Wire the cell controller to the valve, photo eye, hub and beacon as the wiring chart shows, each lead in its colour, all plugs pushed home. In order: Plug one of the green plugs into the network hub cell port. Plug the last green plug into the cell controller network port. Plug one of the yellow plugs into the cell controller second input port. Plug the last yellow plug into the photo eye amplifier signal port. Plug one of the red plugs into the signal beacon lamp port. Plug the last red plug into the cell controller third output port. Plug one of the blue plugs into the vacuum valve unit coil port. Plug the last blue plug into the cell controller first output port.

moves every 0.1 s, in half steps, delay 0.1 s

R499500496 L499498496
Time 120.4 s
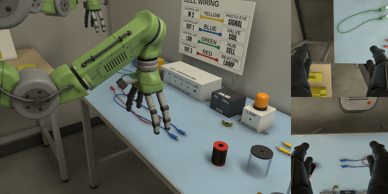C527 R502603413500600500445500583126t518426647i518574647m482574647r482426647e438569380 L432578604500600500555500417126t518574647i518426647m482426647r482574647e406540535

hold
hold
L499496494
hold
hold
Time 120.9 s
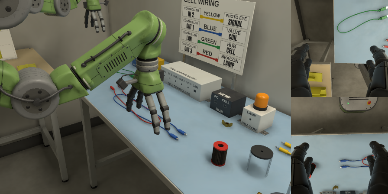C527 R502604413500600500445500583126t518426647i518574647m482574647r482426647e438569380 L432578604500600500555500417126t518574647i518426647m482426647r482574647e406540535

hold
hold
hold
R500498498
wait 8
L499498494500502500500t500499500i500501500m500501500r500499500
Rt500506500i500494500m500494500r500506500 L501500487500516500500t500494500i500506500m500506500r500494500
Rt500512500i500489500m500489500r500511500 L503504479500534498500t500488500i500512500m500512500r500488500
Ri500489500m500489500r500511500 L506508467498554499500t500488500i500512500m500512500r500488500
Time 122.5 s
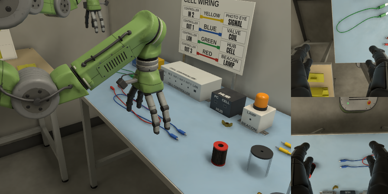C527 R502603413500600500445500583125t518429647i518570647m482570647r482430647e438569380 L432579602500600500549500413125t518570647i518430647m482430647r482570647e406541535

Rt500509499i500489499m500489499r500511499 L506510459498568499500t500491500i500511500m500511500r500489500
Rt500506500i500489500m500489500r500511500 L509512454496576501500t500494500i500511500m500511500r500489500
Rt500505500i500489500m500489500r500511500 L508514450496582501500t500495500i500511500m500511500r500489500
Rt500506500i500488500m500488500r500512500 L510512452496584501500t500495500i500511500m500511500r500489500
Rt500507500i500489499m500489499r500511499 L510514452494586501500t500494500i500511498m500511498r500489498
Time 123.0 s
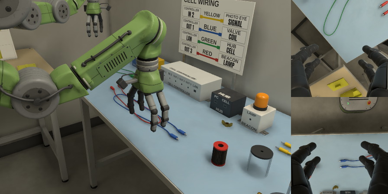C527 R502603413500600500445500583091t518444647i518551647m482551647r482449647e438568380 L435583591499600497477497403091t518556647i518449647m482449647r482551647e406546526

Rt500508500i500489494m500489494r500511494 L511514454495586503500t500493500i500511494m500511494r500489494
Rt500508500i500488489m500488489r500512489 L511516454497584503500t500492500i500512489m500512489r500488489
Rt500508498i500487485m500487485r500513485 L510516452497584503500t500491499i500513486m500513486r500487486
Rt500509495i500489489m500489489r500511489 L510514452497586503500t500491495i500511489m500511489r500489489
Rt500509492i500490494m500490494r500510494 L510514452497584503500t500491491i500510494m500510494r500490494
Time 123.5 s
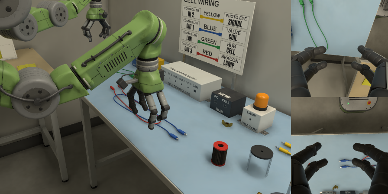C527 R502603413500600500445500583062t518455646i518533634m482533634r482467634e438568380 L438587580495600497420494441062t518545646i518467634m482467634r482533635e407547518

Rt500510488i500490498m500490498r500510498 L510516452497584505500t500491488i500510498m500510498r500490498
Rt500511488i500494499m500494499r500506499 L510516452499586504500t500488488i500506499m500506499r500494499
Rt500510492i500495500m500495500r500505500 L510514452499586504500t500490492i500505500m500505500r500495500
Rt500508496i500496500m500496500r500504500 L508516452499584504500t500491496i500504500m500504500r500496500
Rt500506499 L508516452499584504500t500492499i500503500m500503500r500497500
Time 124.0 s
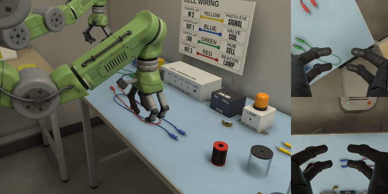C527 R502603413500600500445500583034t518472631i518522631m482522631r482478631e438568380 L441592567490599503403490522034t518528631i518478631m482478631r482522631e406551504

Rt500505500 L510516452501584504500
L510516452501584504500t500496500
Rt500505499i500495498m500495498r500505498 L508516452503584503500t500501499i500502499m500502499r500498499
Rt500503500i500500499m500500499r500500499 L508516452503584503500t500498498i500507497m500507497r500493497
Rt500503499i500496498m500496498r500504498 L508516452503586503500t500498500i500500501m500500501r500500501
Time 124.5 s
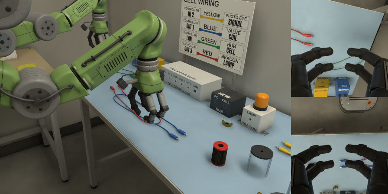C527 R502603413500600500445500583022t518479630i518518630m482518630r482482630e438568380 L445597555493599512447486584025t518522630i518482630m482482630r482518630e402556490

Rt500501501i500502501m500502501r500498501 L508516452502584501500i500498501m500498501r500502501
Ri500502501m500502501r500498501 L507516453502584501500
L507516455504584501500i500498500m500498500r500502500
L507516455504584499500
L507516455502580500500
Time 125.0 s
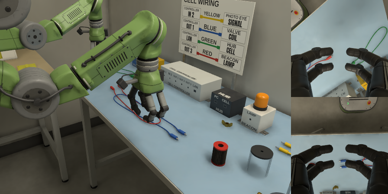C527 R502603413500600500445500583023t518480631i518520630m482520630r482480630e438568380 L448601544504598518521482596024t518520631i518480631m482480631r482520631e394560478

L505512464502566500500
L504508476502546500500
L501504487500524498500
L499502494500508498500
L498500499500502500500
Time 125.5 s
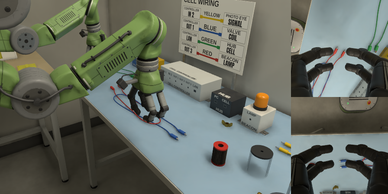C527 R502603413500600500445500583023t518480631i518520630m482520630r482480630e438569380 L449603538511598516554481582024t518520631i518480631m482480631r482520631e391562474

hold
L500498498
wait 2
L498498499
R497498497 Le509552510
L497498497
hold
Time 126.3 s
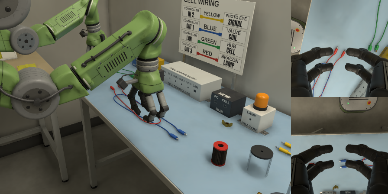C527 R502603413500600500445500583023t518480631i518520630m482520630r482480630e438568380 L449603538510598516555481582024t518520631i518480631m482480631r482520631e391562474

R498500499 L498498499
hold
B501500500
B508500500
B519501500
B530502500
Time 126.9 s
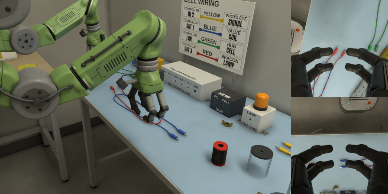C527 R502603413500600500445500583023t518480631i518520630m482520630r482480630e439569381 L449603538511598516555481582024t518520631i518480631m482480631r482520631e392562475

B540503500
B548503500
B553503500
B554503500
B553503500
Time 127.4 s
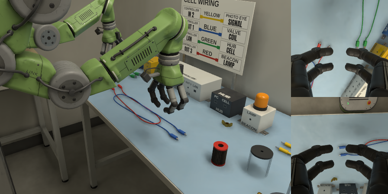C527 R520603427500600500445500583023t518480631i518520630m482520630r482480630e456569394 L467603552510598516555481582024t518520631i518480631m482480631r482520631e409562488

B548503500
B542502501
B533502501
B523501500
B511501499
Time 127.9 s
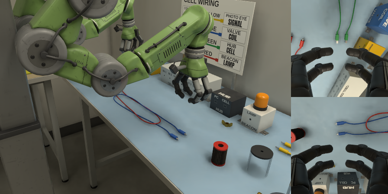C527 R540604442500600500444500583023t518480631i518520630m482520630r482480630e476568409 L487603567510598516555481582024t518520631i518480631m482480631r482520631e429562503

hold
hold
hold
hold
hold
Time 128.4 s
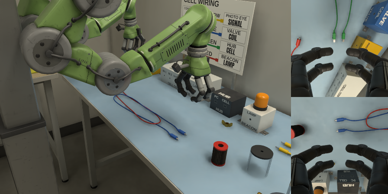C527 R540603442500600500445500583023t518480631i518520630m482520630r482480630e477568410 L487603567511598516555481582024t518520631i518480631m482480631r482520631e430562504

hold
hold
hold
hold
hold
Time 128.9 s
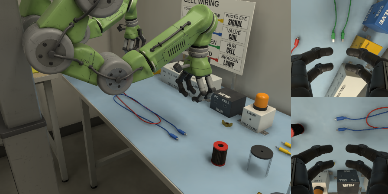C527 R541603443500600500445500583023t518480631i518520630m482520630r482480630e477568410 L488603568510598516555481582024t518520631i518480631m482480631r482520631e430562504

L502554500
L504602501
L500582500
L498528500
hold
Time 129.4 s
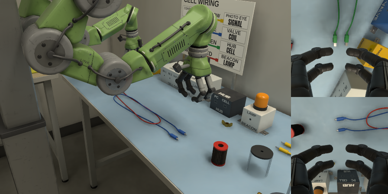C527 R541604443500600500445500583023t518480631i518520630m482520630r482480630e477569410 L489617568510598516555481582024t518520631i518480631m482480631r482520631e429568503

L497498497
hold
hold
hold
L500500500
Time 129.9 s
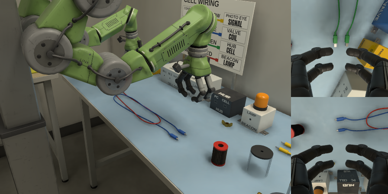C527 R541603443500600500445500583023t518480631i518520630m482520630r482480630e477569410 L488617568510598516555481582024t518520631i518480631m482480631r482520631e429568503

hold
L500498498
hold
hold
L500518498
L501540498
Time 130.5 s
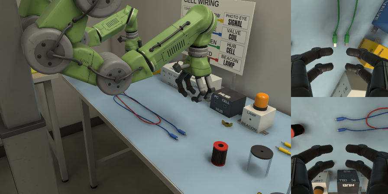C527 R541603443500600500445500583023t518480631i518520630m482520630r482480630e477569410 L489617568510598516555481582024t518520631i518480631m482480631r482520631e429568503

L501556498
L501560498500502498500
L501562496
L501558498
L500546498
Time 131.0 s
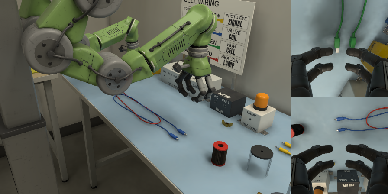C527 R541603443500600500445500583023t518480631i518520630m482520630r482480630e477569410 L490631567511598515555481581024t518520631i518480631m482480631r482520631e429574503

L500530498
L500512498
L497506497
L498506499
Li500499501m500499501
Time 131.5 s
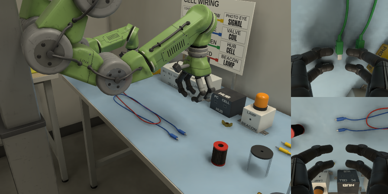C527 R541603442500600500445500583023t518480631i518520630m482520630r482480630e477569410 L490638567511598516555480581023t518519630i518481630m482481630r482520631e429576502

Lt500497500i500502501m500502501r500497500
Lt500495500i500504501m500504501r500495500
hold
Lt500497501i500504501m500504501r500495500
Lt500497501i500504501m500504501r500495500
Li500504500m500505500r500495500
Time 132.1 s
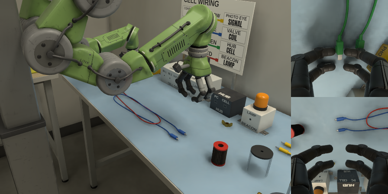C527 R541603443500600500445500583023t518480631i518520630m482520630r482480630e477569410 L490638567511598516555480581014t518515630i518485630m482485630r482515631e429576502

Lt500496500i500500501m500505500r500495500
Lt500501500i500499500m500505500r500495500
Lm500505500r500495500
Lm500505500r500495500
Lt500497499i500503499m500503498r500497498
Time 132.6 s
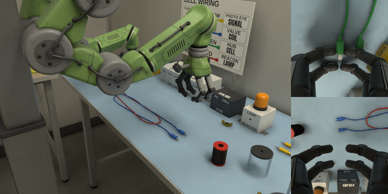C527 R541603443500600500445500583023t518480631i518520630m482520630r482480630e477569410 L490638567511598516555480581012t518515631i518486630m482492631r482508631e429576502

Lt500490495i500512494m500511492r500489492
Lt500485490i500520487m500518485r500482485
Lt500485490i500522485m500520484r500480484
Lt500485491i500523485m500521485r500479485
Lt500486492i500522486
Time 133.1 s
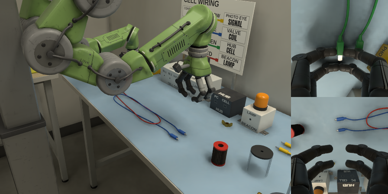C527 R541603443500600500445500583023t518480631i518520630m482520630r482480630e477569410 L490638567511598516555481581008t518512629i518488629m482494629r482506629e429576502

hold
hold
hold
R482502519503506503500 L499482488
R463504540508514506500 L499458473495496503500
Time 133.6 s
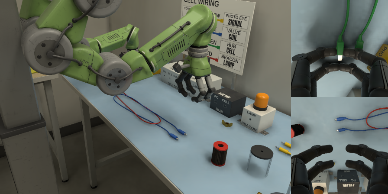C527 R541603443500600500445500583023t518480631i518520630m482520630r482480630e477569410 L490638567511598516555481581007t518511629i518488629m482494630r482506630e429576502

R440506565515522509500e491502498 L500436461477482514500e528486520
R422508582519528512500e482520494 L503430446455466524500e556462548
R414512592522532513500e484536494 L506434434441458528500
R415512596522532513500 L507446424436456525500
R415512596524532512500 L505466414435456519500
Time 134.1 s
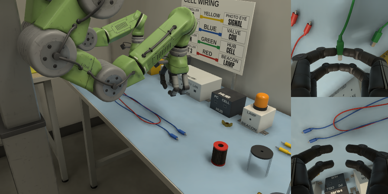C527 R520606466492598516469482593023t518480631i518520630m482520630r482480630e472576408 L491622551495597478530522593007t518511629i518488629m482494630r482506630e439566511

R415510594525532510500e500548500 L503482408433456513500e515462527
R412510593525532510500e492518494 L500494405432456509500e501486518
R408510594527532508500e489504488 L498498403431458503500e485514506
R408512594528532505500 L496506404431458497500
R410510593530532505500 L500508411438460493500
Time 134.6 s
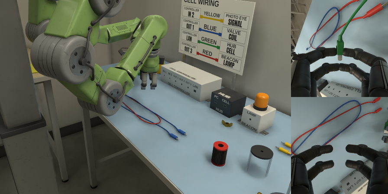C527 R500609488492593535495464593023t518480631i518520630m482520630r482480630e470583406 L492619528506572431499569572007t518511629i518488629m482494630r482506630e438563514

R416508592530532505500 L500510428462474495500
R421510586528530503500e501518496 L501512448483490498500e478532471
R437508568523522502500 L501508471
R456504544516514500500 L499504488
R473504525508506500500m500507504
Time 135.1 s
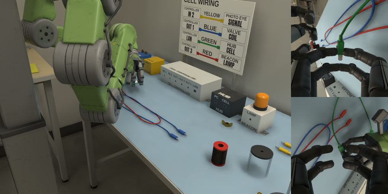C527 R481611509502583555519445582023t518480631i518520630m482512626r482480630e470589404 L493622515520553418492584553007t518512630i518489630m482495629r482505629e432573508

Rm500510505 Lt500484490
R501504504m500508504
Rm500508504
R502504501498498500500m500507504
R505512503495492495500
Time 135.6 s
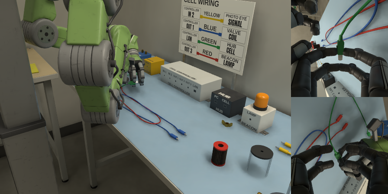C527 R478611511503582557520443580023t518480631i518520630m482519630r482480630e470590404 L493622514519553418491585553007t518512630i518489630m482495629r482505629e432573508

R506522507491484488500m500506503
R507534511489478480500
R509540512488476476500
R507538513488476478500
R505534513491478480500m500500501
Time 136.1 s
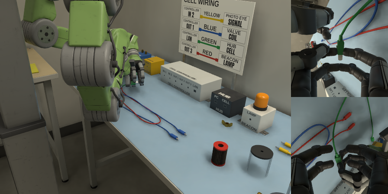C527 R479619513508585552495449586024t518480631i518520630m482525633r482480630e471591408 L493622514519553418491584553007t518512630i518489630m482495629r482505629e432573508

R506528515495486487500m500498499
R503522512m500497499
R501512506m500496497
hold
hold
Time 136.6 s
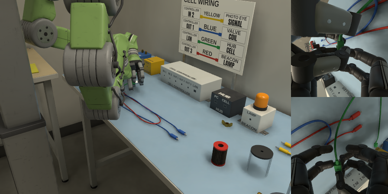C527 R480624516510586550487451586024t518480631i518520630m482522631r482480630e471591411 L493622514519554418491584553007t518512630i518489630m482495629r482505629e432574507

hold
Rt500504499i500495500m500495500r500505500
hold
Rt500504500m500495500
Rt500503500i500495500m500495500r500499500
Ri500495500m500495500
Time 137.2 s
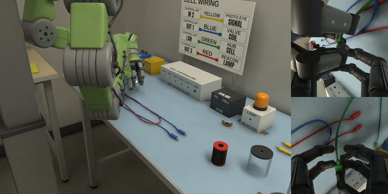C527 R480624516510586550487451586015t518484630i518515630m482516630r482483631e471591410 L493622514519554418491584553007t518512630i518489630m482495629r482505629e432574507

Rt500503500i500495500m500495500
Rt500503500i500495500m500495500
Rt500504500i500495500m500495500
Rt500504500i500495500m500498500
Rt500504500i500495500m500501500
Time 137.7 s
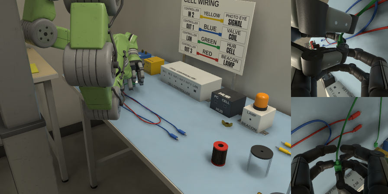C527 R480624516510586550487451586004t518488631i518508631m482510631r482481631e471591411 L493622514520554418491584553007t518512630i518489630m482495629r482505629e431574507

Rt500504500i500495500
Rt500504500i500495500
Rt500505499i500494499
Rt500503497i500494496m500494497r500505498
Rt500510492i500485489m500485491r500515492
Rt500515488i500477482m500477485r500523487
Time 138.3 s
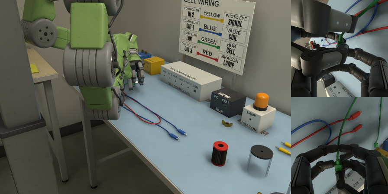C527 R480624516510586550487451586000t518491632i518505632m482510631r482482630e471591411 L493622514520554418491584553007t518512630i518489630m482495629r482505629e431574507

Rt500517487i500476480m500477483r500523485
Rm500478484r500522486
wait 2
Lt500492495i500513493m500511493r500489493
L498498500t500501500i500501500m500501500r500499500
Li500499500m500499500r500501500
L499498502t500502500m500499500r500501500
L499496502t500502499i500499499m500499499r500501499
L498492507t500502499i500499499m500498499r500502499
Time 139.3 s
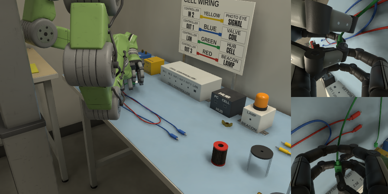C527 R480624516509586550487451586000t518491631i518504631m482509630r482484629e471591411 L493621514520554418491584553012t518514631i518486631m482493630r482507630e432573508

L495488514t500507500i500493499m500489500r500511500
L493482522i500492500m500488501r500512501
Rr500522487 L492476533t500504501i500495500
R501498496 L490472542502500500500
R517486485 L492474539515500502500
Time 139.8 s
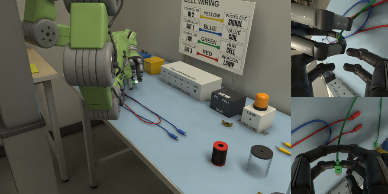C527 R480624516510586550487451586000t518491631i518504631m482509629r482484629e471591411 L492618519520554418491584553025t518521630i518479630m482482630r482518630e433568511

R536474470498498500500 L492476535531500507500m500499500r500501500
R567474446491494498500 L491474544549500512500i500503499
R597478426487488497500 L483472554562500515500i500506497e489490474
R603488418481484499500 L488464559570500515500i500502499e490504469
R602496416481484497500 L489464561572500517500i500501500e494512470
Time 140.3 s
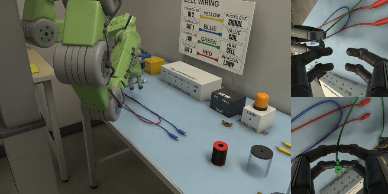C527 R493620506508589546481456588000t518491631i518504631m482509629r482484629e471589407 L489612533515578440485562577025t518520631i518479631m482480630r482520631e432561509

R603500418480484495500 L489466561570500517500e497516474
R603500418480484493500 L490470556566500514500e498520478
R603498418479484491500 L492476543552500511500e500522484
R600498416479482491500e509490510 L495484528535500508500e501514487
R600498415479482491500 L495492514517500504500
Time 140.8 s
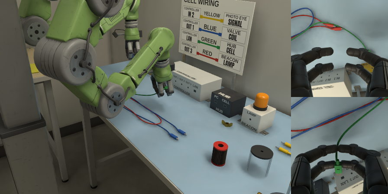C527 R523619483506595530464474590000t518491631i518504631m482509629r482484629e472585409 L485604550502600496479505598024t518520631i518480631m482480630r482520631e431566503

R602498416479484489500 L497498503507500502500
R603504420479484489500
R605512428481484488500 L500498498
R604530448482484488500e547486521 Le500502500
R596546471484484487500
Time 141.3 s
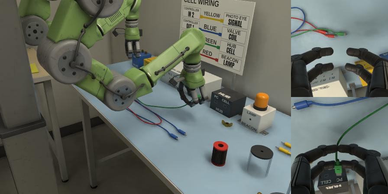C527 R550621464511598516449492586000t518491631i518504631m482509629r482484629e482581414 L485604551500600501479499598024t518520631i518480631m482480630r482520631e431567502

R573548494489490490500
R545538505
R520520505
hold
hold
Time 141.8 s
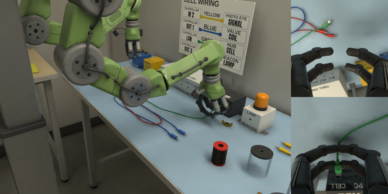C527 R564631463514598510444499583000t518491631i518504631m482509629r482484629e489582418 L485604551500600501479499598024t518520631i518480631m482480630r482520631e431567502

R498498499
hold
hold
hold
hold
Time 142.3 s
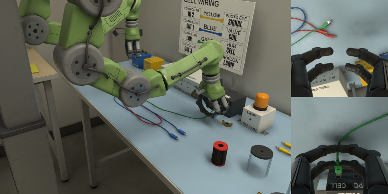C527 R564631463515598511444500583000t518491631i518504631m482509629r482484629e489582418 L485603551500600501479499598024t518520631i518480631m482480630r482520631e431567502

hold
hold
hold
hold
hold
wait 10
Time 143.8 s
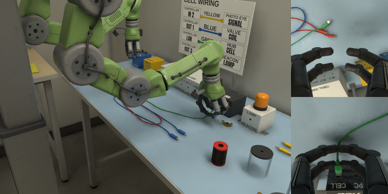C527 R564631463515598511444500583000t518491631i518504631m482509629r482484629e489582418 L485604551500600501479499598024t518520631i518480631m482480630r482520631e431567502

hold
hold
hold
hold
hold
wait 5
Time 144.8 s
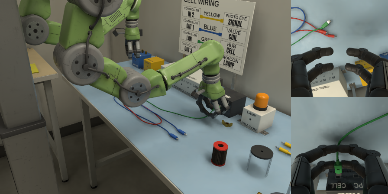C527 R564631463515598511444500583000t518491631i518504631m482509629r482484629e489582418 L485604551500600501479499598024t518520631i518480631m482480630r482520631e431567502

hold
hold
hold
hold
hold
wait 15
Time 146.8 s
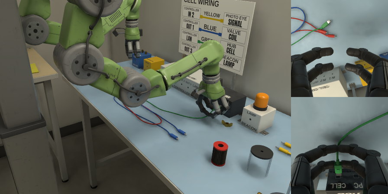C527 R564631463515598511444500583000t519491631i518504631m482509629r482484629e489582418 L485604551500600501479499598024t518520631i518480631m482480630r482520631e431567502

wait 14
R507506502500502502500
R514512505500506502500
R509508504500504502500
R502502501
hold
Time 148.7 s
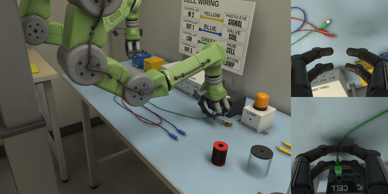C527 R566632464514599510446499584000t519491631i518504631m482509629r482484629e491582419 L485604551500600501479499598024t518520631i518480631m482480630r482520631e431567502

hold
hold
R503496503
R510496506
R513498509
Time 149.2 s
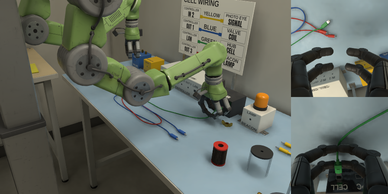C527 R567632464514598511446499584000t519491631i518504631m482509629r482484629e492582419 L485603551500600501479499598024t518520631i518480631m482480630r482520631e431567502

R515500511
R515496511
R515496509
R515494509m500478485
R510494506
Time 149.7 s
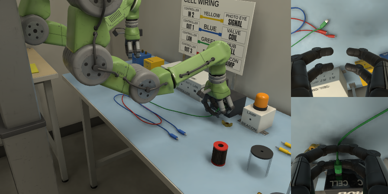C527 R570632467513599510446498584000t519491631i518504631m482509629r482484629e496581422 L485603551500600501479499598024t518520631i518480631m482480630r482520631e431567502

R512492507
R515494509
hold
R507494504
R507494502500500498500
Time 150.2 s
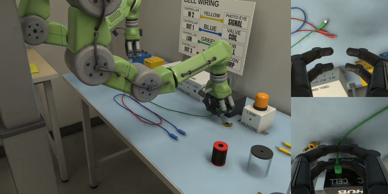C527 R571632468513599510446498584000t519491631i518504631m482509629r482484629e497580422 L485603551500600501479499598024t518520631i518480631m482480630r482520631e431567502

R509494504
hold
hold
hold
R502496501t500515489i500479483m500480487r500520489 L499506496500486500500
R498498499t500505494i500493492m500492494r500511495 L496510493500468500500
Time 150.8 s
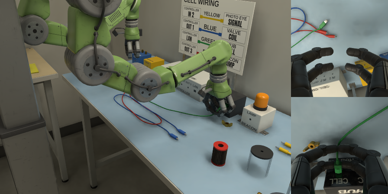C527 R571632468514599510446499584000t519491631i518504631m482509629r482484629e497580422 L485603551500600501479499598024t518520631i518480631m482480630r482520631e431567502

R495500497500500500500t500493499i500509498m500506500r500500501 L491514488500448500500
R495500497t500489499i500515499m500511501r500496501 L486516485498432500500
R495500497t500488501i500517501m500512501r500495501e500502500 L485518481498424500500e486512487
R495498497t500493501i500511502r500495501e500506500 L485520481499424502500e486510487
R495490497m500503501r500497501 L485520481499424502500e485510489
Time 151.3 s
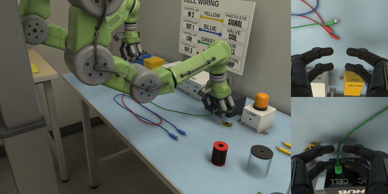C527 R571632467514598510446499584018t519482630i518516630m482517630r482481630e496581422 L483607548500600500435500576024t518520631i518480631m482480630r482520631e428571500

R495482497t500501500i500500501r500500501 L485518483500424500500e484508487
R494464493t500501500m500499500r500501500e502496501 L485518483500424500500e482504486
R488444486499500502500i500499500 L485520481498424500500e482508486
R470422464496500507500e502488500 L485520481498424500500e482508486
R450408443491500513500e501494496 L485520483500424498500e482508486
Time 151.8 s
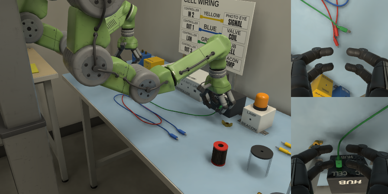C527 R569623465513599510446499584024t519480631i518520631m482520631r482480631e495579421 L479613543499600498400499510024t518520631i518480631m482480630r482520631e423574495

R436414428487500516500e501500496 L485520481500424498500e481512484
R436426426489500515500 L485518481500424498500
R448448441493500512500 L485520483498424500500
R462466456493500512500 L485520483498424500500e484520487
R480484478 L487520483500426498500e481516484
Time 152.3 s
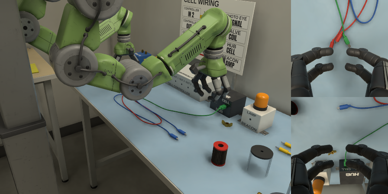C527 R554604448503600502446500584024t519480631i518520631m482520630r482480631e488571415 L476619538501600498417499444024t518520631i518480631m482480630r482520631e419579491

L487522483500434498500
L485528481500458500500
R500498500498500500500 L484528479500484500500
R498498499 L488518485
hold
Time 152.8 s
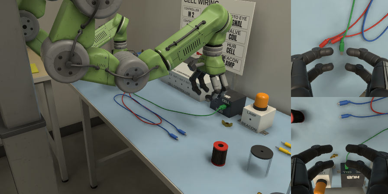C527 R553603446500600500446500584024t519480631i518520631m482520630r482480631e488569415 L473626533502600498445500416024t518520631i518480631m482480630r482520631e413583487

hold
hold
hold
hold
L498500499
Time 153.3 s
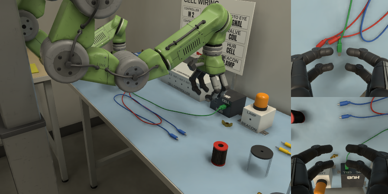C527 R553603446500600500446500584024t519480631i518520631m482520630r482480631e488569415 L472626533502600498445500417024t518520631i518480631m482480630r482520631e414583487

L496502499
L491518504
L484534510
L480548511500502500500
L482552511
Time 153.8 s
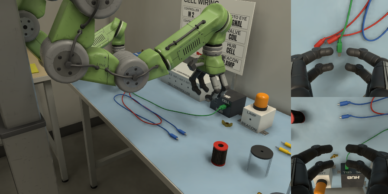C527 R553603446500600500446500584024t519480631i518520631m482520630r482480631e488569415 L471630534502600498445499417024t518520631i518480631m482480630r482520631e413585486

L489544505
L494530501
L498514500
L498506499
Li500499500m500499501r500501501
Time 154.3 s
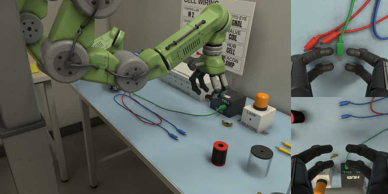C527 R553603446500600500446500584024t519480631i518520631m482520630r482480631e488569415 L469639536502600498444500417024t518520631i518481630m482481630r482519630e412589485

hold
Lt500497500i500503500m500501501r500498501
Lt500495500i500505500m500504501r500496501e498516499
hold
Lt500496500i500505500m500504501r500496501
Lt500497500i500505500m500504501r500496501
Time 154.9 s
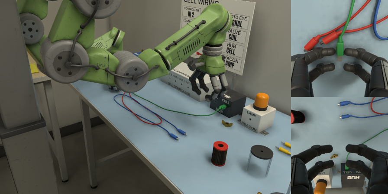C527 R553603446500600500446500584024t519480631i518520631m482520630r482480631e488569415 L469639536502600498444500417014t518515630i518485630m482484630r482516630e412590485

Li500505500m500504501r500496501
Lt500502500i500500501m500504501r500496501
Li500499500m500504501r500496501
Lm500504501r500496501
Lm500504501r500496501
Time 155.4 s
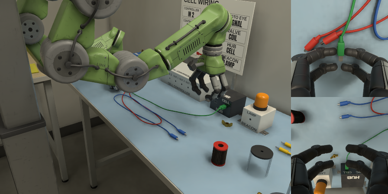C527 R553603446500600500446500584024t519480631i518520631m482520630r482480631e488569415 L469639536502600498444500417013t518516630i518487631m482489630r482510630e412590485

Lm500504501r500496501
Lm500504501r500496501
Lt500498500i500501500m500500501r500500501
Lt500492497i500510495m500508496r500492496
Lt500486493i500519489m500516489r500484489
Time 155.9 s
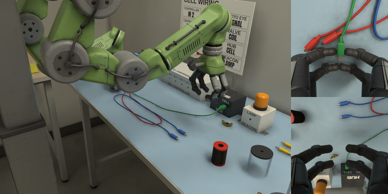C527 R553603446500600500446500584024t519480631i518520631m482520630r482480631e488569415 L469639536502600499444500417013t518515630i518487630m482493630r482507630e412589485

Lt500484490i500523484m500521484r500479484
hold
Lt500484491i500522486m500521485r500479485
hold
Lt500485490
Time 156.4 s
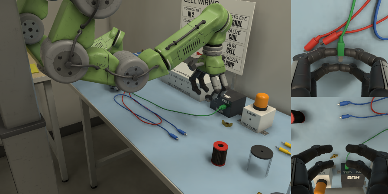C527 R553603446500600500446500584024t519480631i518520631m482520630r482480631e488569415 L469639536502600498444500417007t518512630i518489629m482494629r482506629e412590485

hold
R497500503502498501500 L497500497
R482504517507486504500 L504482491
R462508537517472508500 L514460482501504498500
R437514560525456516500 L525436469517522485500
R419522579531442525500 L532428455532540473500
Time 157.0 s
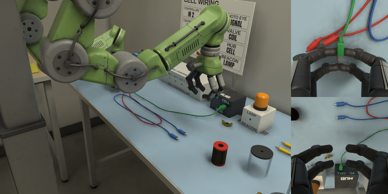C527 R548605452495600508435491576024t519480631i518520631m482520630r482480631e486570414 L471633534504600500442502419007t518512630i518489629m482494630r482506629e410588484

R411524587533434531500 L541434442539548465500
R410524591532432535500 L552448435537552460500
R413522595527432541500 L559468433534552454500
R413524597521434542500 L565486430529552451500
R415524596517436543500 L565498430523550451500
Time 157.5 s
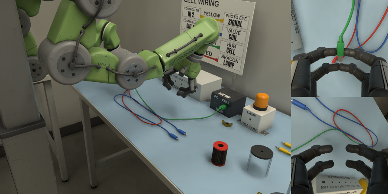C527 R523611475456588517415453522024t519480631i518520631m482520630r482480631e490565422 L485620519542588523422547458007t518512630i518489629m482494630r482506630e388589480

R420524591513440542500 L559506433517546452500
R437516570508454533500 L546512445508530467500
R458510546505468521500 L531514461
R478504520502484510500 L517510477
hold
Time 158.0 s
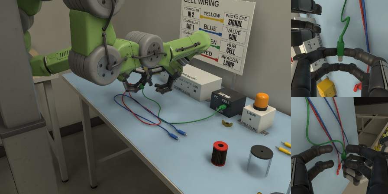C527 R506615493429570497431429484024t519480631i518520631m482520630r482480631e499559438 L499622506568571517430570485007t518512630i518489629m482494630r482506630e381590484

R497498497
hold
R498500499
R487508499502504500500
R477518498503506497500
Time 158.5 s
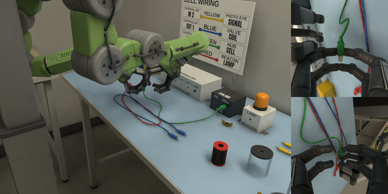C527 R505615492429570497431429483024t519480631i518520631m482520630r482480631e499559438 L499622505568571517431570485007t518512630i518489629m482494630r482506630e381590484

R467526494505508497500
R466528494503508497500
R470526495501506498500
R479518499e487518491
R490510501e495506497
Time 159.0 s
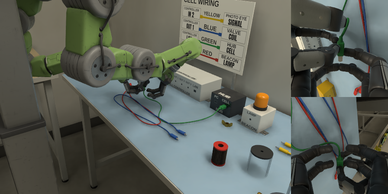C527 R498621492431572503428432486024t519480631i518520631m482520630r482480631e492570432 L499622505568571517431570485007t518512630i518489629m482494630r482506630e381590484

hold
hold
hold
Rt500502500i500497500m500497500r500503500
Rt500505500i500495500m500495500r500505500
Ri500495500r500505500
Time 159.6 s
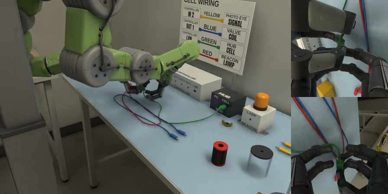C527 R497623492431572503428432486023t519480631i518519631m482520630r482480631e491571431 L499622505568571517431570485007t518512630i518489629m482494630r482506630e381590484

Rt500504500i500495500m500495500r500505500
Rt500503500i500495500m500495500r500505500
Rt500503500i500495500m500495500r500505500
Rt500503500i500495500m500501500r500500499
Rt500504500i500495500m500501500r500500499
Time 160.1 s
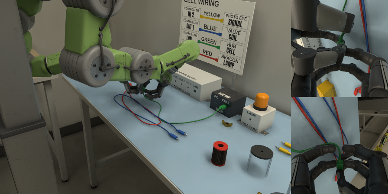C527 R497623492431572503428432486010t519486631i518512631m482514631r482486631e491571431 L499622505568571517431570485007t518512630i518489629m482494630r482506630e381590484

Rt500504500i500495500m500501499
Rt500504500i500495500
Rt500504500i500494500
Rt500504499i500494499
Rt500505499i500493499
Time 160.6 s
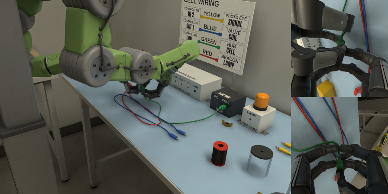C527 R497623492431572503428432486000t519491632i518507632m482515631r482486631e491571431 L499622505568571517431570485007t518512630i518489629m482494630r482506630e381590484

Rt500503497i500494496m500496498r500504498
Rt500509493i500485489m500486493r500514493
Rt500515488i500477481m500479487r500522486
Rt500517487i500475480m500477485r500524484
Ri500476481
Rr500522485 Lt500484489i500522487r500479484
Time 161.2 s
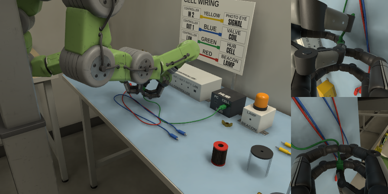C527 R497623492431572503428432486000t519492631i518505631m482513629r482488630e491571431 L499622505568571517431570485007t518512630i518489629m482494630r482506630e381590484

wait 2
Lt500492495i500512494m500512493r500488493
L496498499t500501500i500501500m500501500r500499500
Li500499500m500499500r500501500
L496496499t500502500m500498500r500502500
L495494497t500502499i500499499m500498499r500502499
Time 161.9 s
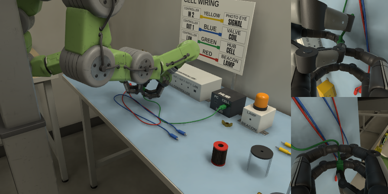C527 R497623492431572503429431486000t519492631i518505631m482513630r482488630e491571431 L499622505568571517431570485010t519514631i518487630m482493630r482506630e380589484

L491492496t500502499i500499499m500497499r500503499
L484486496t500508500i500492499m500489500r500512500
L478478495t500506500i500490500m500489501
L471468491t500503500i500493501
R501496498502502500500 L466464494500500502500i500499501
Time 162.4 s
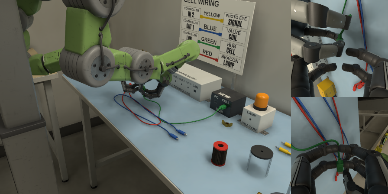C527 R497623492431572503428432486000t519492631i518505631m482513630r482488629e491571431 L496619505568571517431570485023t519520630i518481630m482485630r482515630e378588484

R514488497502514491500 L473470517498500515500m500498500
R530482496501528481500 L486480543493500531500
R548484494499542473500 L494482566491500546500m500499500
R562488492498550469500 L496480580489500554500
R564492494496552468500 L497476583488498557500
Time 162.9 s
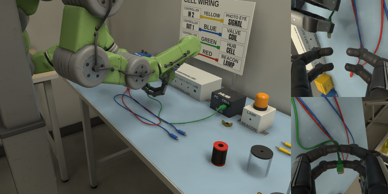C527 R504620492442580516419441500000t519492631i518505631m482513630r482488629e488574426 L489613512554583514419555482024t519520630i518480631m482480630r482519630e388589479

R561494497494548469500 L498476579487498553500
R555498498493546471500r500522486 L497478575488498551500
R553502499491546471500 L494480574489498546500
R563510503483556467500 L491476587492500535500
R574522508477566465500e499506513 L488474598496500524500e538460529
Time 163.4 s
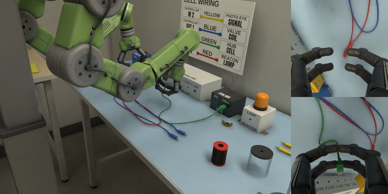C527 R523620492481594529416469544000t519492631i518504631m482513630r482488629e483580420 L487608534508600501403508477024t519520630i518480631m482480630r482519630e425573495

R575534518472570464500 L487478586499500513500
R568544524473564468500 L491486560
R551542522482540480500 L493492531
R533534516492516492500i500476481
R516518506
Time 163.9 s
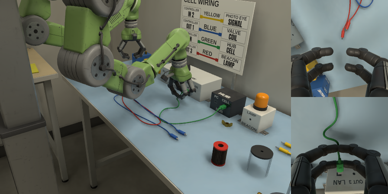C527 R540629497515598512443499582000t519492631i518504631m482513630r482488629e486581428 L484604550500600499403500478024t519520630i518480631m482480630r482519630e430568502

R504506499
hold
hold
hold
R500498502506500509500 L500500500
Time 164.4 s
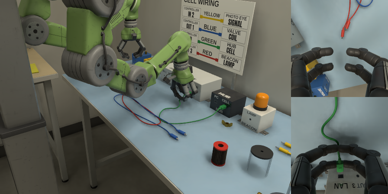C527 R542631497516598510445500583000t519492632i518504631m482513630r482488629e487581430 L484604550500600500403500478024t519520630i518480631m482480630r482519630e430568502

R501494504512500515500
hold
R500496500503500503500
hold
hold
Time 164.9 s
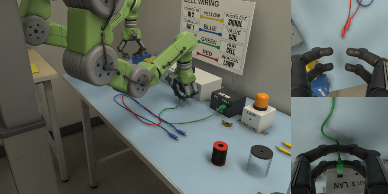C527 R543631498509598515445492583000t519492631i518504631m482513630r482488629e489581430 L484604550500600500403500478024t519520630i518480631m482480630r482519630e430568502

R500500498
R506498500500500502500
R511498503501500504500
R514498507
R517498508
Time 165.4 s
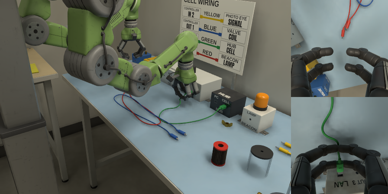C527 R544631499507599515445491583000t519492631i518504631m482513630r482488629e490581431 L484604550500600500403500478024t519520630i518480631m482480630r482519630e430568502

R515498509
R515496509502500500500
R515494509
R512494505
R514494507
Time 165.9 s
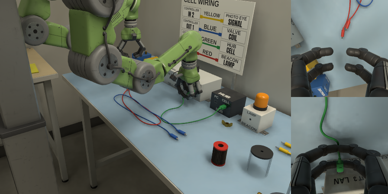C527 R547631501506599516445490583000t519492631i518504631m482513630r482488629e493580433 L484604550500600500403500478024t519520630i518480631m482480630r482519630e430568502

R515494509
hold
hold
R507492504
R509492504
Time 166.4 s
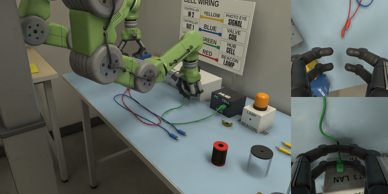C527 R548631502506599516445490583000t519492631i518504631m482513630r482488629e494579434 L484604550500600500403500478024t519520630i518480631m482480630r482519630e431568502

hold
hold
R500498498500500500500i500477481
R497498497t500510491i500485487m500484490r500515491
R497498497t500498496i500502496m500496497r500503498
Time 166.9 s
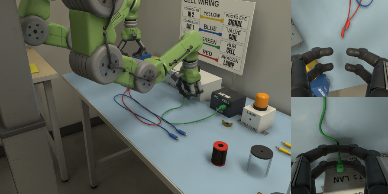C527 R548631502506599516445490583000t519492631i518504631m482513630r482488629e494579434 L484604550500600500403500478024t519520630i518480631m482480630r482519630e430568502

R495498497t500489499i500514499m500506500r500493501
R495498497t499488501i500516501m500507501r500491502
R495496497t499489502i500516502m500508501r500491502
R497492497t500496501i500507501m500504501r500495501
R499484496m500501500r500499500
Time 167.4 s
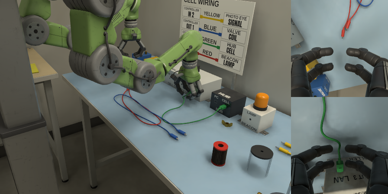C527 R547630501506599516445490583024t518479631i518520631m482520631r482480631e493580433 L484604550500600500403500478024t519520630i518480631m482480630r482519630e430568502

R499466496t500501500
R499442496500496498500i500499500
R499410496498480499500
R504388493494464500500
R520384474492456500500
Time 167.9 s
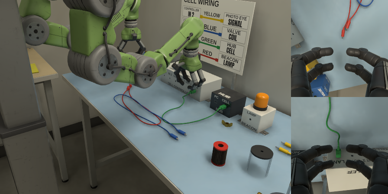C527 R547615501506599516438491578024t518480631i518520630m482520630r482479631e494575434 L484604550500600500403500478024t519520630i518480631m482480630r482519630e430568502

R537398449492454500500
R552432421492452500500
R566464403493452498500
R572486393493454498500
R573496390493454496500
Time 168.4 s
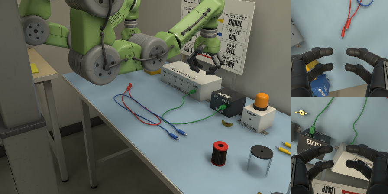C527 R562597481501599511409497542024t518480631i518520630m482520630r482479631e502559430 L484604550500600500403500478024t519520630i518480631m482480630r482519630e430568502

R572498393493454496500
R572500395492454494500
R572498395494454493500
R572498393494454493500e533470469 Le502502501
R572498393494454493500
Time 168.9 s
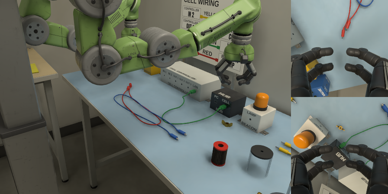C527 R580597456502600507400501505024t518480631i518520630m482520630r482479631e509555424 L484604550500600500403500478024t519520630i518480631m482480630r482519630e430568502

R572502393496454491500
R570512393496454491500
R567524398496454491500
R559552408498454490500
R550578421499454490500
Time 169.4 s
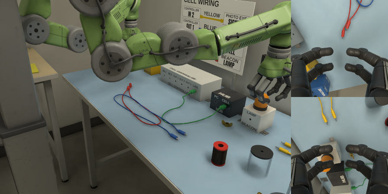C527 R599601429505600506407506463024t518480631i518520630m482520630r482479631e520549415 L484604550500600500403500478024t519520630i518480631m482480630r482519630e430568502

R538596439499456490500e523544476
R530600455499460490500e518548481 Le502500501
R517582471500474494500
R510552483
R504526491
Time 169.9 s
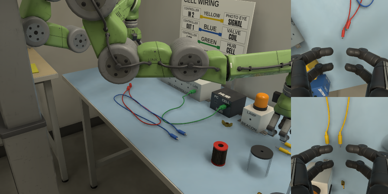C527 R609624416507599508424511436024t518480631i518520630m482520630r482480631e527559408 L484604550500600500403500478024t519520630i518480631m482480630r482519630e430568502

hold
hold
hold
hold
hold
hold
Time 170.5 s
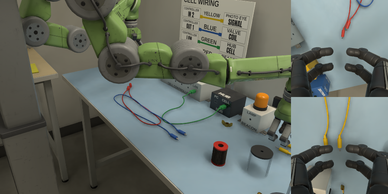C527 R609626415508599508424511436024t518480631i518520630m482520630r482480631e527559408 L484604550500600500403500478024t519520630i518480631m482480630r482519630e430568502

R497498503
hold
hold
hold
R508514490
R517532479498500499500
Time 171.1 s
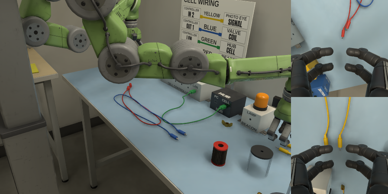C527 R609626416508599508424511436024t518480631i518520630m482520630r482480631e526559408 L484604550500600500403500478024t519520630i518480631m482480630r482519630e430568502

R523546476
R519550479500502498500
R513542484
R502530493
R498514499
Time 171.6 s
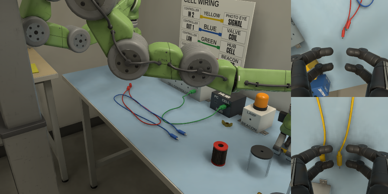C527 R614637411508599507424511436024t518480631i518520630m482520630r482480631e533561406 L484604550500600500403500478024t519520630i518480631m482480630r482519630e430568502

hold
hold
Rm500501501
Rt500502500i500498501m500498501r500503500
Rt500505500i500496501m500496501r500505500
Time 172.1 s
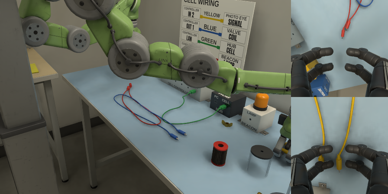C527 R614638410509599507424511437023t518480631i518519630m482519630r482480631e533561406 L484604550500600500403500478024t519520630i518480631m482480630r482519630e430568502

hold
Rt500504500i500496501m500496501r500505501
Rt500503499i500495500m500495500r500504500
Rt500503500i500495500m500495500r500504500
Rt500503500i500495500m500495500r500505500
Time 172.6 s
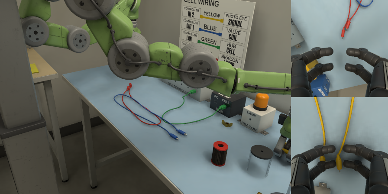C527 R614638411509599508424512437011t518486630i518513631m482514631r482485631e533561406 L484604550500600500403500478024t519520630i518480631m482480630r482519630e430568502

Rt500503500i500495500m500495500
Rt500504500i500495500m500501500r500499500
Rt500504500i500495500m500501500r500499500
Rt500504500i500494500
Rt500504500i500494499
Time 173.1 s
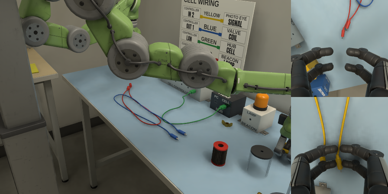C527 R614638411510599508424512437001t518491631i518508631m482512631r482486630e533561406 L484604550500600500403500478024t519520630i518480631m482480630r482519630e430568502

Rt500505499i500494499
Rt500501499i500497498m500499499r500501500
Rt500507495i500488492m500489494r500510495
Rt500512490i500480485m500481488r500519489
Rt500516488i500475480m500477484r500523485
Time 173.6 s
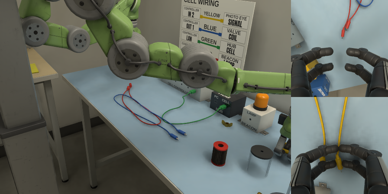C527 R614638411510599507424512437000t518492631i518506632m482511630r482486630e533561406 L484604550500600500403500478024t519520630i518480631m482480630r482519630e430568502

hold
hold
hold
Rt501516488r500523485
hold
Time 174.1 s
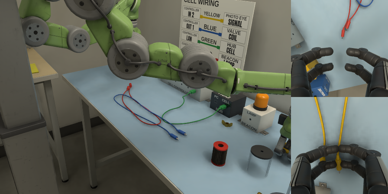C527 R614638411510599508424512437000t518493631i518505631m482509629r482487629e533562406 L484604550500600500403500478024t519520630i518480631m482480630r482519630e430568502

hold
R489484507
R481460513
R475426523
R465406532
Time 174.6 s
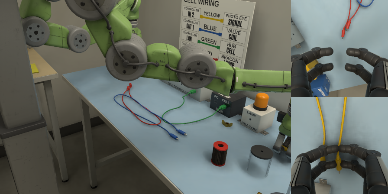C527 R612633412509599507424512437000t519493631i518505631m482509629r482487630e528561407 L484604550500600500403500478024t519520630i518480631m482480630r482519630e430568502

R451404543500498502500
R439418553500494502500
R428440564500482502500
R421460572499472502500
R416480575499466502500r500523485e439496522
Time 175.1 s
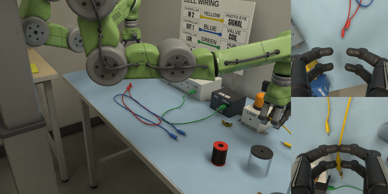C527 R600614423510599508427512432000t519493631i518505631m482509629r482487630e517559411 L484604550500600500403500478024t519520630i518480631m482480630r482519630e430568502

R414492576500464502500e441504519
R410496577501462504500e444524516 Le500498502
R412498576501464504500
R412498576500464502500
R409498573500464502500
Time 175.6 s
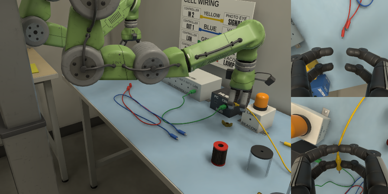C527 R577612443506599509452511413000t519493631i518505631m482509629r482487630e500563415 L484604550500600500403500478024t519520630i518480631m482480630r482519630e430568502

R403498564500470502500
R397498551500482502500
R391498532502510501500
R386498515502540501500
R384498499500558502500
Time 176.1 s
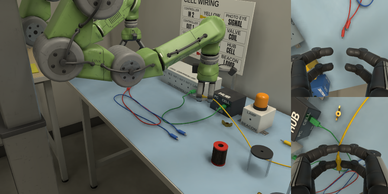C527 R549612457506599510463512408000t519493631i518505631m482509629r482487630e478567411 L484604550500600500403500478024t519520630i518480631m482480630r482519630e430568502

R388500490501562504500
R410500488501550504500
R440500491500532502500
R470500495499516502500
R489500499
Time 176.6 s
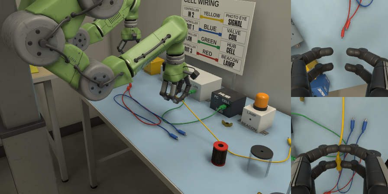C527 R528611455509599508430512430000t519493631i518505631m482509629r482487630e465569402 L484604550500600500403500478024t519520630i518480631m482480630r482519630e430568502

hold
R498498499
hold
hold
Ri500476481
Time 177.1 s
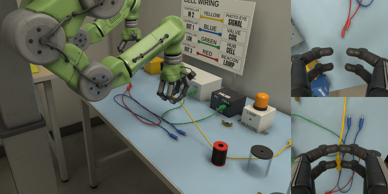C527 R526612455508599507428511431000t519493631i518505631m482509629r482487630e464569401 L484604550500600500403500478024t519520630i518480631m482480630r482519630e430568502

hold
hold
hold
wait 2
R489498515502496500500
R475500531502494500500e509518504 Le500498500
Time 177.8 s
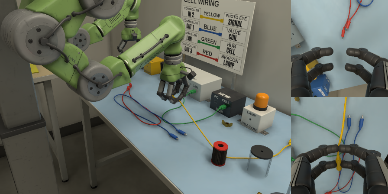C527 R526612455508599507428511431000t519493631i518505631m482509629r482487630e464569402 L484604550500600500403500478024t519520630i518480631m482480630r482519630e430568502

R453500543500498500500
R437500545500508500500
R432498532500530500500
R435500513500552502500
R440500499500562502500
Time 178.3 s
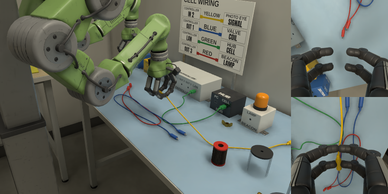C527 R514612464509599507424512437000t519493631i518505631m482509629r482487630e466573400 L484604550500600500403500478024t519520630i518480631m482480630r482519630e430568502

R442500492500562502500
R442500492500562502500
R443500494500564502500
R442500500500564500500m500478485
R442500509498564500500
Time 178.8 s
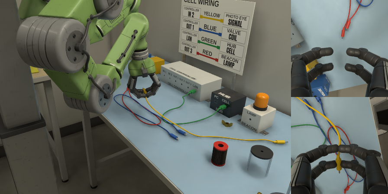C527 R497611463512599501401512494000t519493631i518504631m482509629r482487630e466575394 L484604550500600500403500478024t519520630i518480631m482480630r482519630e430568502

R443500521499564502500
R445500535500564502500
R448498546500562502500
R455498551500560502500
R468498543500548502500
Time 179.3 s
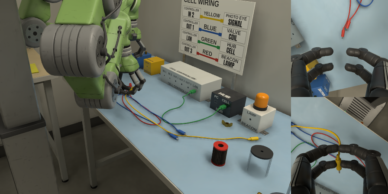C527 R484612469511599495411512544000t519493631i518505631m482509630r482487630e470575400 L484604550500600500403500478024t519520630i518480631m482480630r482519630e430568502

R478500535500532502500
R488500518502516501500
hold
Ri500476481
hold
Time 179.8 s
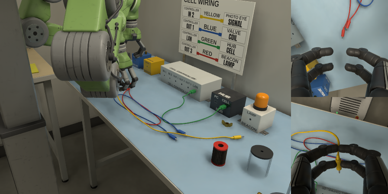C527 R479612477509599493425511566000t519492631i518505631m482509630r482487630e471573408 L484604551500600500403500478024t519520630i518480631m482480630r482519630e430568502

R500498498500500500500
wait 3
Rt500517487
hold
hold
R500498502r500524485 L496498501
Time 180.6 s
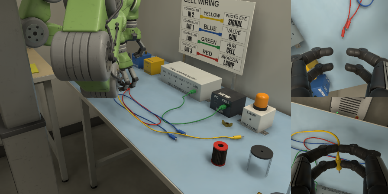C527 R479612477508599493425511566000t519492632i518505631m482509630r482487630e471573408 L484604550500600500403500478024t519520630i518480631m482480630r482519630e430568502

R511494520500504500500 L491500521
R524492545500506502500 L479500547
R542492576503510503500r500524484 L452502572
R556496599505514503500e521488598 L427504585
R564496612505516503500e529478604 L410504583
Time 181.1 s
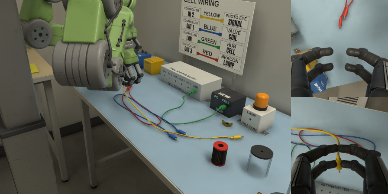C527 R486611489506600493429510570000t519492632i518505631m482509630r482487630e472572418 L477604562500600499403500478024t519520630i518480631m482480630r482519630e431568506

R564498612505516503500e535472603 L409504573
R563500610507516502500e538474600 L427504554
R565504607509516504500 L451500533
R569520600509516504500 L475498515
R573538591509518502500
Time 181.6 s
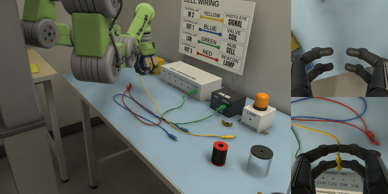C527 R502612519501600494440505579000t519492632i518505631m482509630r482487630e481565446 L458605577501600499403500478024t519520630i518480631m482480630r482519630e426567511

R571562575509516502500
R564574556509514502500
R546566534508510500500
R529546517
R514524505
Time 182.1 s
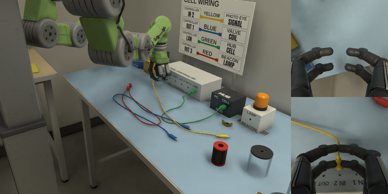C527 R517628535499600497449502586000t519492632i518504631m482509630r482487630e491566463 L458605577500600500403500478024t519520630i518480631m482480630r482519630e426567511

R504508499
Ri500476481
hold
hold
hold
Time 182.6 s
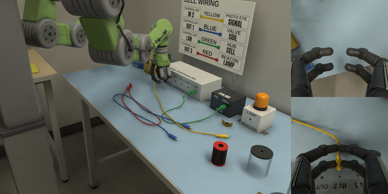C527 R518630536499600499449500586000t519492632i518504631m482509630r482487630e492567464 L458605577500600500403500478024t519520630i518480631m482480630r482519630e426567511

R499500496
R500500494 L499498496
hold
hold
hold
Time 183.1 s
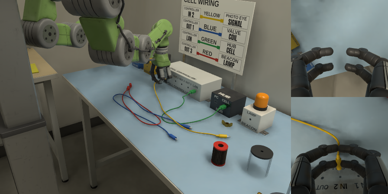C527 R518630536499600499449500586000t519492632i518504631m482509630r482487630e492567463 L458605577500600500403500478024t519520630i518480631m482480630r482519630e426567511

hold
hold
hold
R502496500
R509496504
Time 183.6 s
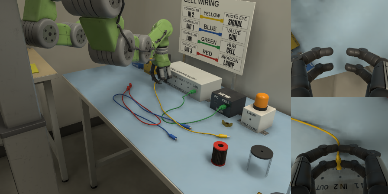C527 R518630536499600499449500586000t519492632i518504631m482509630r482487630e492567463 L458605577500600500403500478024t519520630i518480631m482480630r482519630e426567511

R515496509500498502500
R519496512
R521496511
R523496511
R521496509
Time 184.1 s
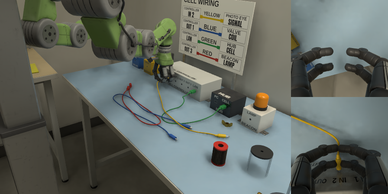C527 R522629538498600499449500586000t519492632i518504631m482509630r482487630e494564467 L458605577500600500403500478024t519520630i518480631m482480630r482519630e426567511

R516494506m500478484
R516496506
R517494508
R517494508
hold
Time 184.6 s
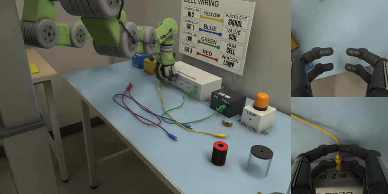C527 R524629539498600499449500586000t519492632i518504631m482508630r482487630e496561469 L458605577500600500403500478024t519520630i518480631m482480630r482519630e426567511

hold
R514494505501500498500
hold
hold
hold
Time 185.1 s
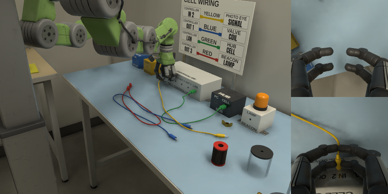C527 R524629539498600499449500586000t519492632i518505631m482509630r482487630e496561469 L458605577500600500403500478024t519520630i518480631m482480630r482519630e426567511

hold
hold
hold
R500500498t499516487i500478482m500480485r500522485
R499500496t499506492i500490491m500490492r500512492
R497500495t500494497i500508498m500505499r500499498
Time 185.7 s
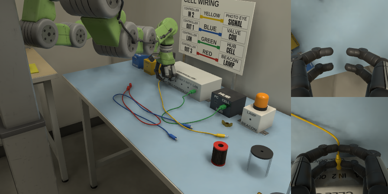C527 R524629539499600499449500586000t519492632i518505631m482509630r482487630e496563468 L458605577500600500403500478024t519520630i518480631m482480630r482519630e426567511

R494500493t500488499i500515500m500511501r500493501
Rt500488500i500517501m500512501r500492501
R497496495m500510502r500492502
R499490496t500498500i500505500m500504500r500496500
R499484494r500499500
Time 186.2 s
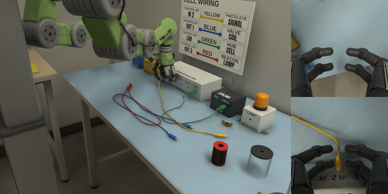C527 R523629539499600499449500586024t518480630i518520630m482520630r482480631e495563467 L458605577500600500403500478024t519520630i518480631m482480630r482519630e426567511

R497470488i500499500m500499500r500501500
R492454475500494500500
R483444449500468500500
R474444422498442500500
R467452403498426500500
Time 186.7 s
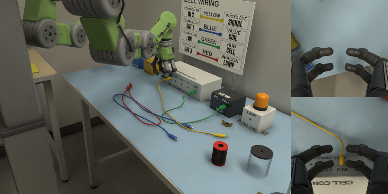C527 R521619532499600500437500577024t519480630i518520630m482520631r482480631e492565458 L458606577500600500403500478024t519520630i518480631m482480630r482519630e426567511

R465460397498422500500
R465466395496422501500
R465468395494424501500
R466470399494426501500
R469472405496430501500e468488424
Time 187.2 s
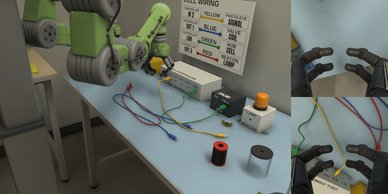C527 R513609505500600499402500519024t519480630i518520630m482520631r482480631e482564434 L458605577500600500403500478024t519520630i518480631m482480630r482519630e426567511

R476478423496444501500e475496442
R483486449496462501500e485500465
R491494473496480501500e495498487
hold
hold
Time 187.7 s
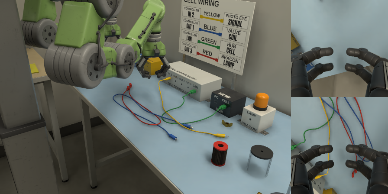C527 R508605491501600498401500483024t519480630i518520630m482520631r482480631e478564425 L458605577500600500403500478024t519520630i518480631m482480630r482519630e426567511

hold
R497498497
hold
B500502500
B501510500
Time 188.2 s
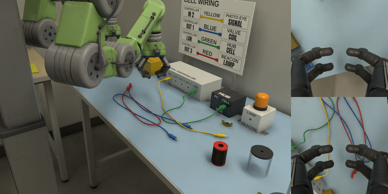C527 R508605491500600497401500483024t519480630i518520630m482520631r482480631e478564425 L458605577500600500403500478024t519520630i518480631m482480630r482519630e426567511

B502521500
B504532500
B505540501
B505548501
B506554500
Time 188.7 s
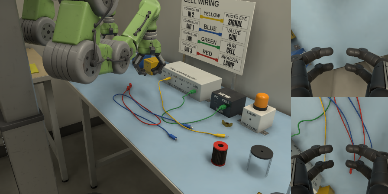C527 R503605502500600498402500483024t519480630i518520630m482520631r482480631e473564436 L453605587500600500403500477024t519520630i518480631m482480630r482519630e421567522

B506558500
B506559501
B506558501
B506554500
B506549500
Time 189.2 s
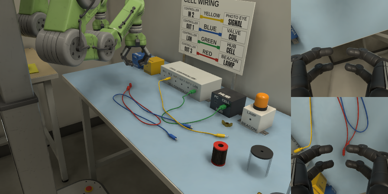C527 R487605532500600497402500483024t519480630i518520630m482520631r482480631e456564468 L436605617500600500403500477024t519520630i518480631m482480630r482519630e404567553

B505542500
B504533500
B502523500
B501512501
hold
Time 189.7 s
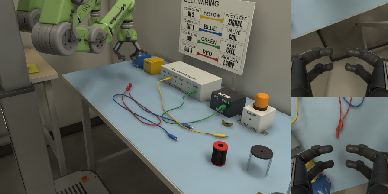C527 R479605548500600497402500483024t519480630i518520630m482520631r482480631e449564481 L429606633500600500403500477024t519520630i518480631m482480630r482519630e397567566

hold
hold
hold
hold
hold
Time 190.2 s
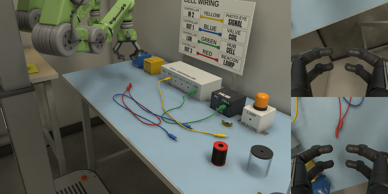C527 R479605547500600498402500482024t519480630i518520630m482520631r482480631e449564482 L428605633500600500403500477024t519520630i518480631m482480630r482519630e397567567

hold
hold
hold
R507544494
R511588495500502500500
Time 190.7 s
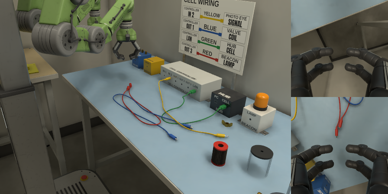C527 R479605548500600498402500482024t519480630i518520630m482520631r482480631e449566482 L428605633500600500403500477024t519520630i518480631m482480630r482519630e397567567

R513602495
R511586495
R507552496
hold
R499500496
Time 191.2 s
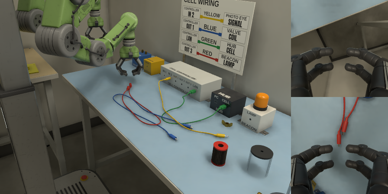C527 R481625547500600497401499483024t519480630i518520630m482520631r482480631e449576480 L428606633500600500403500477024t519520630i518480631m482480630r482519630e397567567

R499500496
R500504498
R500518500500502498500
R500534500500504498500
R500550498500504500500
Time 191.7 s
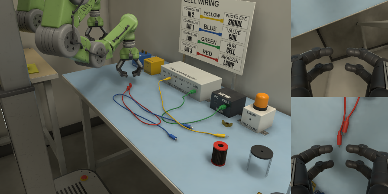C527 R482627547501600497401500484024t519480630i518520630m482520631r482480631e449578480 L428605633500600500403500477024t519520630i518480631m482480630r482519630e397567567

R499554496500504500500
R499542496
R499528496
R500512498
R500506498
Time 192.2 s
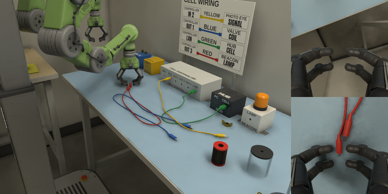C527 R482639547501600497401500486024t519480630i518520630m482520630r482480630e449583480 L428605633500600500403500477024t519520630i518480631m482480630r482519630e397567567

hold
hold
Rt500504500i500496500m500496501r500504501
R499504496
Rt500504500i500496500r500504501
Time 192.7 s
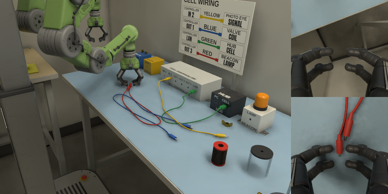C527 R482639548501600497401500486019t519483631i518518630m482517630r482483630e449583480 L428605633500600500403500477024t519520630i518480631m482480630r482519630e397567567

Rt500503500i500496500m500496501r500504501
Rt500503500i500496500m500496501r500504501
Rt500503500i500496500m500496501r500504501
Rt500503500i500496500m500496501r500504501
Rt500504500i500496500m500496501r500504501
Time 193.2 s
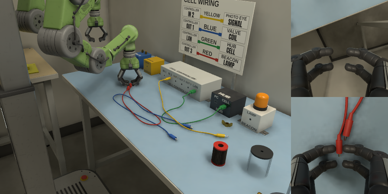C527 R482639548501600497401500486010t519487631i518513630m482512630r482488630e449583480 L428605633500600500403500477024t519520630i518480631m482480630r482519630e397567567

Rt500499500i500501500m500496501r500504501
Ri500501500m500496501r500504501
Rm500496501r500504501
Rt500501500m500498501r500502501
Rt500507496i500490495m500493495r500507495
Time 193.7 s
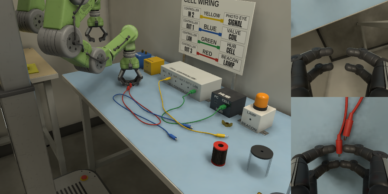C527 R482638548501600497401501486011t519486631i518513631m482507630r482493630e449583480 L428605633500600500403500477024t519520630i518480631m482480630r482519630e397567567

Rt500513493i500482489m500484489r500516489
Rt500516490i500476484m500479484r500521484
Ri500478485
Ri500478486r500521485
Rr500520486
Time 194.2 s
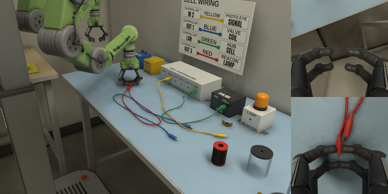C527 R482639547501600497401500486005t519489629i518511629m482505628r482495628e449583480 L428605633500600500403500477024t519520630i518480631m482480630r482519630e397567567

hold
Rt500515491m500480486
hold
R492500494
R481498490
R463496485
R449498478
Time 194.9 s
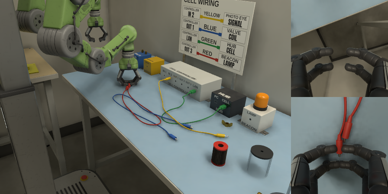C527 R478639546501600496401500486005t519490630i518511630m482505629r482495629e447583477 L428605633500600500403500477024t519520630i518480631m482480630r482519630e397567567

R440498476500496500500
R439498479500490500500
R438498485500484502500
R438500491500482502500
R436500500500480502500
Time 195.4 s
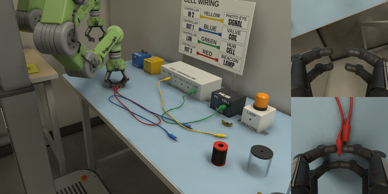C527 R464638542501600497402501478005t519490630i518511630m482505629r482495629e443584470 L428605633500600500403500477024t519520630i518480631m482480630r482519630e397567567

R436500508498480500500
R438500516500480500500
R441500521500480502500
R449500519500484502500
R463498516500488502500
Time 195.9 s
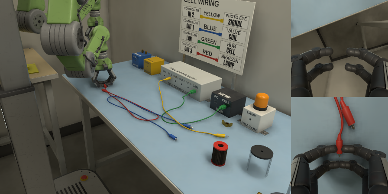C527 R448639545502600497408500461005t519490630i518511630m482505629r482495629e442584470 L428605633500600500403500477024t519520630i518480631m482480630r482519630e397567567

R477498508500492500500
hold
hold
R499500496
hold
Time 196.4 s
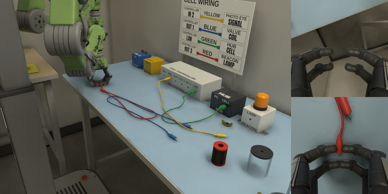C527 R444639547502600497410500457005t519490630i518511630m482505629r482495629e441584472 L428605633500600500403500477024t519520630i518480631m482480630r482519630e397567567

Rt500508495i500488493m500489493r500511493
R500498498t500499500i500499500m500499500r500501500
R500496500i500501500m500501500r500499500
Rt500499500i500501500m500501500r500499500
R500496498t500499499i500501499m500501499r500499499
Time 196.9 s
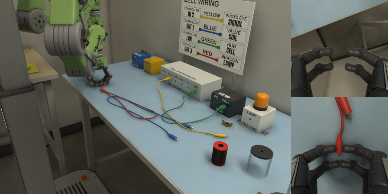C527 R444638547502600497410500457009t519488631i518513630m482507630r482493630e441584472 L428605633500600500403500477024t519520630i518480631m482480630r482519630e397567567

Rt500498499i500502499m500502499r500498499
R499492496t500491499i500508499m500511500r500489500
R500486498t500491500i500510500m500512501r500488501
R501472498t500495501i500506501
R505452495500502500500i500501501
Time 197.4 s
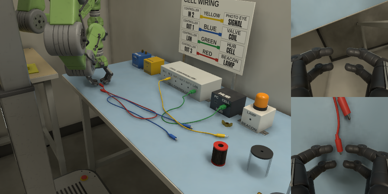C527 R444636547502600497410500457025t519479630i518520630m482516629r482484630e441583472 L428605633500600500403500477024t519520630i518480631m482480630r482519630e397567567

R522434482500514500500m500502501
R553422466500532500500
R584434448500546500500
R605462434500552500500
R614488428500554500500
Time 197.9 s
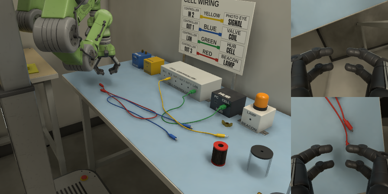C527 R457620539501600498402500480024t519480631i518520630m482520631r482481630e442577468 L428605633500600500403500477024t519520630i518480631m482480630r482519630e397567567

R617498425500554500500
R617500425498554499500
R617500425498554499500
R617502425498554499500
R617502425499552496500
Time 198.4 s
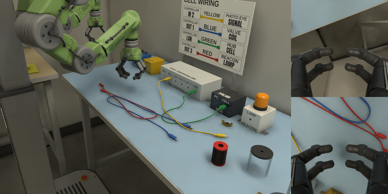C527 R488619521498600498404499528024t519480631i518520630m482520631r482480630e442576464 L428605633500600500403500477024t519520630i518480631m482480630r482519630e397567567

R617500425499552496500e532498519
R617498425499554496500e544496520
R614498421499554496500e554496517
R610500414500552498500
R601500404500552498500
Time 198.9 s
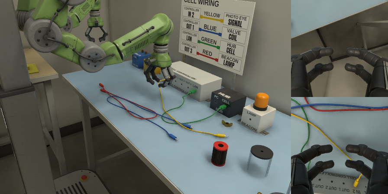C527 R521619500498600500431499572024t519480631i518520630m482520631r482480630e455576469 L428605633500600500403500477024t519520630i518480631m482480630r482519630e397567567

R591500394499554496500
R580498386497554497500
R573498382497554497500
R570500379500554498500
R568500379500552498500
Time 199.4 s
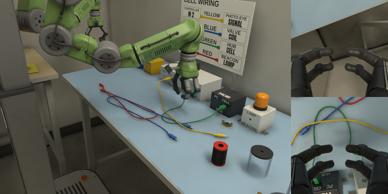C527 R543619472498600500473499596024t519480631i518520630m482520631r482480630e470576465 L428605633500600500403500477024t519520630i518480631m482480630r482519630e397567567

R568500379497552497500
R568500377497554497500
R569506381499554496500
R568518388499550496500
R557526409498540499500
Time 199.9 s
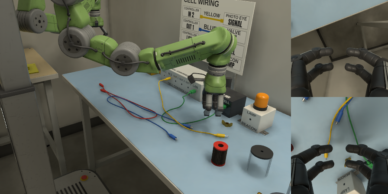C527 R560621445499600501515499599024t519480631i518520630m482520631r482480630e484574457 L428605633500600500403500477024t519520630i518480631m482480630r482519630e397567567

R540530440498522499500
R523522467
R507510488
hold
R496498501
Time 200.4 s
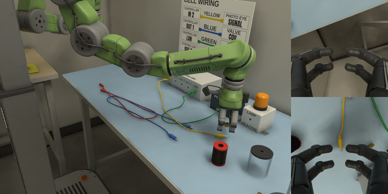C527 R568626433499600500528500596024t519480631i518520630m482520631r482480630e494572451 L428605633500600500403500477024t519520630i518480631m482480630r482519630e396567567

hold
hold
hold
R499498502
hold
hold
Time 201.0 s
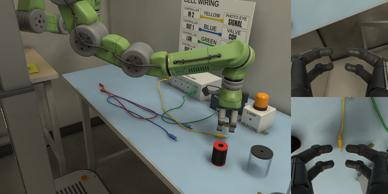C527 R568626434499600500528500596024t519480631i518520630m482520631r482480630e494573451 L428605633500600500403500477024t519520630i518480631m482480630r482519630e397567567

hold
R485514504500496500500
R471532507500492500500
R465546509500490498500
R469550510500490498500
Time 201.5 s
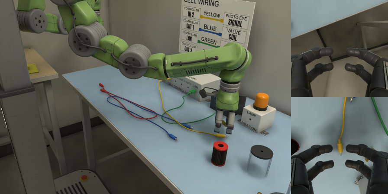C527 R566630435499600500525500597024t519480631i518520630m482520631r482480630e491575452 L428605633500600500403500477024t519520630i518480631m482480630r482519630e397567567

R479544507
R490532502
R496516499
R496506501m500501500
hold
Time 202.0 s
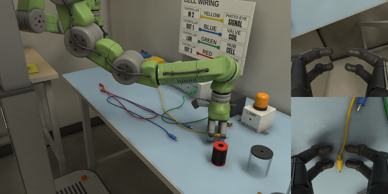C527 R562639436500600499521501598023t519480630i518520630m482519630r482480630e486580453 L428605633500600500403500477024t519520630i518480631m482480630r482519630e397567567

hold
Rt500505501i500496501m500496501r500504501
hold
Ri500496501r500505501
R496506499t500503500i500495500m500495500r500505500
Ri500495500m500495500r500505500
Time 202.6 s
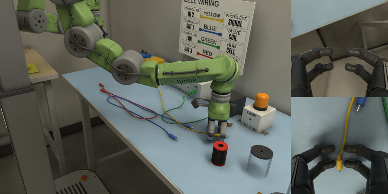C527 R561639436500600499521501598014t519485630i518515630m482515630r482485631e486580453 L428605633500600500403500477024t519520630i518480631m482480630r482519630e397567567

Rt500503500m500495500r500505500
Ri500496500m500498500r500500501
Rt500503500i500496500m500501500r500499500
Rt500503500i500496500
Rt500504500i500496500
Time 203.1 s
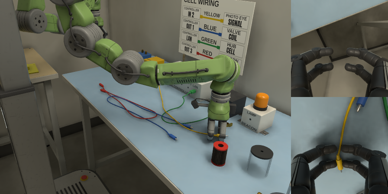C527 R561639436501600499521501598004t519489630i518509630m482513630r482487630e486580453 L428605633500600500403500477024t519520630i518480631m482480630r482519630e397567567

Ri500496501
Rt500503501i500496501
Rt500503501i500496501
Rt500504500i500495500
Ri500499500
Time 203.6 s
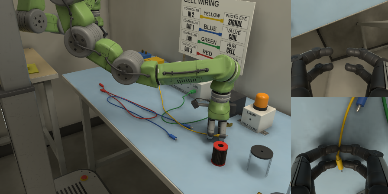C527 R561638436500600499521501598000t519492631i518507631m482514630r482486631e486580453 L428605633500600500403500477024t519520630i518480631m482480630r482519630e397567567

Rt500502498i500494497m500495498r500505498
Rt500508493i500486490m500486492r500514492
Rt500513490i500478484m500479486r500522486
Rt500515489i500477483m500479485r500522485
Rm500480487
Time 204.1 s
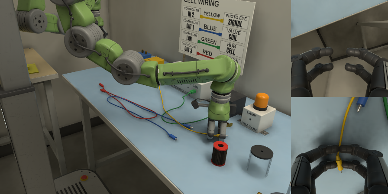C527 R561639436500600499521501598000t519493629i518506629m482511629r482489629e486580453 L428605633500600500403500477024t519520630i518480631m482480630r482519630e397567567

hold
hold
R494478508
R492448517502498500500
R490408525500492500500
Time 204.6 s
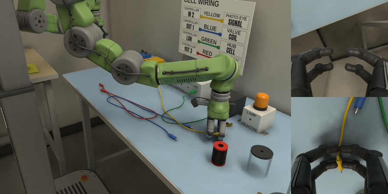C527 R561636437500600500521500598000t519493630i518506629m482511629r482489629e486580453 L428605633500600500403500477024t519520630i518480631m482480630r482519630e397567567

R484384535500488500500
R479380555500488500500
R472396577500486500500
R462434601500486502500m500479487
R451470616502486501500
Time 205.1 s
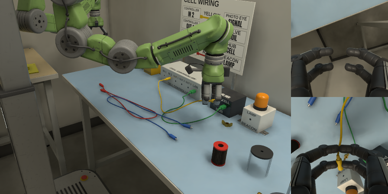C527 R556610451502600499510501599000t519493630i518506629m482511628r482489629e482572458 L428605633500600500403500477024t519520630i518480631m482480630r482519630e397567567

R442492620502486501500
R436498620502486501500
R429498617500486502500
R426498616500486502500
R424500614502486501500
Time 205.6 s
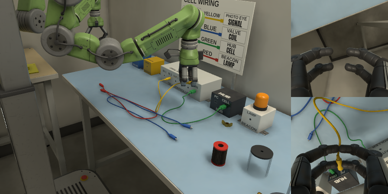C527 R537608485502600499496501600000t519493630i518506629m482511629r482489629e466573469 L428605633500600500403500477024t519520630i518480631m482480630r482519630e397567567

R424500614502488501500
R424498614502488501500
R424500614502486501500
R425500612502486501500
R425498612502486501500
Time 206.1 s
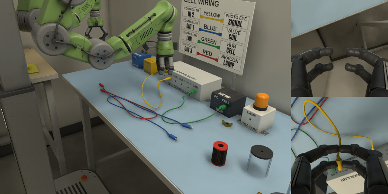C527 R519608512502600500486501599000t519493630i518506629m482511629r482489629e458575473 L428605633500600500403500477024t519520630i518480631m482480630r482519630e397567567

R424498614502486500500
R424498614502486500500
R424498614502486501500
R424498614504486501500
R426498614504486501500
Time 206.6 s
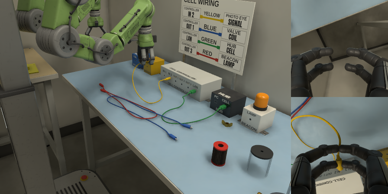C527 R499608541503600500473501596000t519493630i518506629m482511629r482489629e456575482 L428605633500600500403500477024t519520630i518480631m482480630r482519630e397567567

R428502613502486500500
R442524612502486500500
R463548606504486501500
R499574585504488501500
R526588560504488499500
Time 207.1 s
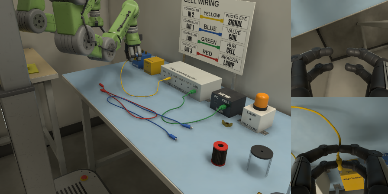C527 R485616570503600500461501592000t519493630i518506629m482511629r482489629e456578500 L428605633500600500403500477024t519520630i518480631m482480630r482519630e397567567

R532576535
R525550516
R514524505
hold
hold
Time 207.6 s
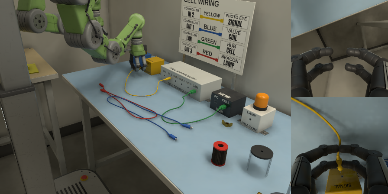C527 R491630577503600501458501591000t519493630i518506630m482511629r482489629e460583507 L428605633500600500403500477024t519520630i518480631m482480630r482519630e396567567

hold
hold
hold
hold
R501498496
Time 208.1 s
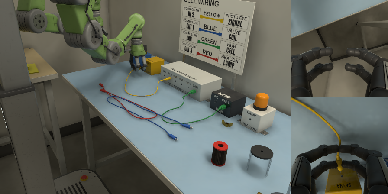C527 R491630577503600501458500591000t519493630i518506630m482511629r482489629e459584507 L428606633500600500403500477024t519520630i518480631m482480630r482519630e396567567

hold
Re498466492
Re498466492
Re498466492
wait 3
R501498498500498502500
R507498502499496504500i500477484
R514498507499496504500
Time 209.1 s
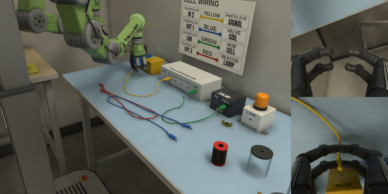C527 R492630578502600501456500590000t519493630i518506629m482511629r482489629e460583507 L428605633500600500403500477024t519520630i518480631m482480630r482519630e396567567

R519498510
R521498511500500502500t499515489
R521496511r500522486
R521496509
R516496506i500478483
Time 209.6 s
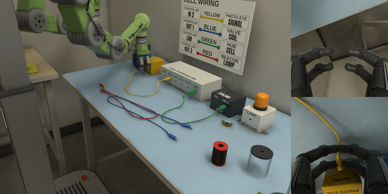C527 R495630580500600501456499590000t518493630i518505630m482510629r482489629e463580511 L428605633500600500403500477024t519520630i518480631m482480630r482519630e396567567

R516496506
R517494508
R517494508
Rm500479486
Ri500477482
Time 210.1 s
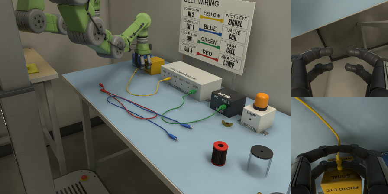C527 R497630581500600501456499590000t518493630i518505630m482510629r482489629e464579512 L428605633500600500403500477024t519520630i518480631m482480630r482519630e397567567

hold
hold
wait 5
R500500498i500478483m500480487r500521486
R497500495t501507493i500488490m500488492r500513492
R497500495t501494499i500505498m500501499r500500499
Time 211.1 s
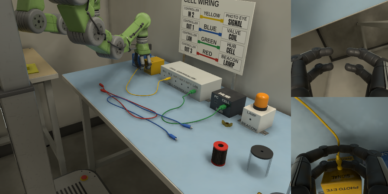C527 R496630581501600501456499590000t518493630i518505630m482510629r482489629e464580511 L428605633500600500403500477024t519520630i518480631m482480630r482519630e397567567

R494500493t501487500i500514500m500509501r500492501
Rt500486502i500515501m500510502r500491502
R495498495t500490502i500513502m500510502r500491502
R499492496t500497500i500506501m500505501r500496501
R499484496i500501500m500501500
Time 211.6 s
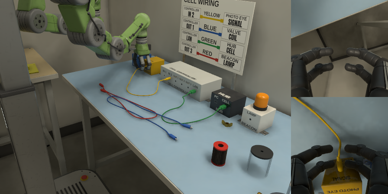C527 R496630580500600501456499590024t518479631i518519630m482519630r482481631e463580511 L428605633500600500403500477024t519520630i518480631m482480630r482519630e397567567

R492468492t500501500
R480456485500494500500t500501500r500501500
R459456469500468500500
R437466454498440500500
R424480445498426500500
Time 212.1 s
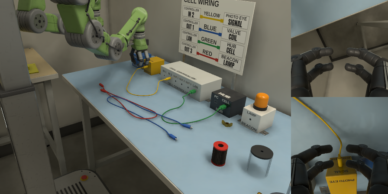C527 R492622577500600502448499585024t519480631i518520631m482521630r482480631e461580508 L428606634500600500403500477024t519520630i518480631m482480630r482519630e396567567

R422492444498422500500
R422498444498422500500
R422500444498422500500
R422500444498422500500
R422502444498422500500
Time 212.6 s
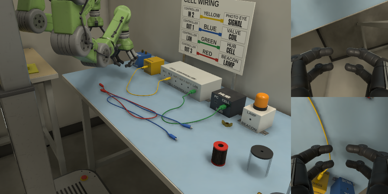C527 R470619561500600501404500526024t519480631i518520631m482521630r482480631e448583489 L428605633500600500403500477024t519520630i518480631m482480630r482519630e397567567

R420504444498422500500
R422508444498422500500
R424516447498424500500
R431524449498432500500
R446528460498456500500
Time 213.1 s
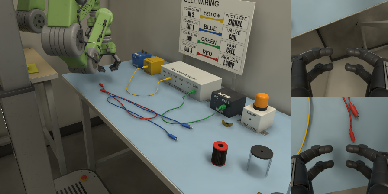C527 R452621549500600501407501464024t519480631i518520631m482521630r482480631e443583475 L428605633500600500403500477024t519520630i518480631m482480630r482519630e397567567

R464528472
R482518486500498502500
hold
hold
hold
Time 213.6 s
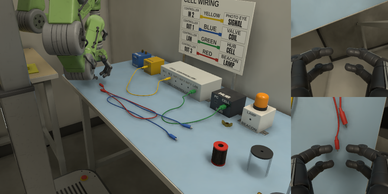C527 R444626543500600501415500447024t519480631i518520631m482521630r482480631e441585468 L428605633500600500403500477024t519520630i518480631m482480630r482519630e397567567

R508514490500498500500
R517532479500494500500
R521546476500492500500
R519552479500492498500
R513544486
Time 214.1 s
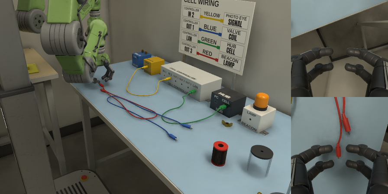C527 R447632540500600500417500444024t519480631i518520631m482521630r482480631e441588465 L428605633500600500403500477024t519520630i518480631m482480630r482519630e397567567

R506530492
R501514496
hold
hold
Rm500500501
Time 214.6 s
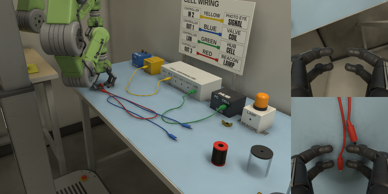C527 R449639538500600500418501442024t519480630i518520630m482520630r482481630e441590463 L428605633500600500403500477024t519520630i518480631m482480630r482519630e397567567

Rt500502501i500498501m500498501r500502501
Rt500504501i500496501m500496501r500505501
Rr500505500
Rt500504500i500495500m500495500r500505500
Rt500503500i500495500m500495500r500505500
Rm500495500r500505500
Rt500503501i500496501m500496501r500504501
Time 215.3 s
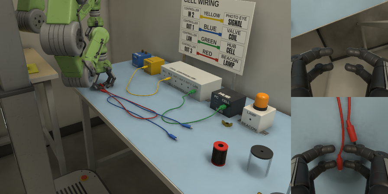C527 R449639538501600500418501442013t519485630i518514630m482515630r482486630e441590463 L428605633500600500403500477024t519520630i518480631m482480630r482519630e397567567

Rt500503501i500496501m500501501r500499501
Rt500503500i500496500r500499500
Rt500504500i500495500
Rt500504500i500495500
hold
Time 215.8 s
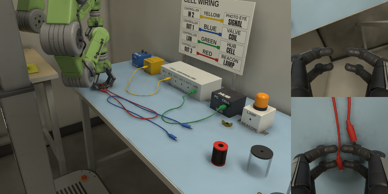C527 R449639538500600500418501442003t519490630i518509630m482513630r482487630e441590463 L428605633500600500403500477024t519520630i518480631m482480630r482519630e397567567

Rt500503500i500495500
Rt500504500
Ri500495500
Rt500502498i500495497m500495498r500505498
Rt500508494i500486491m500485492r500514492
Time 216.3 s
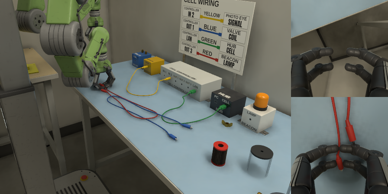C527 R449638538501600500418501442000t519492631i518507631m482514631r482487630e441590463 L428605633500600500403500477024t519520630i518480631m482480630r482519630e397567567

Rt500514490i500478484m500478486r500522486
R499504496500500502500t500515489i500477483m500478485r500522484
Rt500514490i500478484r500522485
hold
hold
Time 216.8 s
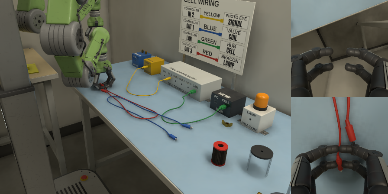C527 R449639538500600500418500442000t519493629i518506629m482511629r482489629e441590463 L428605633500600500403500477024t519520630i518480631m482480630r482519630e397567567

hold
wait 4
R508480490
R520454482500504500500
R535418475500514500500t500515490i500478484
R545396466500526500500r500522486
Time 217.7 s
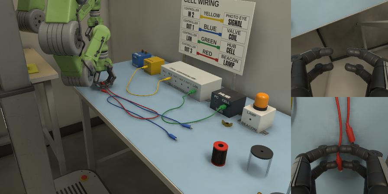C527 R451634537500600500418500443000t519493630i518506629m482511629r482489629e441588462 L428605633500600500403500477024t519520630i518480631m482480630r482519630e397567567

R560392460500534500500
R575406456498536499500t500515489i500477483m500479486
R593432451496534499500
R608456446498534499500
R616478444498534500500
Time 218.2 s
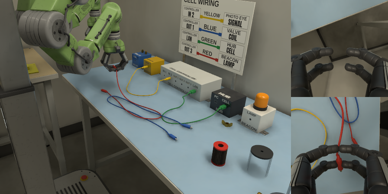C527 R469611527500600500405500468000t519493630i518506630m482511629r482489629e440575461 L428605633500600500403500477024t519520630i518480631m482480630r482519630e397567567

R619492443498534499500
R621498442498534499500
R621498440499536496500
R621498440499536496500
R621498440500534498500
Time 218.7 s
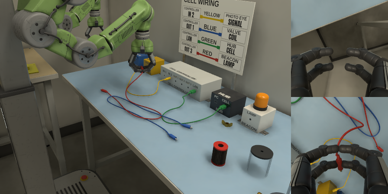C527 R500608513499600500400499498000t519493630i518506629m482511629r482489629e445571467 L428605633500600500403500477024t519520630i518480631m482480630r482519630e397567567

R617498435500534498500e565492520
R609498427497534497500e562488509
R590498407497534497500e548492496
R571498389499534496500e537498484
R560498381500536498500
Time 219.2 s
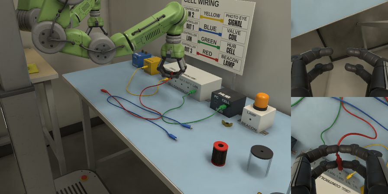C527 R531608493499600499405499532000t519493630i518506629m482511629r482489629e463569469 L428606633500600500403500477024t519520630i518480631m482480630r482519630e396567567

R562496381500536498500
R570498385498534499500e556488475
R575500388498534499500e565484471
R577498389498534499500e570484468
R577498389497534497500e571484463
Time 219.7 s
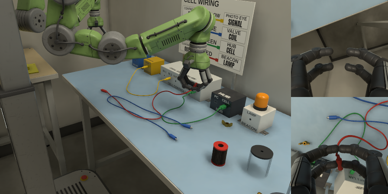C527 R548608466498600500418499557000t519493630i518506629m482511629r482489629e475566464 L428605633500600500403500477024t519520630i518480631m482480630r482519630e397567567

R577496389499534496500
R574500394500536498500
R575522413498536499500
R575548439497534497500
R569574478497534497500
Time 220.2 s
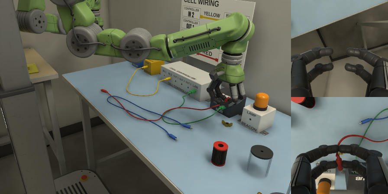C527 R568610440497600500439499580000t519493630i518506629m482511629r482489629e495561453 L428605633500600500403500477024t519520630i518480631m482480630r482519630e396567567

R559588512499530496500
R541578524499520496500
R526550520
R511522510
R501506504
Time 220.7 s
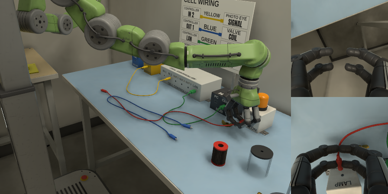C527 R582629440497600499457499590000t519493630i518506629m482511629r482489629e507563452 L429605633500600500403500477024t519520630i518480631m482480630r482519630e396567567

hold
hold
R499498502500500498500
hold
R502496501
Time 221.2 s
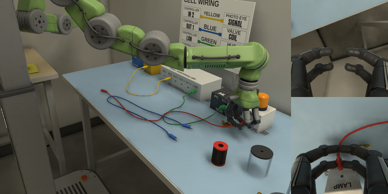C527 R583630440499600499457500590000t519493630i518506629m482511629r482489629e507563453 L428605633500600500403500477024t519520630i518480631m482480630r482519630e396567567

R509496504500498500500
R515496509500496500500
R518498512
R520496513
R516496513
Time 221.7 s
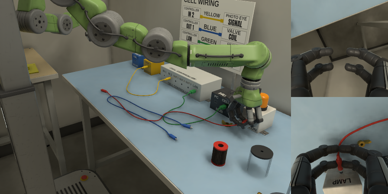C527 R586630442498600499456500590000t519493630i518505629m482511629r482489629e512559453 L428605633500600500403500477024t519520630i518480631m482480630r482519630e397567567

R516492513500500498500
hold
R513494511
R513494509
R511492510
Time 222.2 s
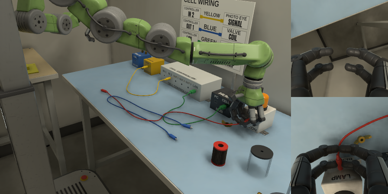C527 R588630443499600499456500590000t519493630i518506629m482511629r482489629e513557454 L428605633500600500403500477024t519520630i518480631m482480630r482519630e397567567

hold
R510492508
Rr500523485
hold
hold
R498498500t500513490i500480486m500481488r500520487
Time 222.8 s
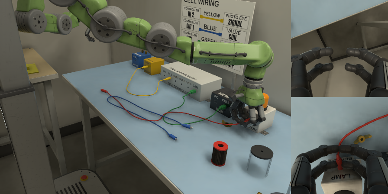C527 R588630444499600499456500590000t519493630i518506629m482511629r482489629e513557454 L428605633500600500403500477024t519520630i518480631m482480630r482519630e397567567

R496498499t500503495i500493494m500492495r500509494
R494498500t500491500i500509500m500504501r500496500
R494498500t500487500i500514501m500509502r500491501
R494496500t500487502i500516502m500511502r500491502
R494496500t500492501i500511502m500510502r500492502
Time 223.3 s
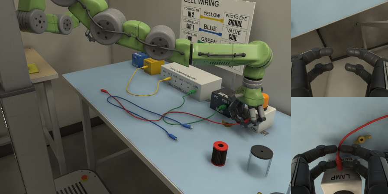C527 R588630444499600499456501590008t519486630i518511629m482513629r482485629e512559454 L428605633500600500403500477024t519520630i518480631m482480630r482519630e397567567

R496490499t500498500i500504500m500505500r500497500
R494482501m500501500
R487466507i500499500m500498500r500501500
R474452521500496500500r500501500
R444454545500478500500
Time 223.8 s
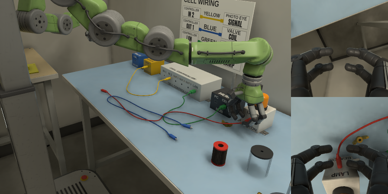C527 R586625444499600499456501590025t519479630i518520631m482521631r482479631e509561455 L428605633500600500403500477024t519520630i518480631m482480630r482519630e396567567

R413466572500460502500
R396482585500452502500
R393492589500452502500
R393500589501452504500
R395500589501450504500
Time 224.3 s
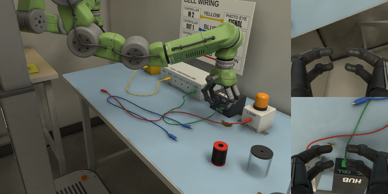C527 R563619463501600499427502568024t519480630i518520631m482520631r482480631e484572464 L428605633500600500403500477024t519520630i518480631m482480630r482519630e397567567

R394500587501450504500
R394502587500450502500
R392502587500450502500
R392500587501450504500
R389500584501450504500
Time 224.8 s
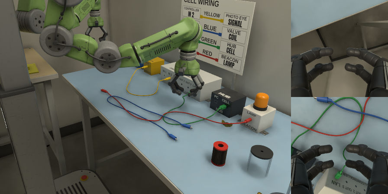C527 R538619483502600499406502534024t519480630i518520631m482520631r482480631e464576468 L428605633500600500403500477024t519520630i518480631m482480630r482519630e397567567

R388502578501450504500
R382502572501450504500
R378500564501452504500
R374500557502452501500
R373502551502450501500
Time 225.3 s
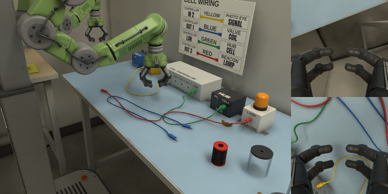C527 R505619504501600499401501486024t519480630i518520631m482520631r482480631e440576462 L428605633500600500403500477024t519520630i518480631m482480630r482519630e397567567

R372502549501450504500
R372502549501450504500
R372502549501450504500
R372504547501450504500
R376516546501452504500
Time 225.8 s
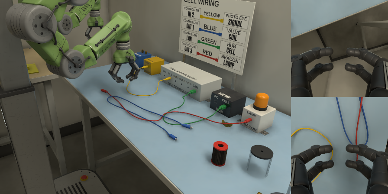C527 R471619517502600499417501444024t519480630i518520631m482520631r482480631e436576451 L428605633500600500403500477024t519520630i518480631m482480630r482519630e397567567

R388526545501456504500
R416532536501472504500
R448530524
R476518510
R490506502
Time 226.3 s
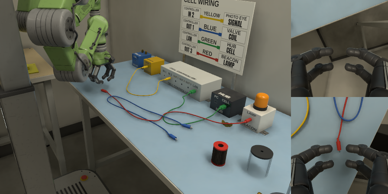C527 R450625526501600499434500425024t519480630i518520631m482520631r482480631e440580452 L428605633500600500403500477024t519520630i518480631m482480630r482519630e397567567

hold
hold
R512516491502494501500
R525534483502488501500
R528548480500488500500
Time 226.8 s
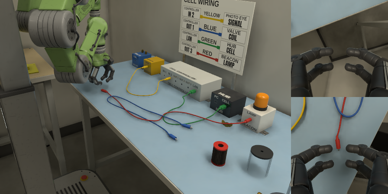C527 R451628525500600500436500423024t519480630i518520631m482520631r482480631e439582450 L428605633500600500403500477024t519520630i518480631m482480630r482519630e397567567

R525552483500488500500
R514546490
R507532494
R501516498
hold
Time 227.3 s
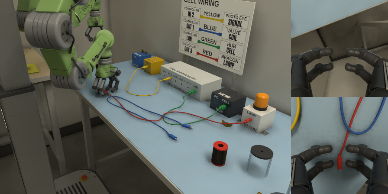C527 R456639523499600500441500419024t519480630i518520630m482520630r482480630e438585448 L428605633500600500403500477024t519520630i518480631m482480630r482519630e397567567

R499506496t500500501
hold
Rt500502501i500498501m500498501r500502501
Rt500504501i500496501m500496501r500504501
Rm500495500r500505500
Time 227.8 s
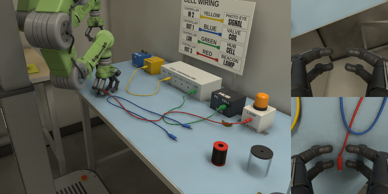C527 R456639523500600501441500419023t519480630i518520630m482519630r482480630e438585448 L428605633500600500403500477024t519520630i518480631m482480630r482519630e397567567

Rt500504500i500496500m500495500r500505500
Rt500503500i500495500m500495500r500505500
Rm500496500r500505500
Rt500502501i500496501m500496501
Rt500503501i500496501m500501501r500499501
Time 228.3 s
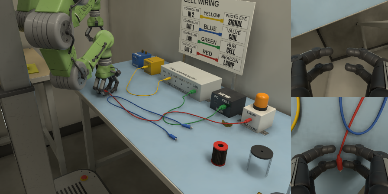C527 R456639523500600501441500419011t519486630i518513630m482513630r482487630e438585448 L428605633500600500403500477024t519520630i518480631m482480630r482519630e397567567

Rt500503501i500496501
Rt500504500i500495500r500499500
Rt500504500i500495500
hold
Rt500503501i500496501
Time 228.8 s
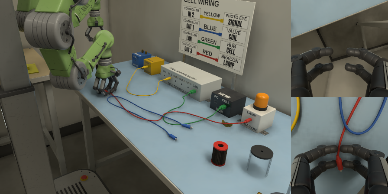C527 R456639523500600501441500419001t519491630i518508630m482513630r482486630e438585448 L428605633500600500403500477024t519520630i518480631m482480630r482519630e397567567

Rt500503500i500496500
Rt500504500i500495500
Rt500501499i500496498m500496498r500504498
Rt500507495i500487492m500487493r500513493
Rt500513490i500480485m500479486r500521486
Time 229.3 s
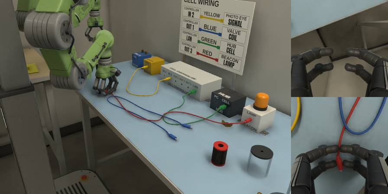C527 R456639523500600500441500419000t519492630i518507630m482512630r482487630e438585448 L428605633500600500403500477024t519520630i518480631m482480630r482519630e397567567

Rt500515490i500478484m500478485r500522485
Rt500514491
Rm500480487
hold
hold
hold
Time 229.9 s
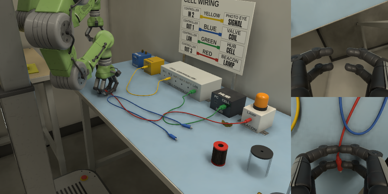C527 R456639523500600500441500419000t519493629i518506629m482510628r482488629e438585448 L428605633500600500403500477024t519520630i518480631m482480630r482519630e397567567

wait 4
R505480505
R515452517500506500500
R530418536503530497500i500478485
R544404551505556495500
R559416569507568494500i500478484r500522486
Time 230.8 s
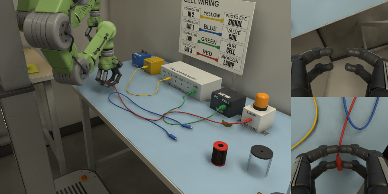C527 R460627528501600502430502428000t519493629i518506629m482510628r482488629e438583453 L428605633500600500403500477024t519520630i518480631m482480630r482519630e397567567

R574442580507570494500t500514490
R594468569504570493500
R612488542504570491500m500479487
R619498496503568489500
R619500455501568489500
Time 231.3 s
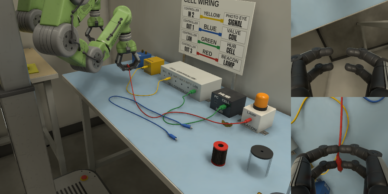C527 R484617544509600503402509485000t518493629i518506629m482510629r482488629e447580476 L428606634500600500403500477024t519520630i518480631m482480630r482519630e397567567

R611500426501570489500
R603500412499570490500i500478484
R593500402497570488500
R585502396495570489500
R582508394495570489500
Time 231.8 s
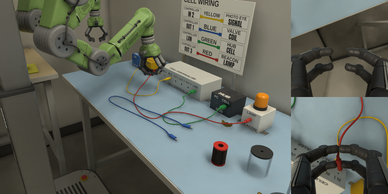C527 R512616525516599494413517546000t518493630i518505629m482510629r482488629e452582476 L428605633500600500403500477024t519520630i518480631m482480630r482519630e397567567

R581518399494570491500
R583540427492568492500m500479486
R585560460492562494500
R565560489495538495500
R541544506497514497500
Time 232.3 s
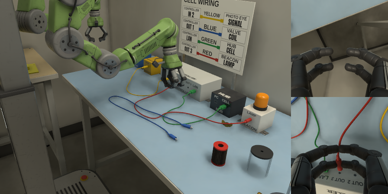C527 R534626507514597480454525585000t518493630i518505629m482510629r482488629e462586478 L428605633500600500403500477024t519520630i518480631m482480630r482519630e397567567

R516524506499502496500
R500508502
hold
hold
hold
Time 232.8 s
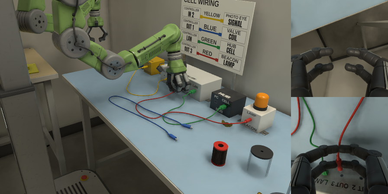C527 R538630508515596478457526586000t518493630i518505629m482510629r482488629e466587480 L428605633500600500403500477024t519520630i518480631m482480630r482519630e396567567

hold
hold
R498500499
hold
hold
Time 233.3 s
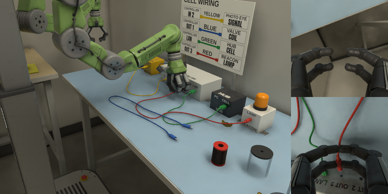C527 R538630508515596478457526586000t518493630i518505629m482510629r482488629e466587480 L428605633500600500403500477024t519520630i518480631m482480630r482519630e397567567

hold
hold
R502498501500500502500
R507496504
R515496509499500502500
R517498510
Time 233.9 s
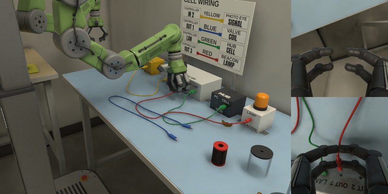C527 R539630509514597479457526586000t518493630i518505629m482510629r482488629e467587480 L428605633500600500403500477024t519520630i518480631m482480630r482519630e397567567

R517498510
R515498509
R515496509
R512494507
R514494507
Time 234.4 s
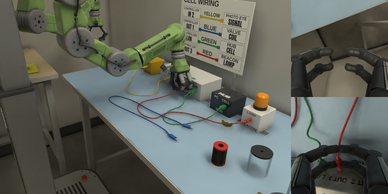C527 R542630511513597478457526586000t518493630i518505629m482509629r482488629e471585483 L428605633500600500403500477024t519520630i518480631m482480630r482519630e397567567

R514496507
R512494505
hold
Rr500523485
hold
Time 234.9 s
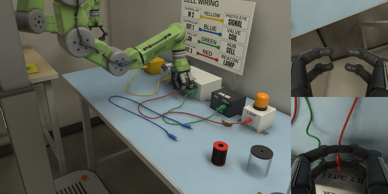C527 R543630511514597478456526586000t518493630i518505629m482509629r482488629e472585484 L428605633500600500403500477024t519520630i518480631m482480630r482519630e397567567

R512494505
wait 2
R498500499t500512491i500481486m500482488r500520487
R495500495t500503496i500494494m500492495r500510494
R495500495t500491500i500509500m500505500r500497499
R492500494t500487501i500515502m500510502r500492501
R492498494t500486502i500517502m500512502r500492501
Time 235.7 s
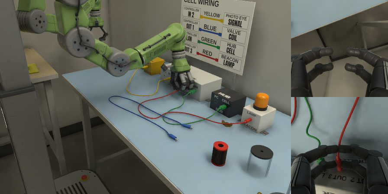C527 R542630511514597478456526586003t518489629i518508628m482511629r482486629e470586483 L428606634500600500403500477024t519520630i518480631m482480630r482519630e397567567

R493496496t500492501i500512502m500510502r500492502
R496492499t500498500i500504501m500504501r500497501
R498486499t500501500
R499468490500502500500m500499500r500501500
R498454469502508501500i500499500
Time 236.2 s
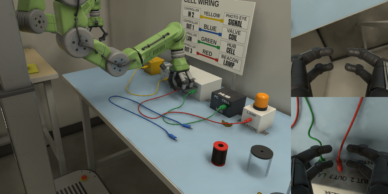C527 R541628511514597478456526586026t518479631i518521631m482521631r482479631e470585483 L428605633500600500403500477024t519520630i518480631m482480630r482519630e397567567

R496454427507534504500r500501500
R495466386514560505500
R496482363516574506500
R495494359517576504500m500499500
R495498359517576502500
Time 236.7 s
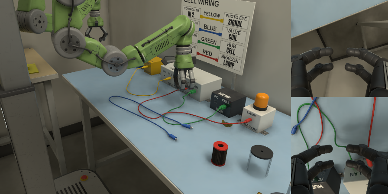C527 R541619490504599484490517598025t518480631i518521631m482521631r482480631e470582474 L428605633500600500403500477024t519520630i518480631m482480630r482519630e396567567

R493504359516576500500
R492514364514574497500
R491526374513568495500
R491530409507544496500
R494528444502518500500
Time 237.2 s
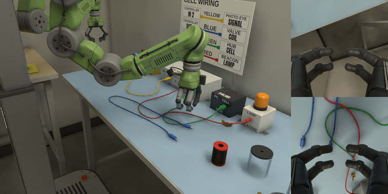C527 R540622455499600499553501585025t518480631i518520631m482520631r482480631e468587461 L428605633500600500403500477024t519520630i518480631m482480630r482519630e397567567

R495518474
R498506492498500499500
R498500500
hold
hold
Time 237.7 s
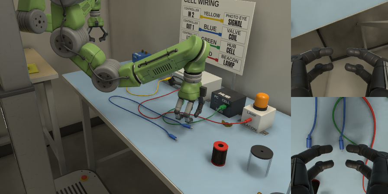C527 R539626448500600500560500580024t518480631i518520631m482520631r482480631e468590459 L428605633500600500403500477024t519520630i518480631m482480630r482519630e397567567

hold
R498498499
hold
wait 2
R488514509500496500500
R480532520500490500500
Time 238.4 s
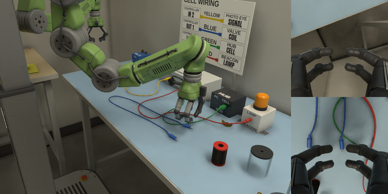C527 R539626448500600500560500580024t518480631i518520631m482520631r482480631e468590459 L428605633500600500403500477024t519520630i518480631m482480630r482519630e397567567

R477546522500488500500e469520510
R482550519500490500500e471516507
R486544512502494500500
R493530504
R498514500
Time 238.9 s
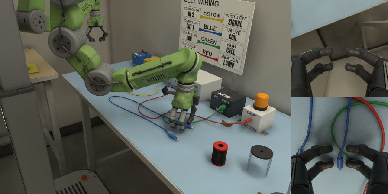C527 R535638452499600500553500585024t518480631i518520631m482520631r482480631e461594461 L428605633500600500403500477024t519520630i518480631m482480630r482519630e397567567

hold
hold
R498504499500500500500
hold
Rm500501500
Rt500502500i500497500m500498500r500503500
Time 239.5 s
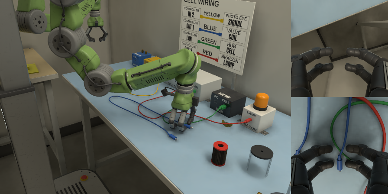C527 R535639452500600500553499585024t518480630i518520631m482519630r482480630e461595461 L428605633500600500403500477024t519520630i518480631m482480630r482519630e397567567

Rt500504500i500495500m500496500r500505500
Rt500505500
R498504499i500495500m500496500r500505500
Rt500503500i500495500m500495500r500504500
Rt500502500i500495500r500504500
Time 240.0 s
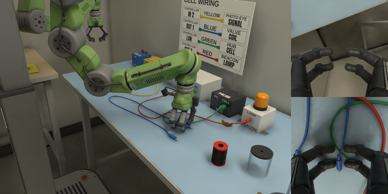C527 R535639453500600500553499585014t518485630i518515630m482517630r482485630e460595461 L428605633500600500403500477024t519520630i518480631m482480630r482519630e397567567

Rt500503500i500495500m500496500r500504500
Rt500503500i500495500m500495500r500504500
Rt500503500i500495500m500500501r500499500
Rt500504500i500495500
Ri500495500
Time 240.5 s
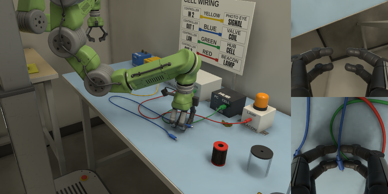C527 R535639453501600500553499585002t518489630i518508631m482515631r482487630e460595461 L428605633500600500403500477024t519520630i518480631m482480630r482519630e397567567

Rt500504500i500495500
Rt500504500i500495500
Rt500500499i500499499m500499500
Rt500506496i500490494m500490495r500510496
Rt500511492i500482487m500481489r500518490
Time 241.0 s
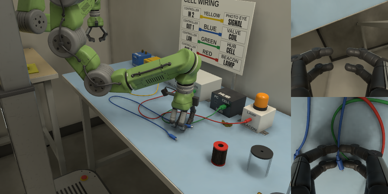C527 R535638453500600501553499585000t518490631i518507631m482515631r482487630e461595461 L428605633500600500403500477024t519520630i518480631m482480630r482519630e397567567

Rt500516489i500476482m500476484r500523484
Rr500521485
Rm500478486
Rr500521486
hold
R495498497e496488501
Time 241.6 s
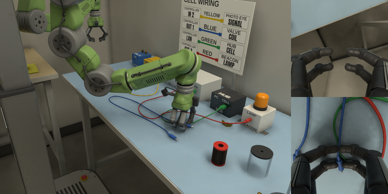C527 R535639453500600501553499585000t518492630i518506630m482512629r482490629e461595461 L428605633500600500403500477024t519520630i518480631m482480630r482519630e397567567

R496474499e502484500
R496446501
R492430508t500515489
R487432516
R491456513
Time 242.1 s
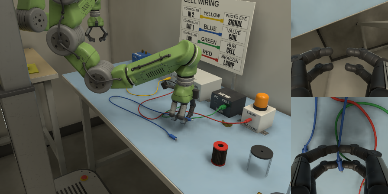C527 R534630453500600500553499585000t518492630i518505630m482511629r482490629e461591461 L428605633500600500403500477024t519520630i518480631m482480630r482519630e397566567

Ri500476482
Re500488500 Le500502500
hold
hold
hold
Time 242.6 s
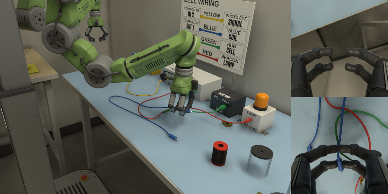C527 R533624455500600500553500585000t519492630i518505631m482511629r482490629e461587461 L428605633500600500403500477024t519520630i518480631m482480630r482519630e397566567

hold
hold
Rt500512492i500482487m500483491r500517490
Rt500504497i500495495m500492497r500508497
Rt500499500i500504500m500498501r500501501
Rt500498500i500505500m500499501r500500501
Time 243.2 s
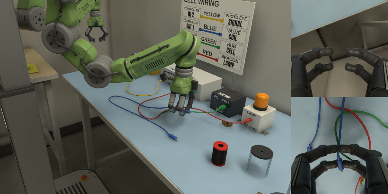C527 R533624455500600500553500585000t519492630i518506631m482512630r482489630e461587461 L428605633500600500403500477024t519520630i518480631m482480630r482519630e397567567

Rt500497501i500505500
Ri500504500m500498500
Rt500499500i500501500m500497499r500503499
hold
Rt500501500i500499500m500496499r500503498
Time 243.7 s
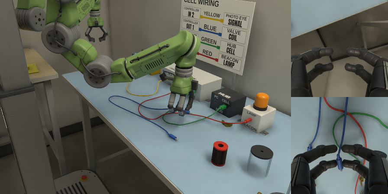C527 R533624455500600500553500585007t519489631i518512631m482512632r482487632e461587461 L428605633500600500403500477024t519520630i518480631m482480630r482519630e397567567

Rt500505500i500496500m500498499r500502499
Ri500495500m500499499
Rt500504500i500495500
Rt500504500i500495500
Rt500504500i500494500
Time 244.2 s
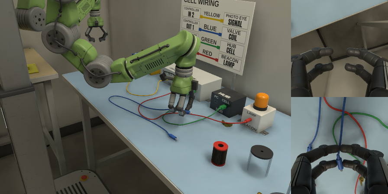C527 R533624455500600500553500585000t519493631i518508632m482513631r482487632e461587461 L428605633500600500403500477024t519520630i518480631m482480630r482519630e397567567

Rt500505499i500494499
Rt500502498i500495497m500496498r500504498
Rt500509493i500486490m500486492r500514492
Rt500515488i500478483m500478486r500522486
Rt500518486i500475479m500475483r500525482
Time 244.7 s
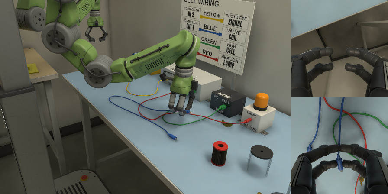C527 R533624455500600500553500585000t518494632i518507632m482511631r482489631e461587461 L428605633500600500403500477024t519520630i518480631m482480630r482519630e397567567

hold
hold
Ri500474479
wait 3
R493476514
R490454534500496500500
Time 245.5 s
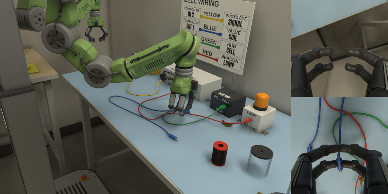C527 R533624455500600500553500585000t518495632i518507632m482510630r482489631e461587461 L428605633500600500403500477024t519520630i518480631m482480630r482519630e397567567

R486438566500488500500
R486438597502482501500
R487454619504478501500
R490478629504476501500
R484492632504474501500
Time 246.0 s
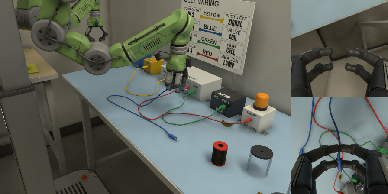C527 R529610481500600501539499592000t518495632i518507632m482510630r482489631e459576467 L428605633500600500403500477024t519520630i518480631m482480630r482519630e397567567

R478498632505476503500
R462500627507476502500
R447498625506476500500
R435498618504476501500
R428500613505476503500
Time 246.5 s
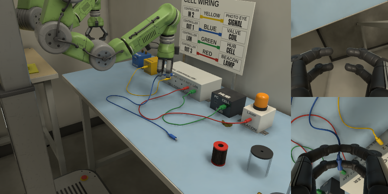C527 R518610515498600503518497598000t518495632i518507632m482510630r482489631e458576474 L428605633500600500403500477024t519520630i518480631m482480630r482519630e397567567

R425500612505476503500
R425500612507476502500
R426498614507476502500
R425500612505476503500
R425500612505476503500
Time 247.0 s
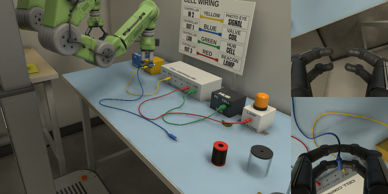C527 R500610541496600505498495600000t518495632i518507632m482510630r482489631e457577481 L428605633500600500403500477024t519520630i518480631m482480630r482519630e397567567

R425498612505474505500
R424498613505474505500
R425498612505476503500
R425498612505476503500
R427500612505476503500
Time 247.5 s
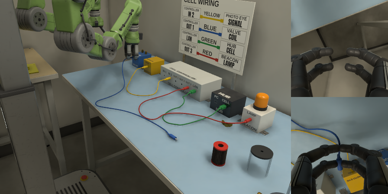C527 R480611571492600505476493597000t518495632i518507632m482510630r482489631e457577499 L428605633500600500403500477024t519520630i518480631m482480630r482519630e397567567

R438514613505476503500
R457532612505476503500
R491558595505476505500
R523576573507480504500
R532570543507488502500
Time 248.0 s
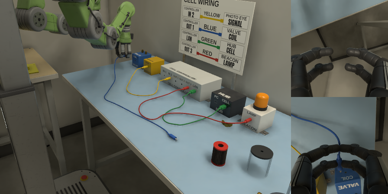C527 R469620598487599503455492589000t518495632i518507632m482510630r482489631e457572521 L428606634500600500403500477024t519520630i518480631m482480630r482519630e396567567

R529548524
R518524508
hold
hold
hold
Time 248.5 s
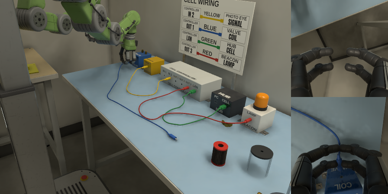C527 R474629603487599505452489587000t518495632i518507632m482510630r482489631e460568526 L428605633500600500403500477024t519520630i518480631m482480630r482519630e396567567

hold
hold
R501498498
R503498497
hold
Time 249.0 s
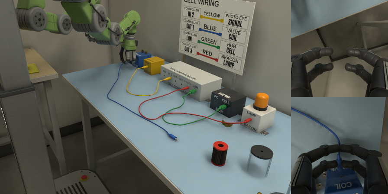C527 R474629603487599505452489587000t518495632i518507632m482510630r482489631e460569526 L428605633500600500403500477024t519520630i518480631m482480630r482519630e396567567

hold
hold
R502498500
R507496504500498500500
R515496509
R521498511
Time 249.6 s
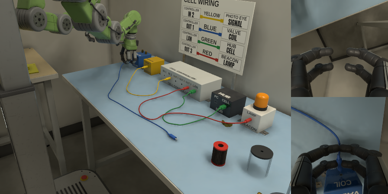C527 R475629604487599505452489587000t518495632i518507632m482510630r482489631e461568526 L428605633500600500403500477024t519520630i518480631m482480630r482519630e396567567

R523498511
R521496511502500500500
R521494509
R521494509
R516494506
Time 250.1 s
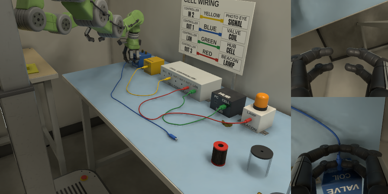C527 R479629607486599505452489587000t519495632i518507632m482510630r482489631e464561531 L428605633500600500403500477024t519520630i518480631m482480630r482519630e396567567

R517494508
R518494508
hold
R516494506
hold
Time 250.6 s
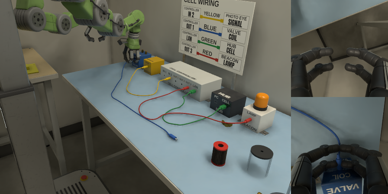C527 R479629607486599505452489587000t519495632i518507632m482510630r482489631e464561531 L427605633500600500403500477024t519520630i518480631m482480630r482519630e397567567

hold
hold
hold
R501500498500500500500t500515487i500477482m500480486r500522485
R499498496502500500500t500504493i500490490m500491493r500511492
R499498496t500491497i500507497m500505499r500497498
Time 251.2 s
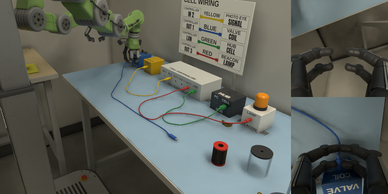C527 R479629607486599505452489587000t519495632i518507632m482510630r482489631e464562530 L428605633500600500403500477024t519520630i518480631m482480630r482519630e397567567

R497500495t500486500i500513499m500510501r500491500
Rt500485501i500515500m500511501r500490501
R497494495t500491501i500511501
R499488494t500498499i500504500m500503500r500497500
R500484494
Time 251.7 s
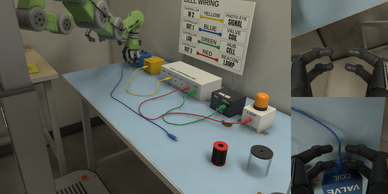C527 R478629606486599506452488587024t519479631i518520630m482520630r482480630e463564529 L428606633500600500403500477024t519520630i518480631m482480630r482519630e397567567

R506470484t500501500r500501500
R510458468500502500500
R524460432500512498500
R537470395498524499500
R544484375498530499500
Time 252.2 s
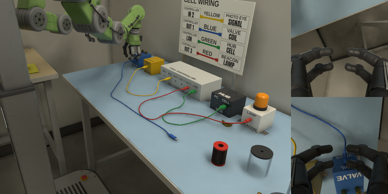C527 R482621597488599507457488589024t519480631i518520630m482521630r482480630e463573518 L428606634500600500403500477024t519520630i518480631m482480630r482519630e396567567

R546494373496530499500
R544500375495530497500
R545500377495530497500
R547502377496530499500
R546502375494532500500
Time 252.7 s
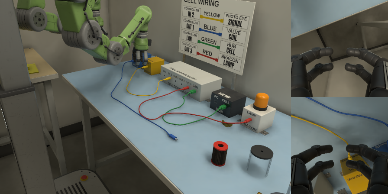C527 R494619568492599509480489597024t519480631i518520630m482521630r482480630e462583499 L428605633500600500403500477024t519520630i518480631m482480630r482519630e396567567

R546502375493532498500
R546500375495530497500
R546500375496530499500
R546500375496532499500
R546502375494532500500
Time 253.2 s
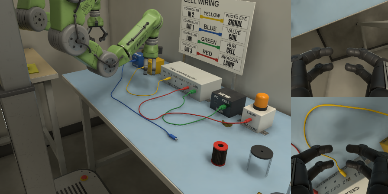C527 R508619533495600509510492599024t519480631i518520630m482521630r482480630e458586478 L428605633500600500403500477024t519520630i518480631m482480630r482519630e397567567

R546502375493530498500
R546500375493530498500
R544500375496532499500
R538500373496532499500
R529500371494532500500
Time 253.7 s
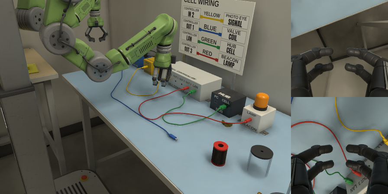C527 R520619504498600507535494593024t519480631i518520630m482521630r482480630e456586470 L428605633500600500403500477024t519520630i518480631m482480630r482519630e397567567

R518500367494530500500
R507502366494530500500
R499500366494532500500
R493500368494532500500
R491500368494530500500
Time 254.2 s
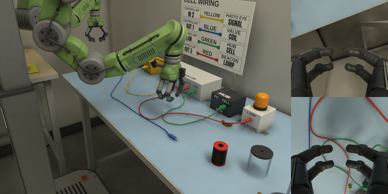C527 R525619471500600504560497580024t519480631i518520630m482521630r482480630e453585464 L428605633500600500403500477024t519520630i518480631m482480630r482519630e397567567

R489504369494530500500
R492514372494530500500
R497526383496528501500
R500532411496518501500
R502530444
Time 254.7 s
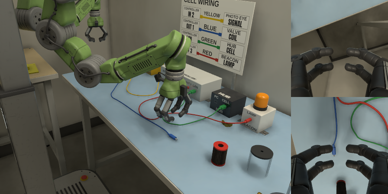C527 R524622438501600501579499562024t519480631i518520630m482521630r482480630e455586459 L428605633500600500403500477024t519520630i518480631m482480630r482519630e397567567

R499518473
hold
hold
hold
hold
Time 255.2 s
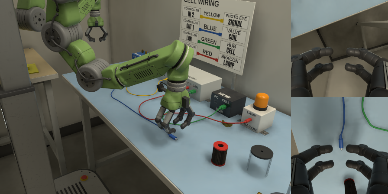C527 R525626431501600500581500559024t519480631i518520630m482521630r482480630e456589457 L428605633500600500403500477024t519520630i518480631m482480630r482519630e397567567

R500500498
R495508505
R488524518500498500500
R484540527500494500500e475514515
R485550529500494500500e469512514
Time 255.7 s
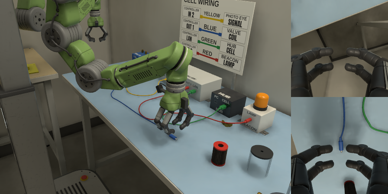C527 R524628432500600500580500560024t519480631i518520630m482521630r482480630e455590458 L428605633500600500403500477024t519520630i518480631m482480630r482519630e397567567

R487548522500496500500e476512510
R492538510e485514506
R497524503
hold
Ri500500501
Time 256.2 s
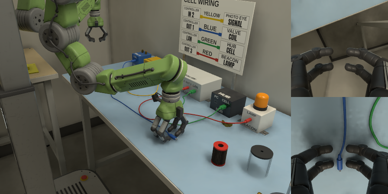C527 R521639437500600499578500562024t519480630i518520630m482520630r482480630e450593460 L428605633500600500403500477024t519520630i518480631m482480630r482519630e397567567

Rm500499501
Rr500500501
Rt500504501i500496501m500496501r500504501
Rm500495501
Ri500496500r500505500
Rt500503500i500495500m500495500r500505500
Rm500495500r500505500
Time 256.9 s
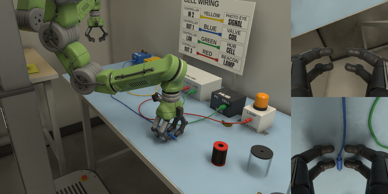C527 R521639437500600499578500562016t519484630i518516630m482516630r482484630e450593460 L428605633500600500403500477024t519520630i518480631m482480630r482519630e397567567

Rt500502500i500496500m500495500r500505500
Rt500503501i500496501m500496501r500502501
Rt500503501i500496501m500501501r500499501
Rt500504500i500496500m500501500r500499500
Rt500504500i500495500
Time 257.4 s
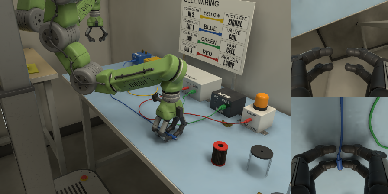C527 R521639437501600499578500562007t519488630i518511630m482512631r482487631e450593460 L428605633500600500403500477024t519520630i518480631m482480630r482519630e397567567

Rt500504500i500495500
Rt500503501
Rt500503501i500496501
Rt500504500i500495500
Ri500498500
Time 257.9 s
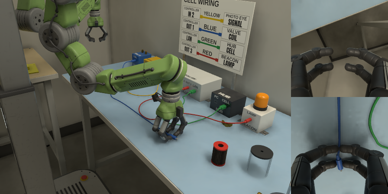C527 R521639437500600500578500562000t519492630i518508631m482513630r482486630e450593460 L428605633500600500403500477024t519520630i518480631m482480630r482519630e397567567

Rt500502498i500495497m500495498r500505498
Rt500508494i500486491m500486492r500514492
Rt500513490i500478484m500478486r500522486
Rt500514490i500477483m500478485r500522485
Ri500478484
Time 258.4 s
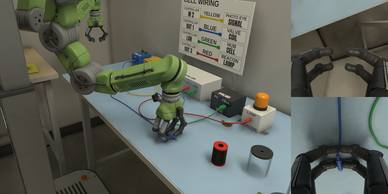C527 R521639437500600500578500562000t519493629i518507629m482510629r482488629e450593460 L428605633500600500403500477024t519520630i518480631m482480630r482519630e397567567

hold
Rt500514490
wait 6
R495480505500498500500
R495450512502496500500
R494410518503482497500i500477484r500522486
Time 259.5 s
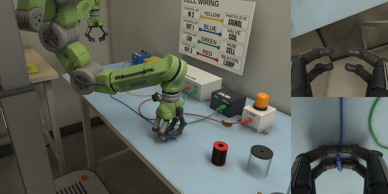C527 R521638437500600500578500563000t518493630i518506629m482510629r482488629e450593461 L428605633500600500403500477024t519520630i518480631m482480630r482519630e397567567

R499386521505468495500
R527388516505460495500
R553408513507458496500t500515489
R555446546508458498500
R540482585507458496500
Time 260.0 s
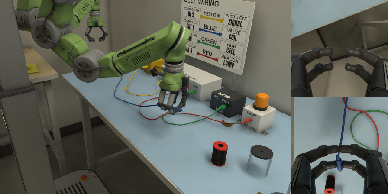C527 R526613442503600504558495581000t518493630i518506630m482510629r482488629e456579459 L428605633500600500403500477024t519520630i518480631m482480630r482519630e397567567

R519498615507458496500
R504498627509458496500
R496498631510460498500
R494498630510460498500
R485498628510458498500
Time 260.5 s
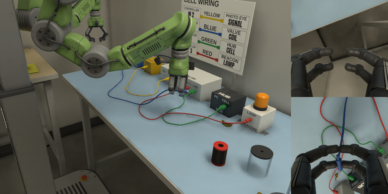C527 R531611471502599512524488596000t518493630i518506630m482510629r482488629e459578463 L428605633500600500403500477024t519520630i518480631m482480630r482519630e397567567

R473500627510458499500
R459500622511458501500
R452502620511460501500
R458518616511460501500
R473538612511458501500
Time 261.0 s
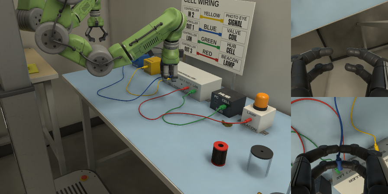C527 R521611508495598519483481597000t518493630i518506630m482510629r482488629e459581471 L428605633500600500403500477024t519520630i518480631m482480630r482519630e397567567

R503564592511460503500
R530580569509464504500
R535570541506478500500
R526548520504492499500
R514524505
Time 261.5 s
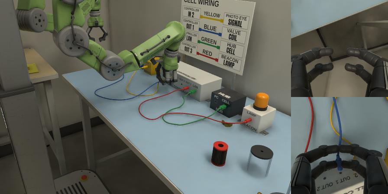C527 R524628527486597521457475587000t518493630i518506630m482510629r482488629e468588478 L429606633500600500403500477024t519520630i518480631m482480630r482519630e397567567

hold
hold
hold
R500500500502500500500
hold
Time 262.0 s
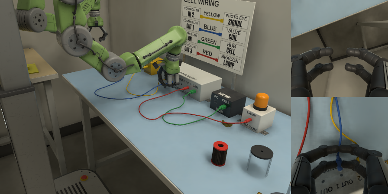C527 R525630528487597522457474586000t518493630i518506630m482510629r482488629e468589478 L428605633500600500403500477024t519520630i518480631m482480630r482519630e397567567

hold
R501498498m500479486
R506498500498498500500
R512498505499498502500
R515498511
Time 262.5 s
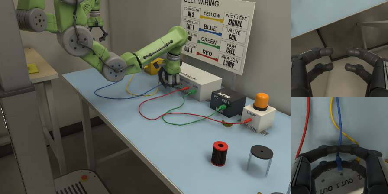C527 R526630528486597522456474586000t518493630i518506630m482510629r482488629e470588479 L428605633500600500403500477024t519520630i518480631m482480630r482519630e397567567

R517498510
R517498510
R517496510
R515494509
R514494507
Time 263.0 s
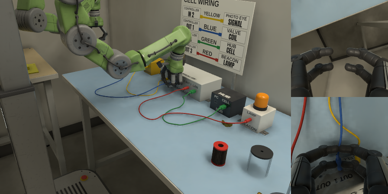C527 R529630530485596522457474586000t518493630i518506630m482510629r482488629e473587481 L428605633500600500403500477024t519520630i518480631m482480630r482519630e397567567

R512496505
R512494505
hold
hold
Rr500523485
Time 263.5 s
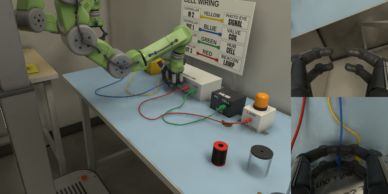C527 R530630531485596522456474586000t518493630i518506630m482510629r482488629e474586481 L428605633500600500403500477024t519520630i518480631m482480630r482519630e397567567

hold
hold
R500500498t500514489i500479484m500481487r500521486
R497500497t500506494i500490492m500490494r500513493
R495500495t500493499i500506499m500503500r500499499
R492500494t500487501i500514501m500510502r500492501
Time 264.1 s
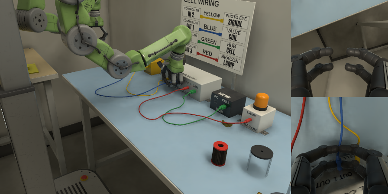C527 R530630531486596522456474586000t518492629i518506629m482511629r482488630e473587480 L428606633500600500403500477024t519520630i518480631m482480630r482519630e397567567

Rt500486502i500516502m500511502r500491501
R495498495t500491501i500513502m500510502r500491502
R497490497t500498500i500505501m500504501r500496501
R499484496r500499500
R494468493i500499500m500499500r500501500
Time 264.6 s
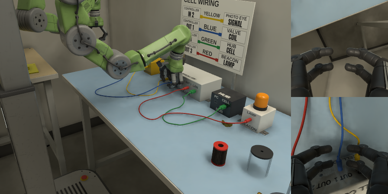C527 R529628530486596522456474586026t518479631i518521631m482521631r482479631e472587480 L428605633500600500403500477024t519520630i518480631m482480630r482519630e397567567

R485452489498498499500
R465434478490498494500r500501500
R445424469481500488500
R428426461476500486500
R421432456474498486500
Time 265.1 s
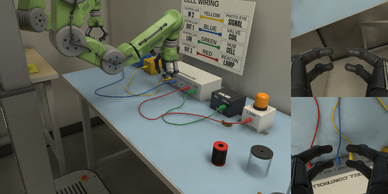C527 R521614524492599514455484588025t518480631i518521631m482520631r482480631e467582478 L428605633500600500403500477024t519520630i518480631m482480630r482519630e397567567

R432446462479498489500
R454462473484500494500
R478482485489500499500
R492496494
hold
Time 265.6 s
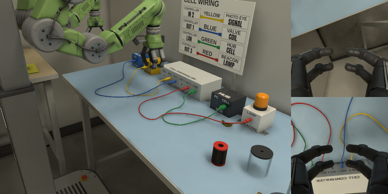C527 R509603517500600500454501589025t518480631i518521631m482520631r482480631e453569472 L428605633500600500403500477024t519520630i518480631m482480630r482519630e397567567

R498498499500500500500
hold
R497498497
hold
hold
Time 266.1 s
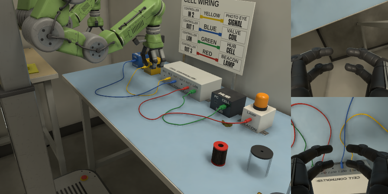C527 R509603517500600499454501589025t518480631i518521631m482520631r482480631e452569472 L428605633500600500403500477024t519520630i518480631m482480630r482519630e397567567

hold
hold
hold
hold
hold
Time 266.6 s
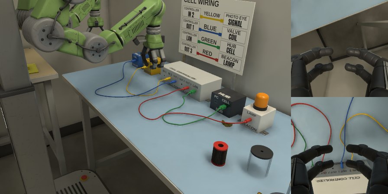C527 R509604517500600499454501589025t518480631i518521631m482520631r482480631e452569472 L428605633500600500403500477024t519520630i518480631m482480630r482519630e397567567

hold
hold
hold
hold
hold
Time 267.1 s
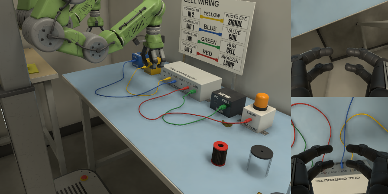C527 R509604517500600499454501589025t518480631i518521631m482520631r482480631e452569472 L428605633500600500403500477024t519520630i518480631m482480630r482519630e397567567

done
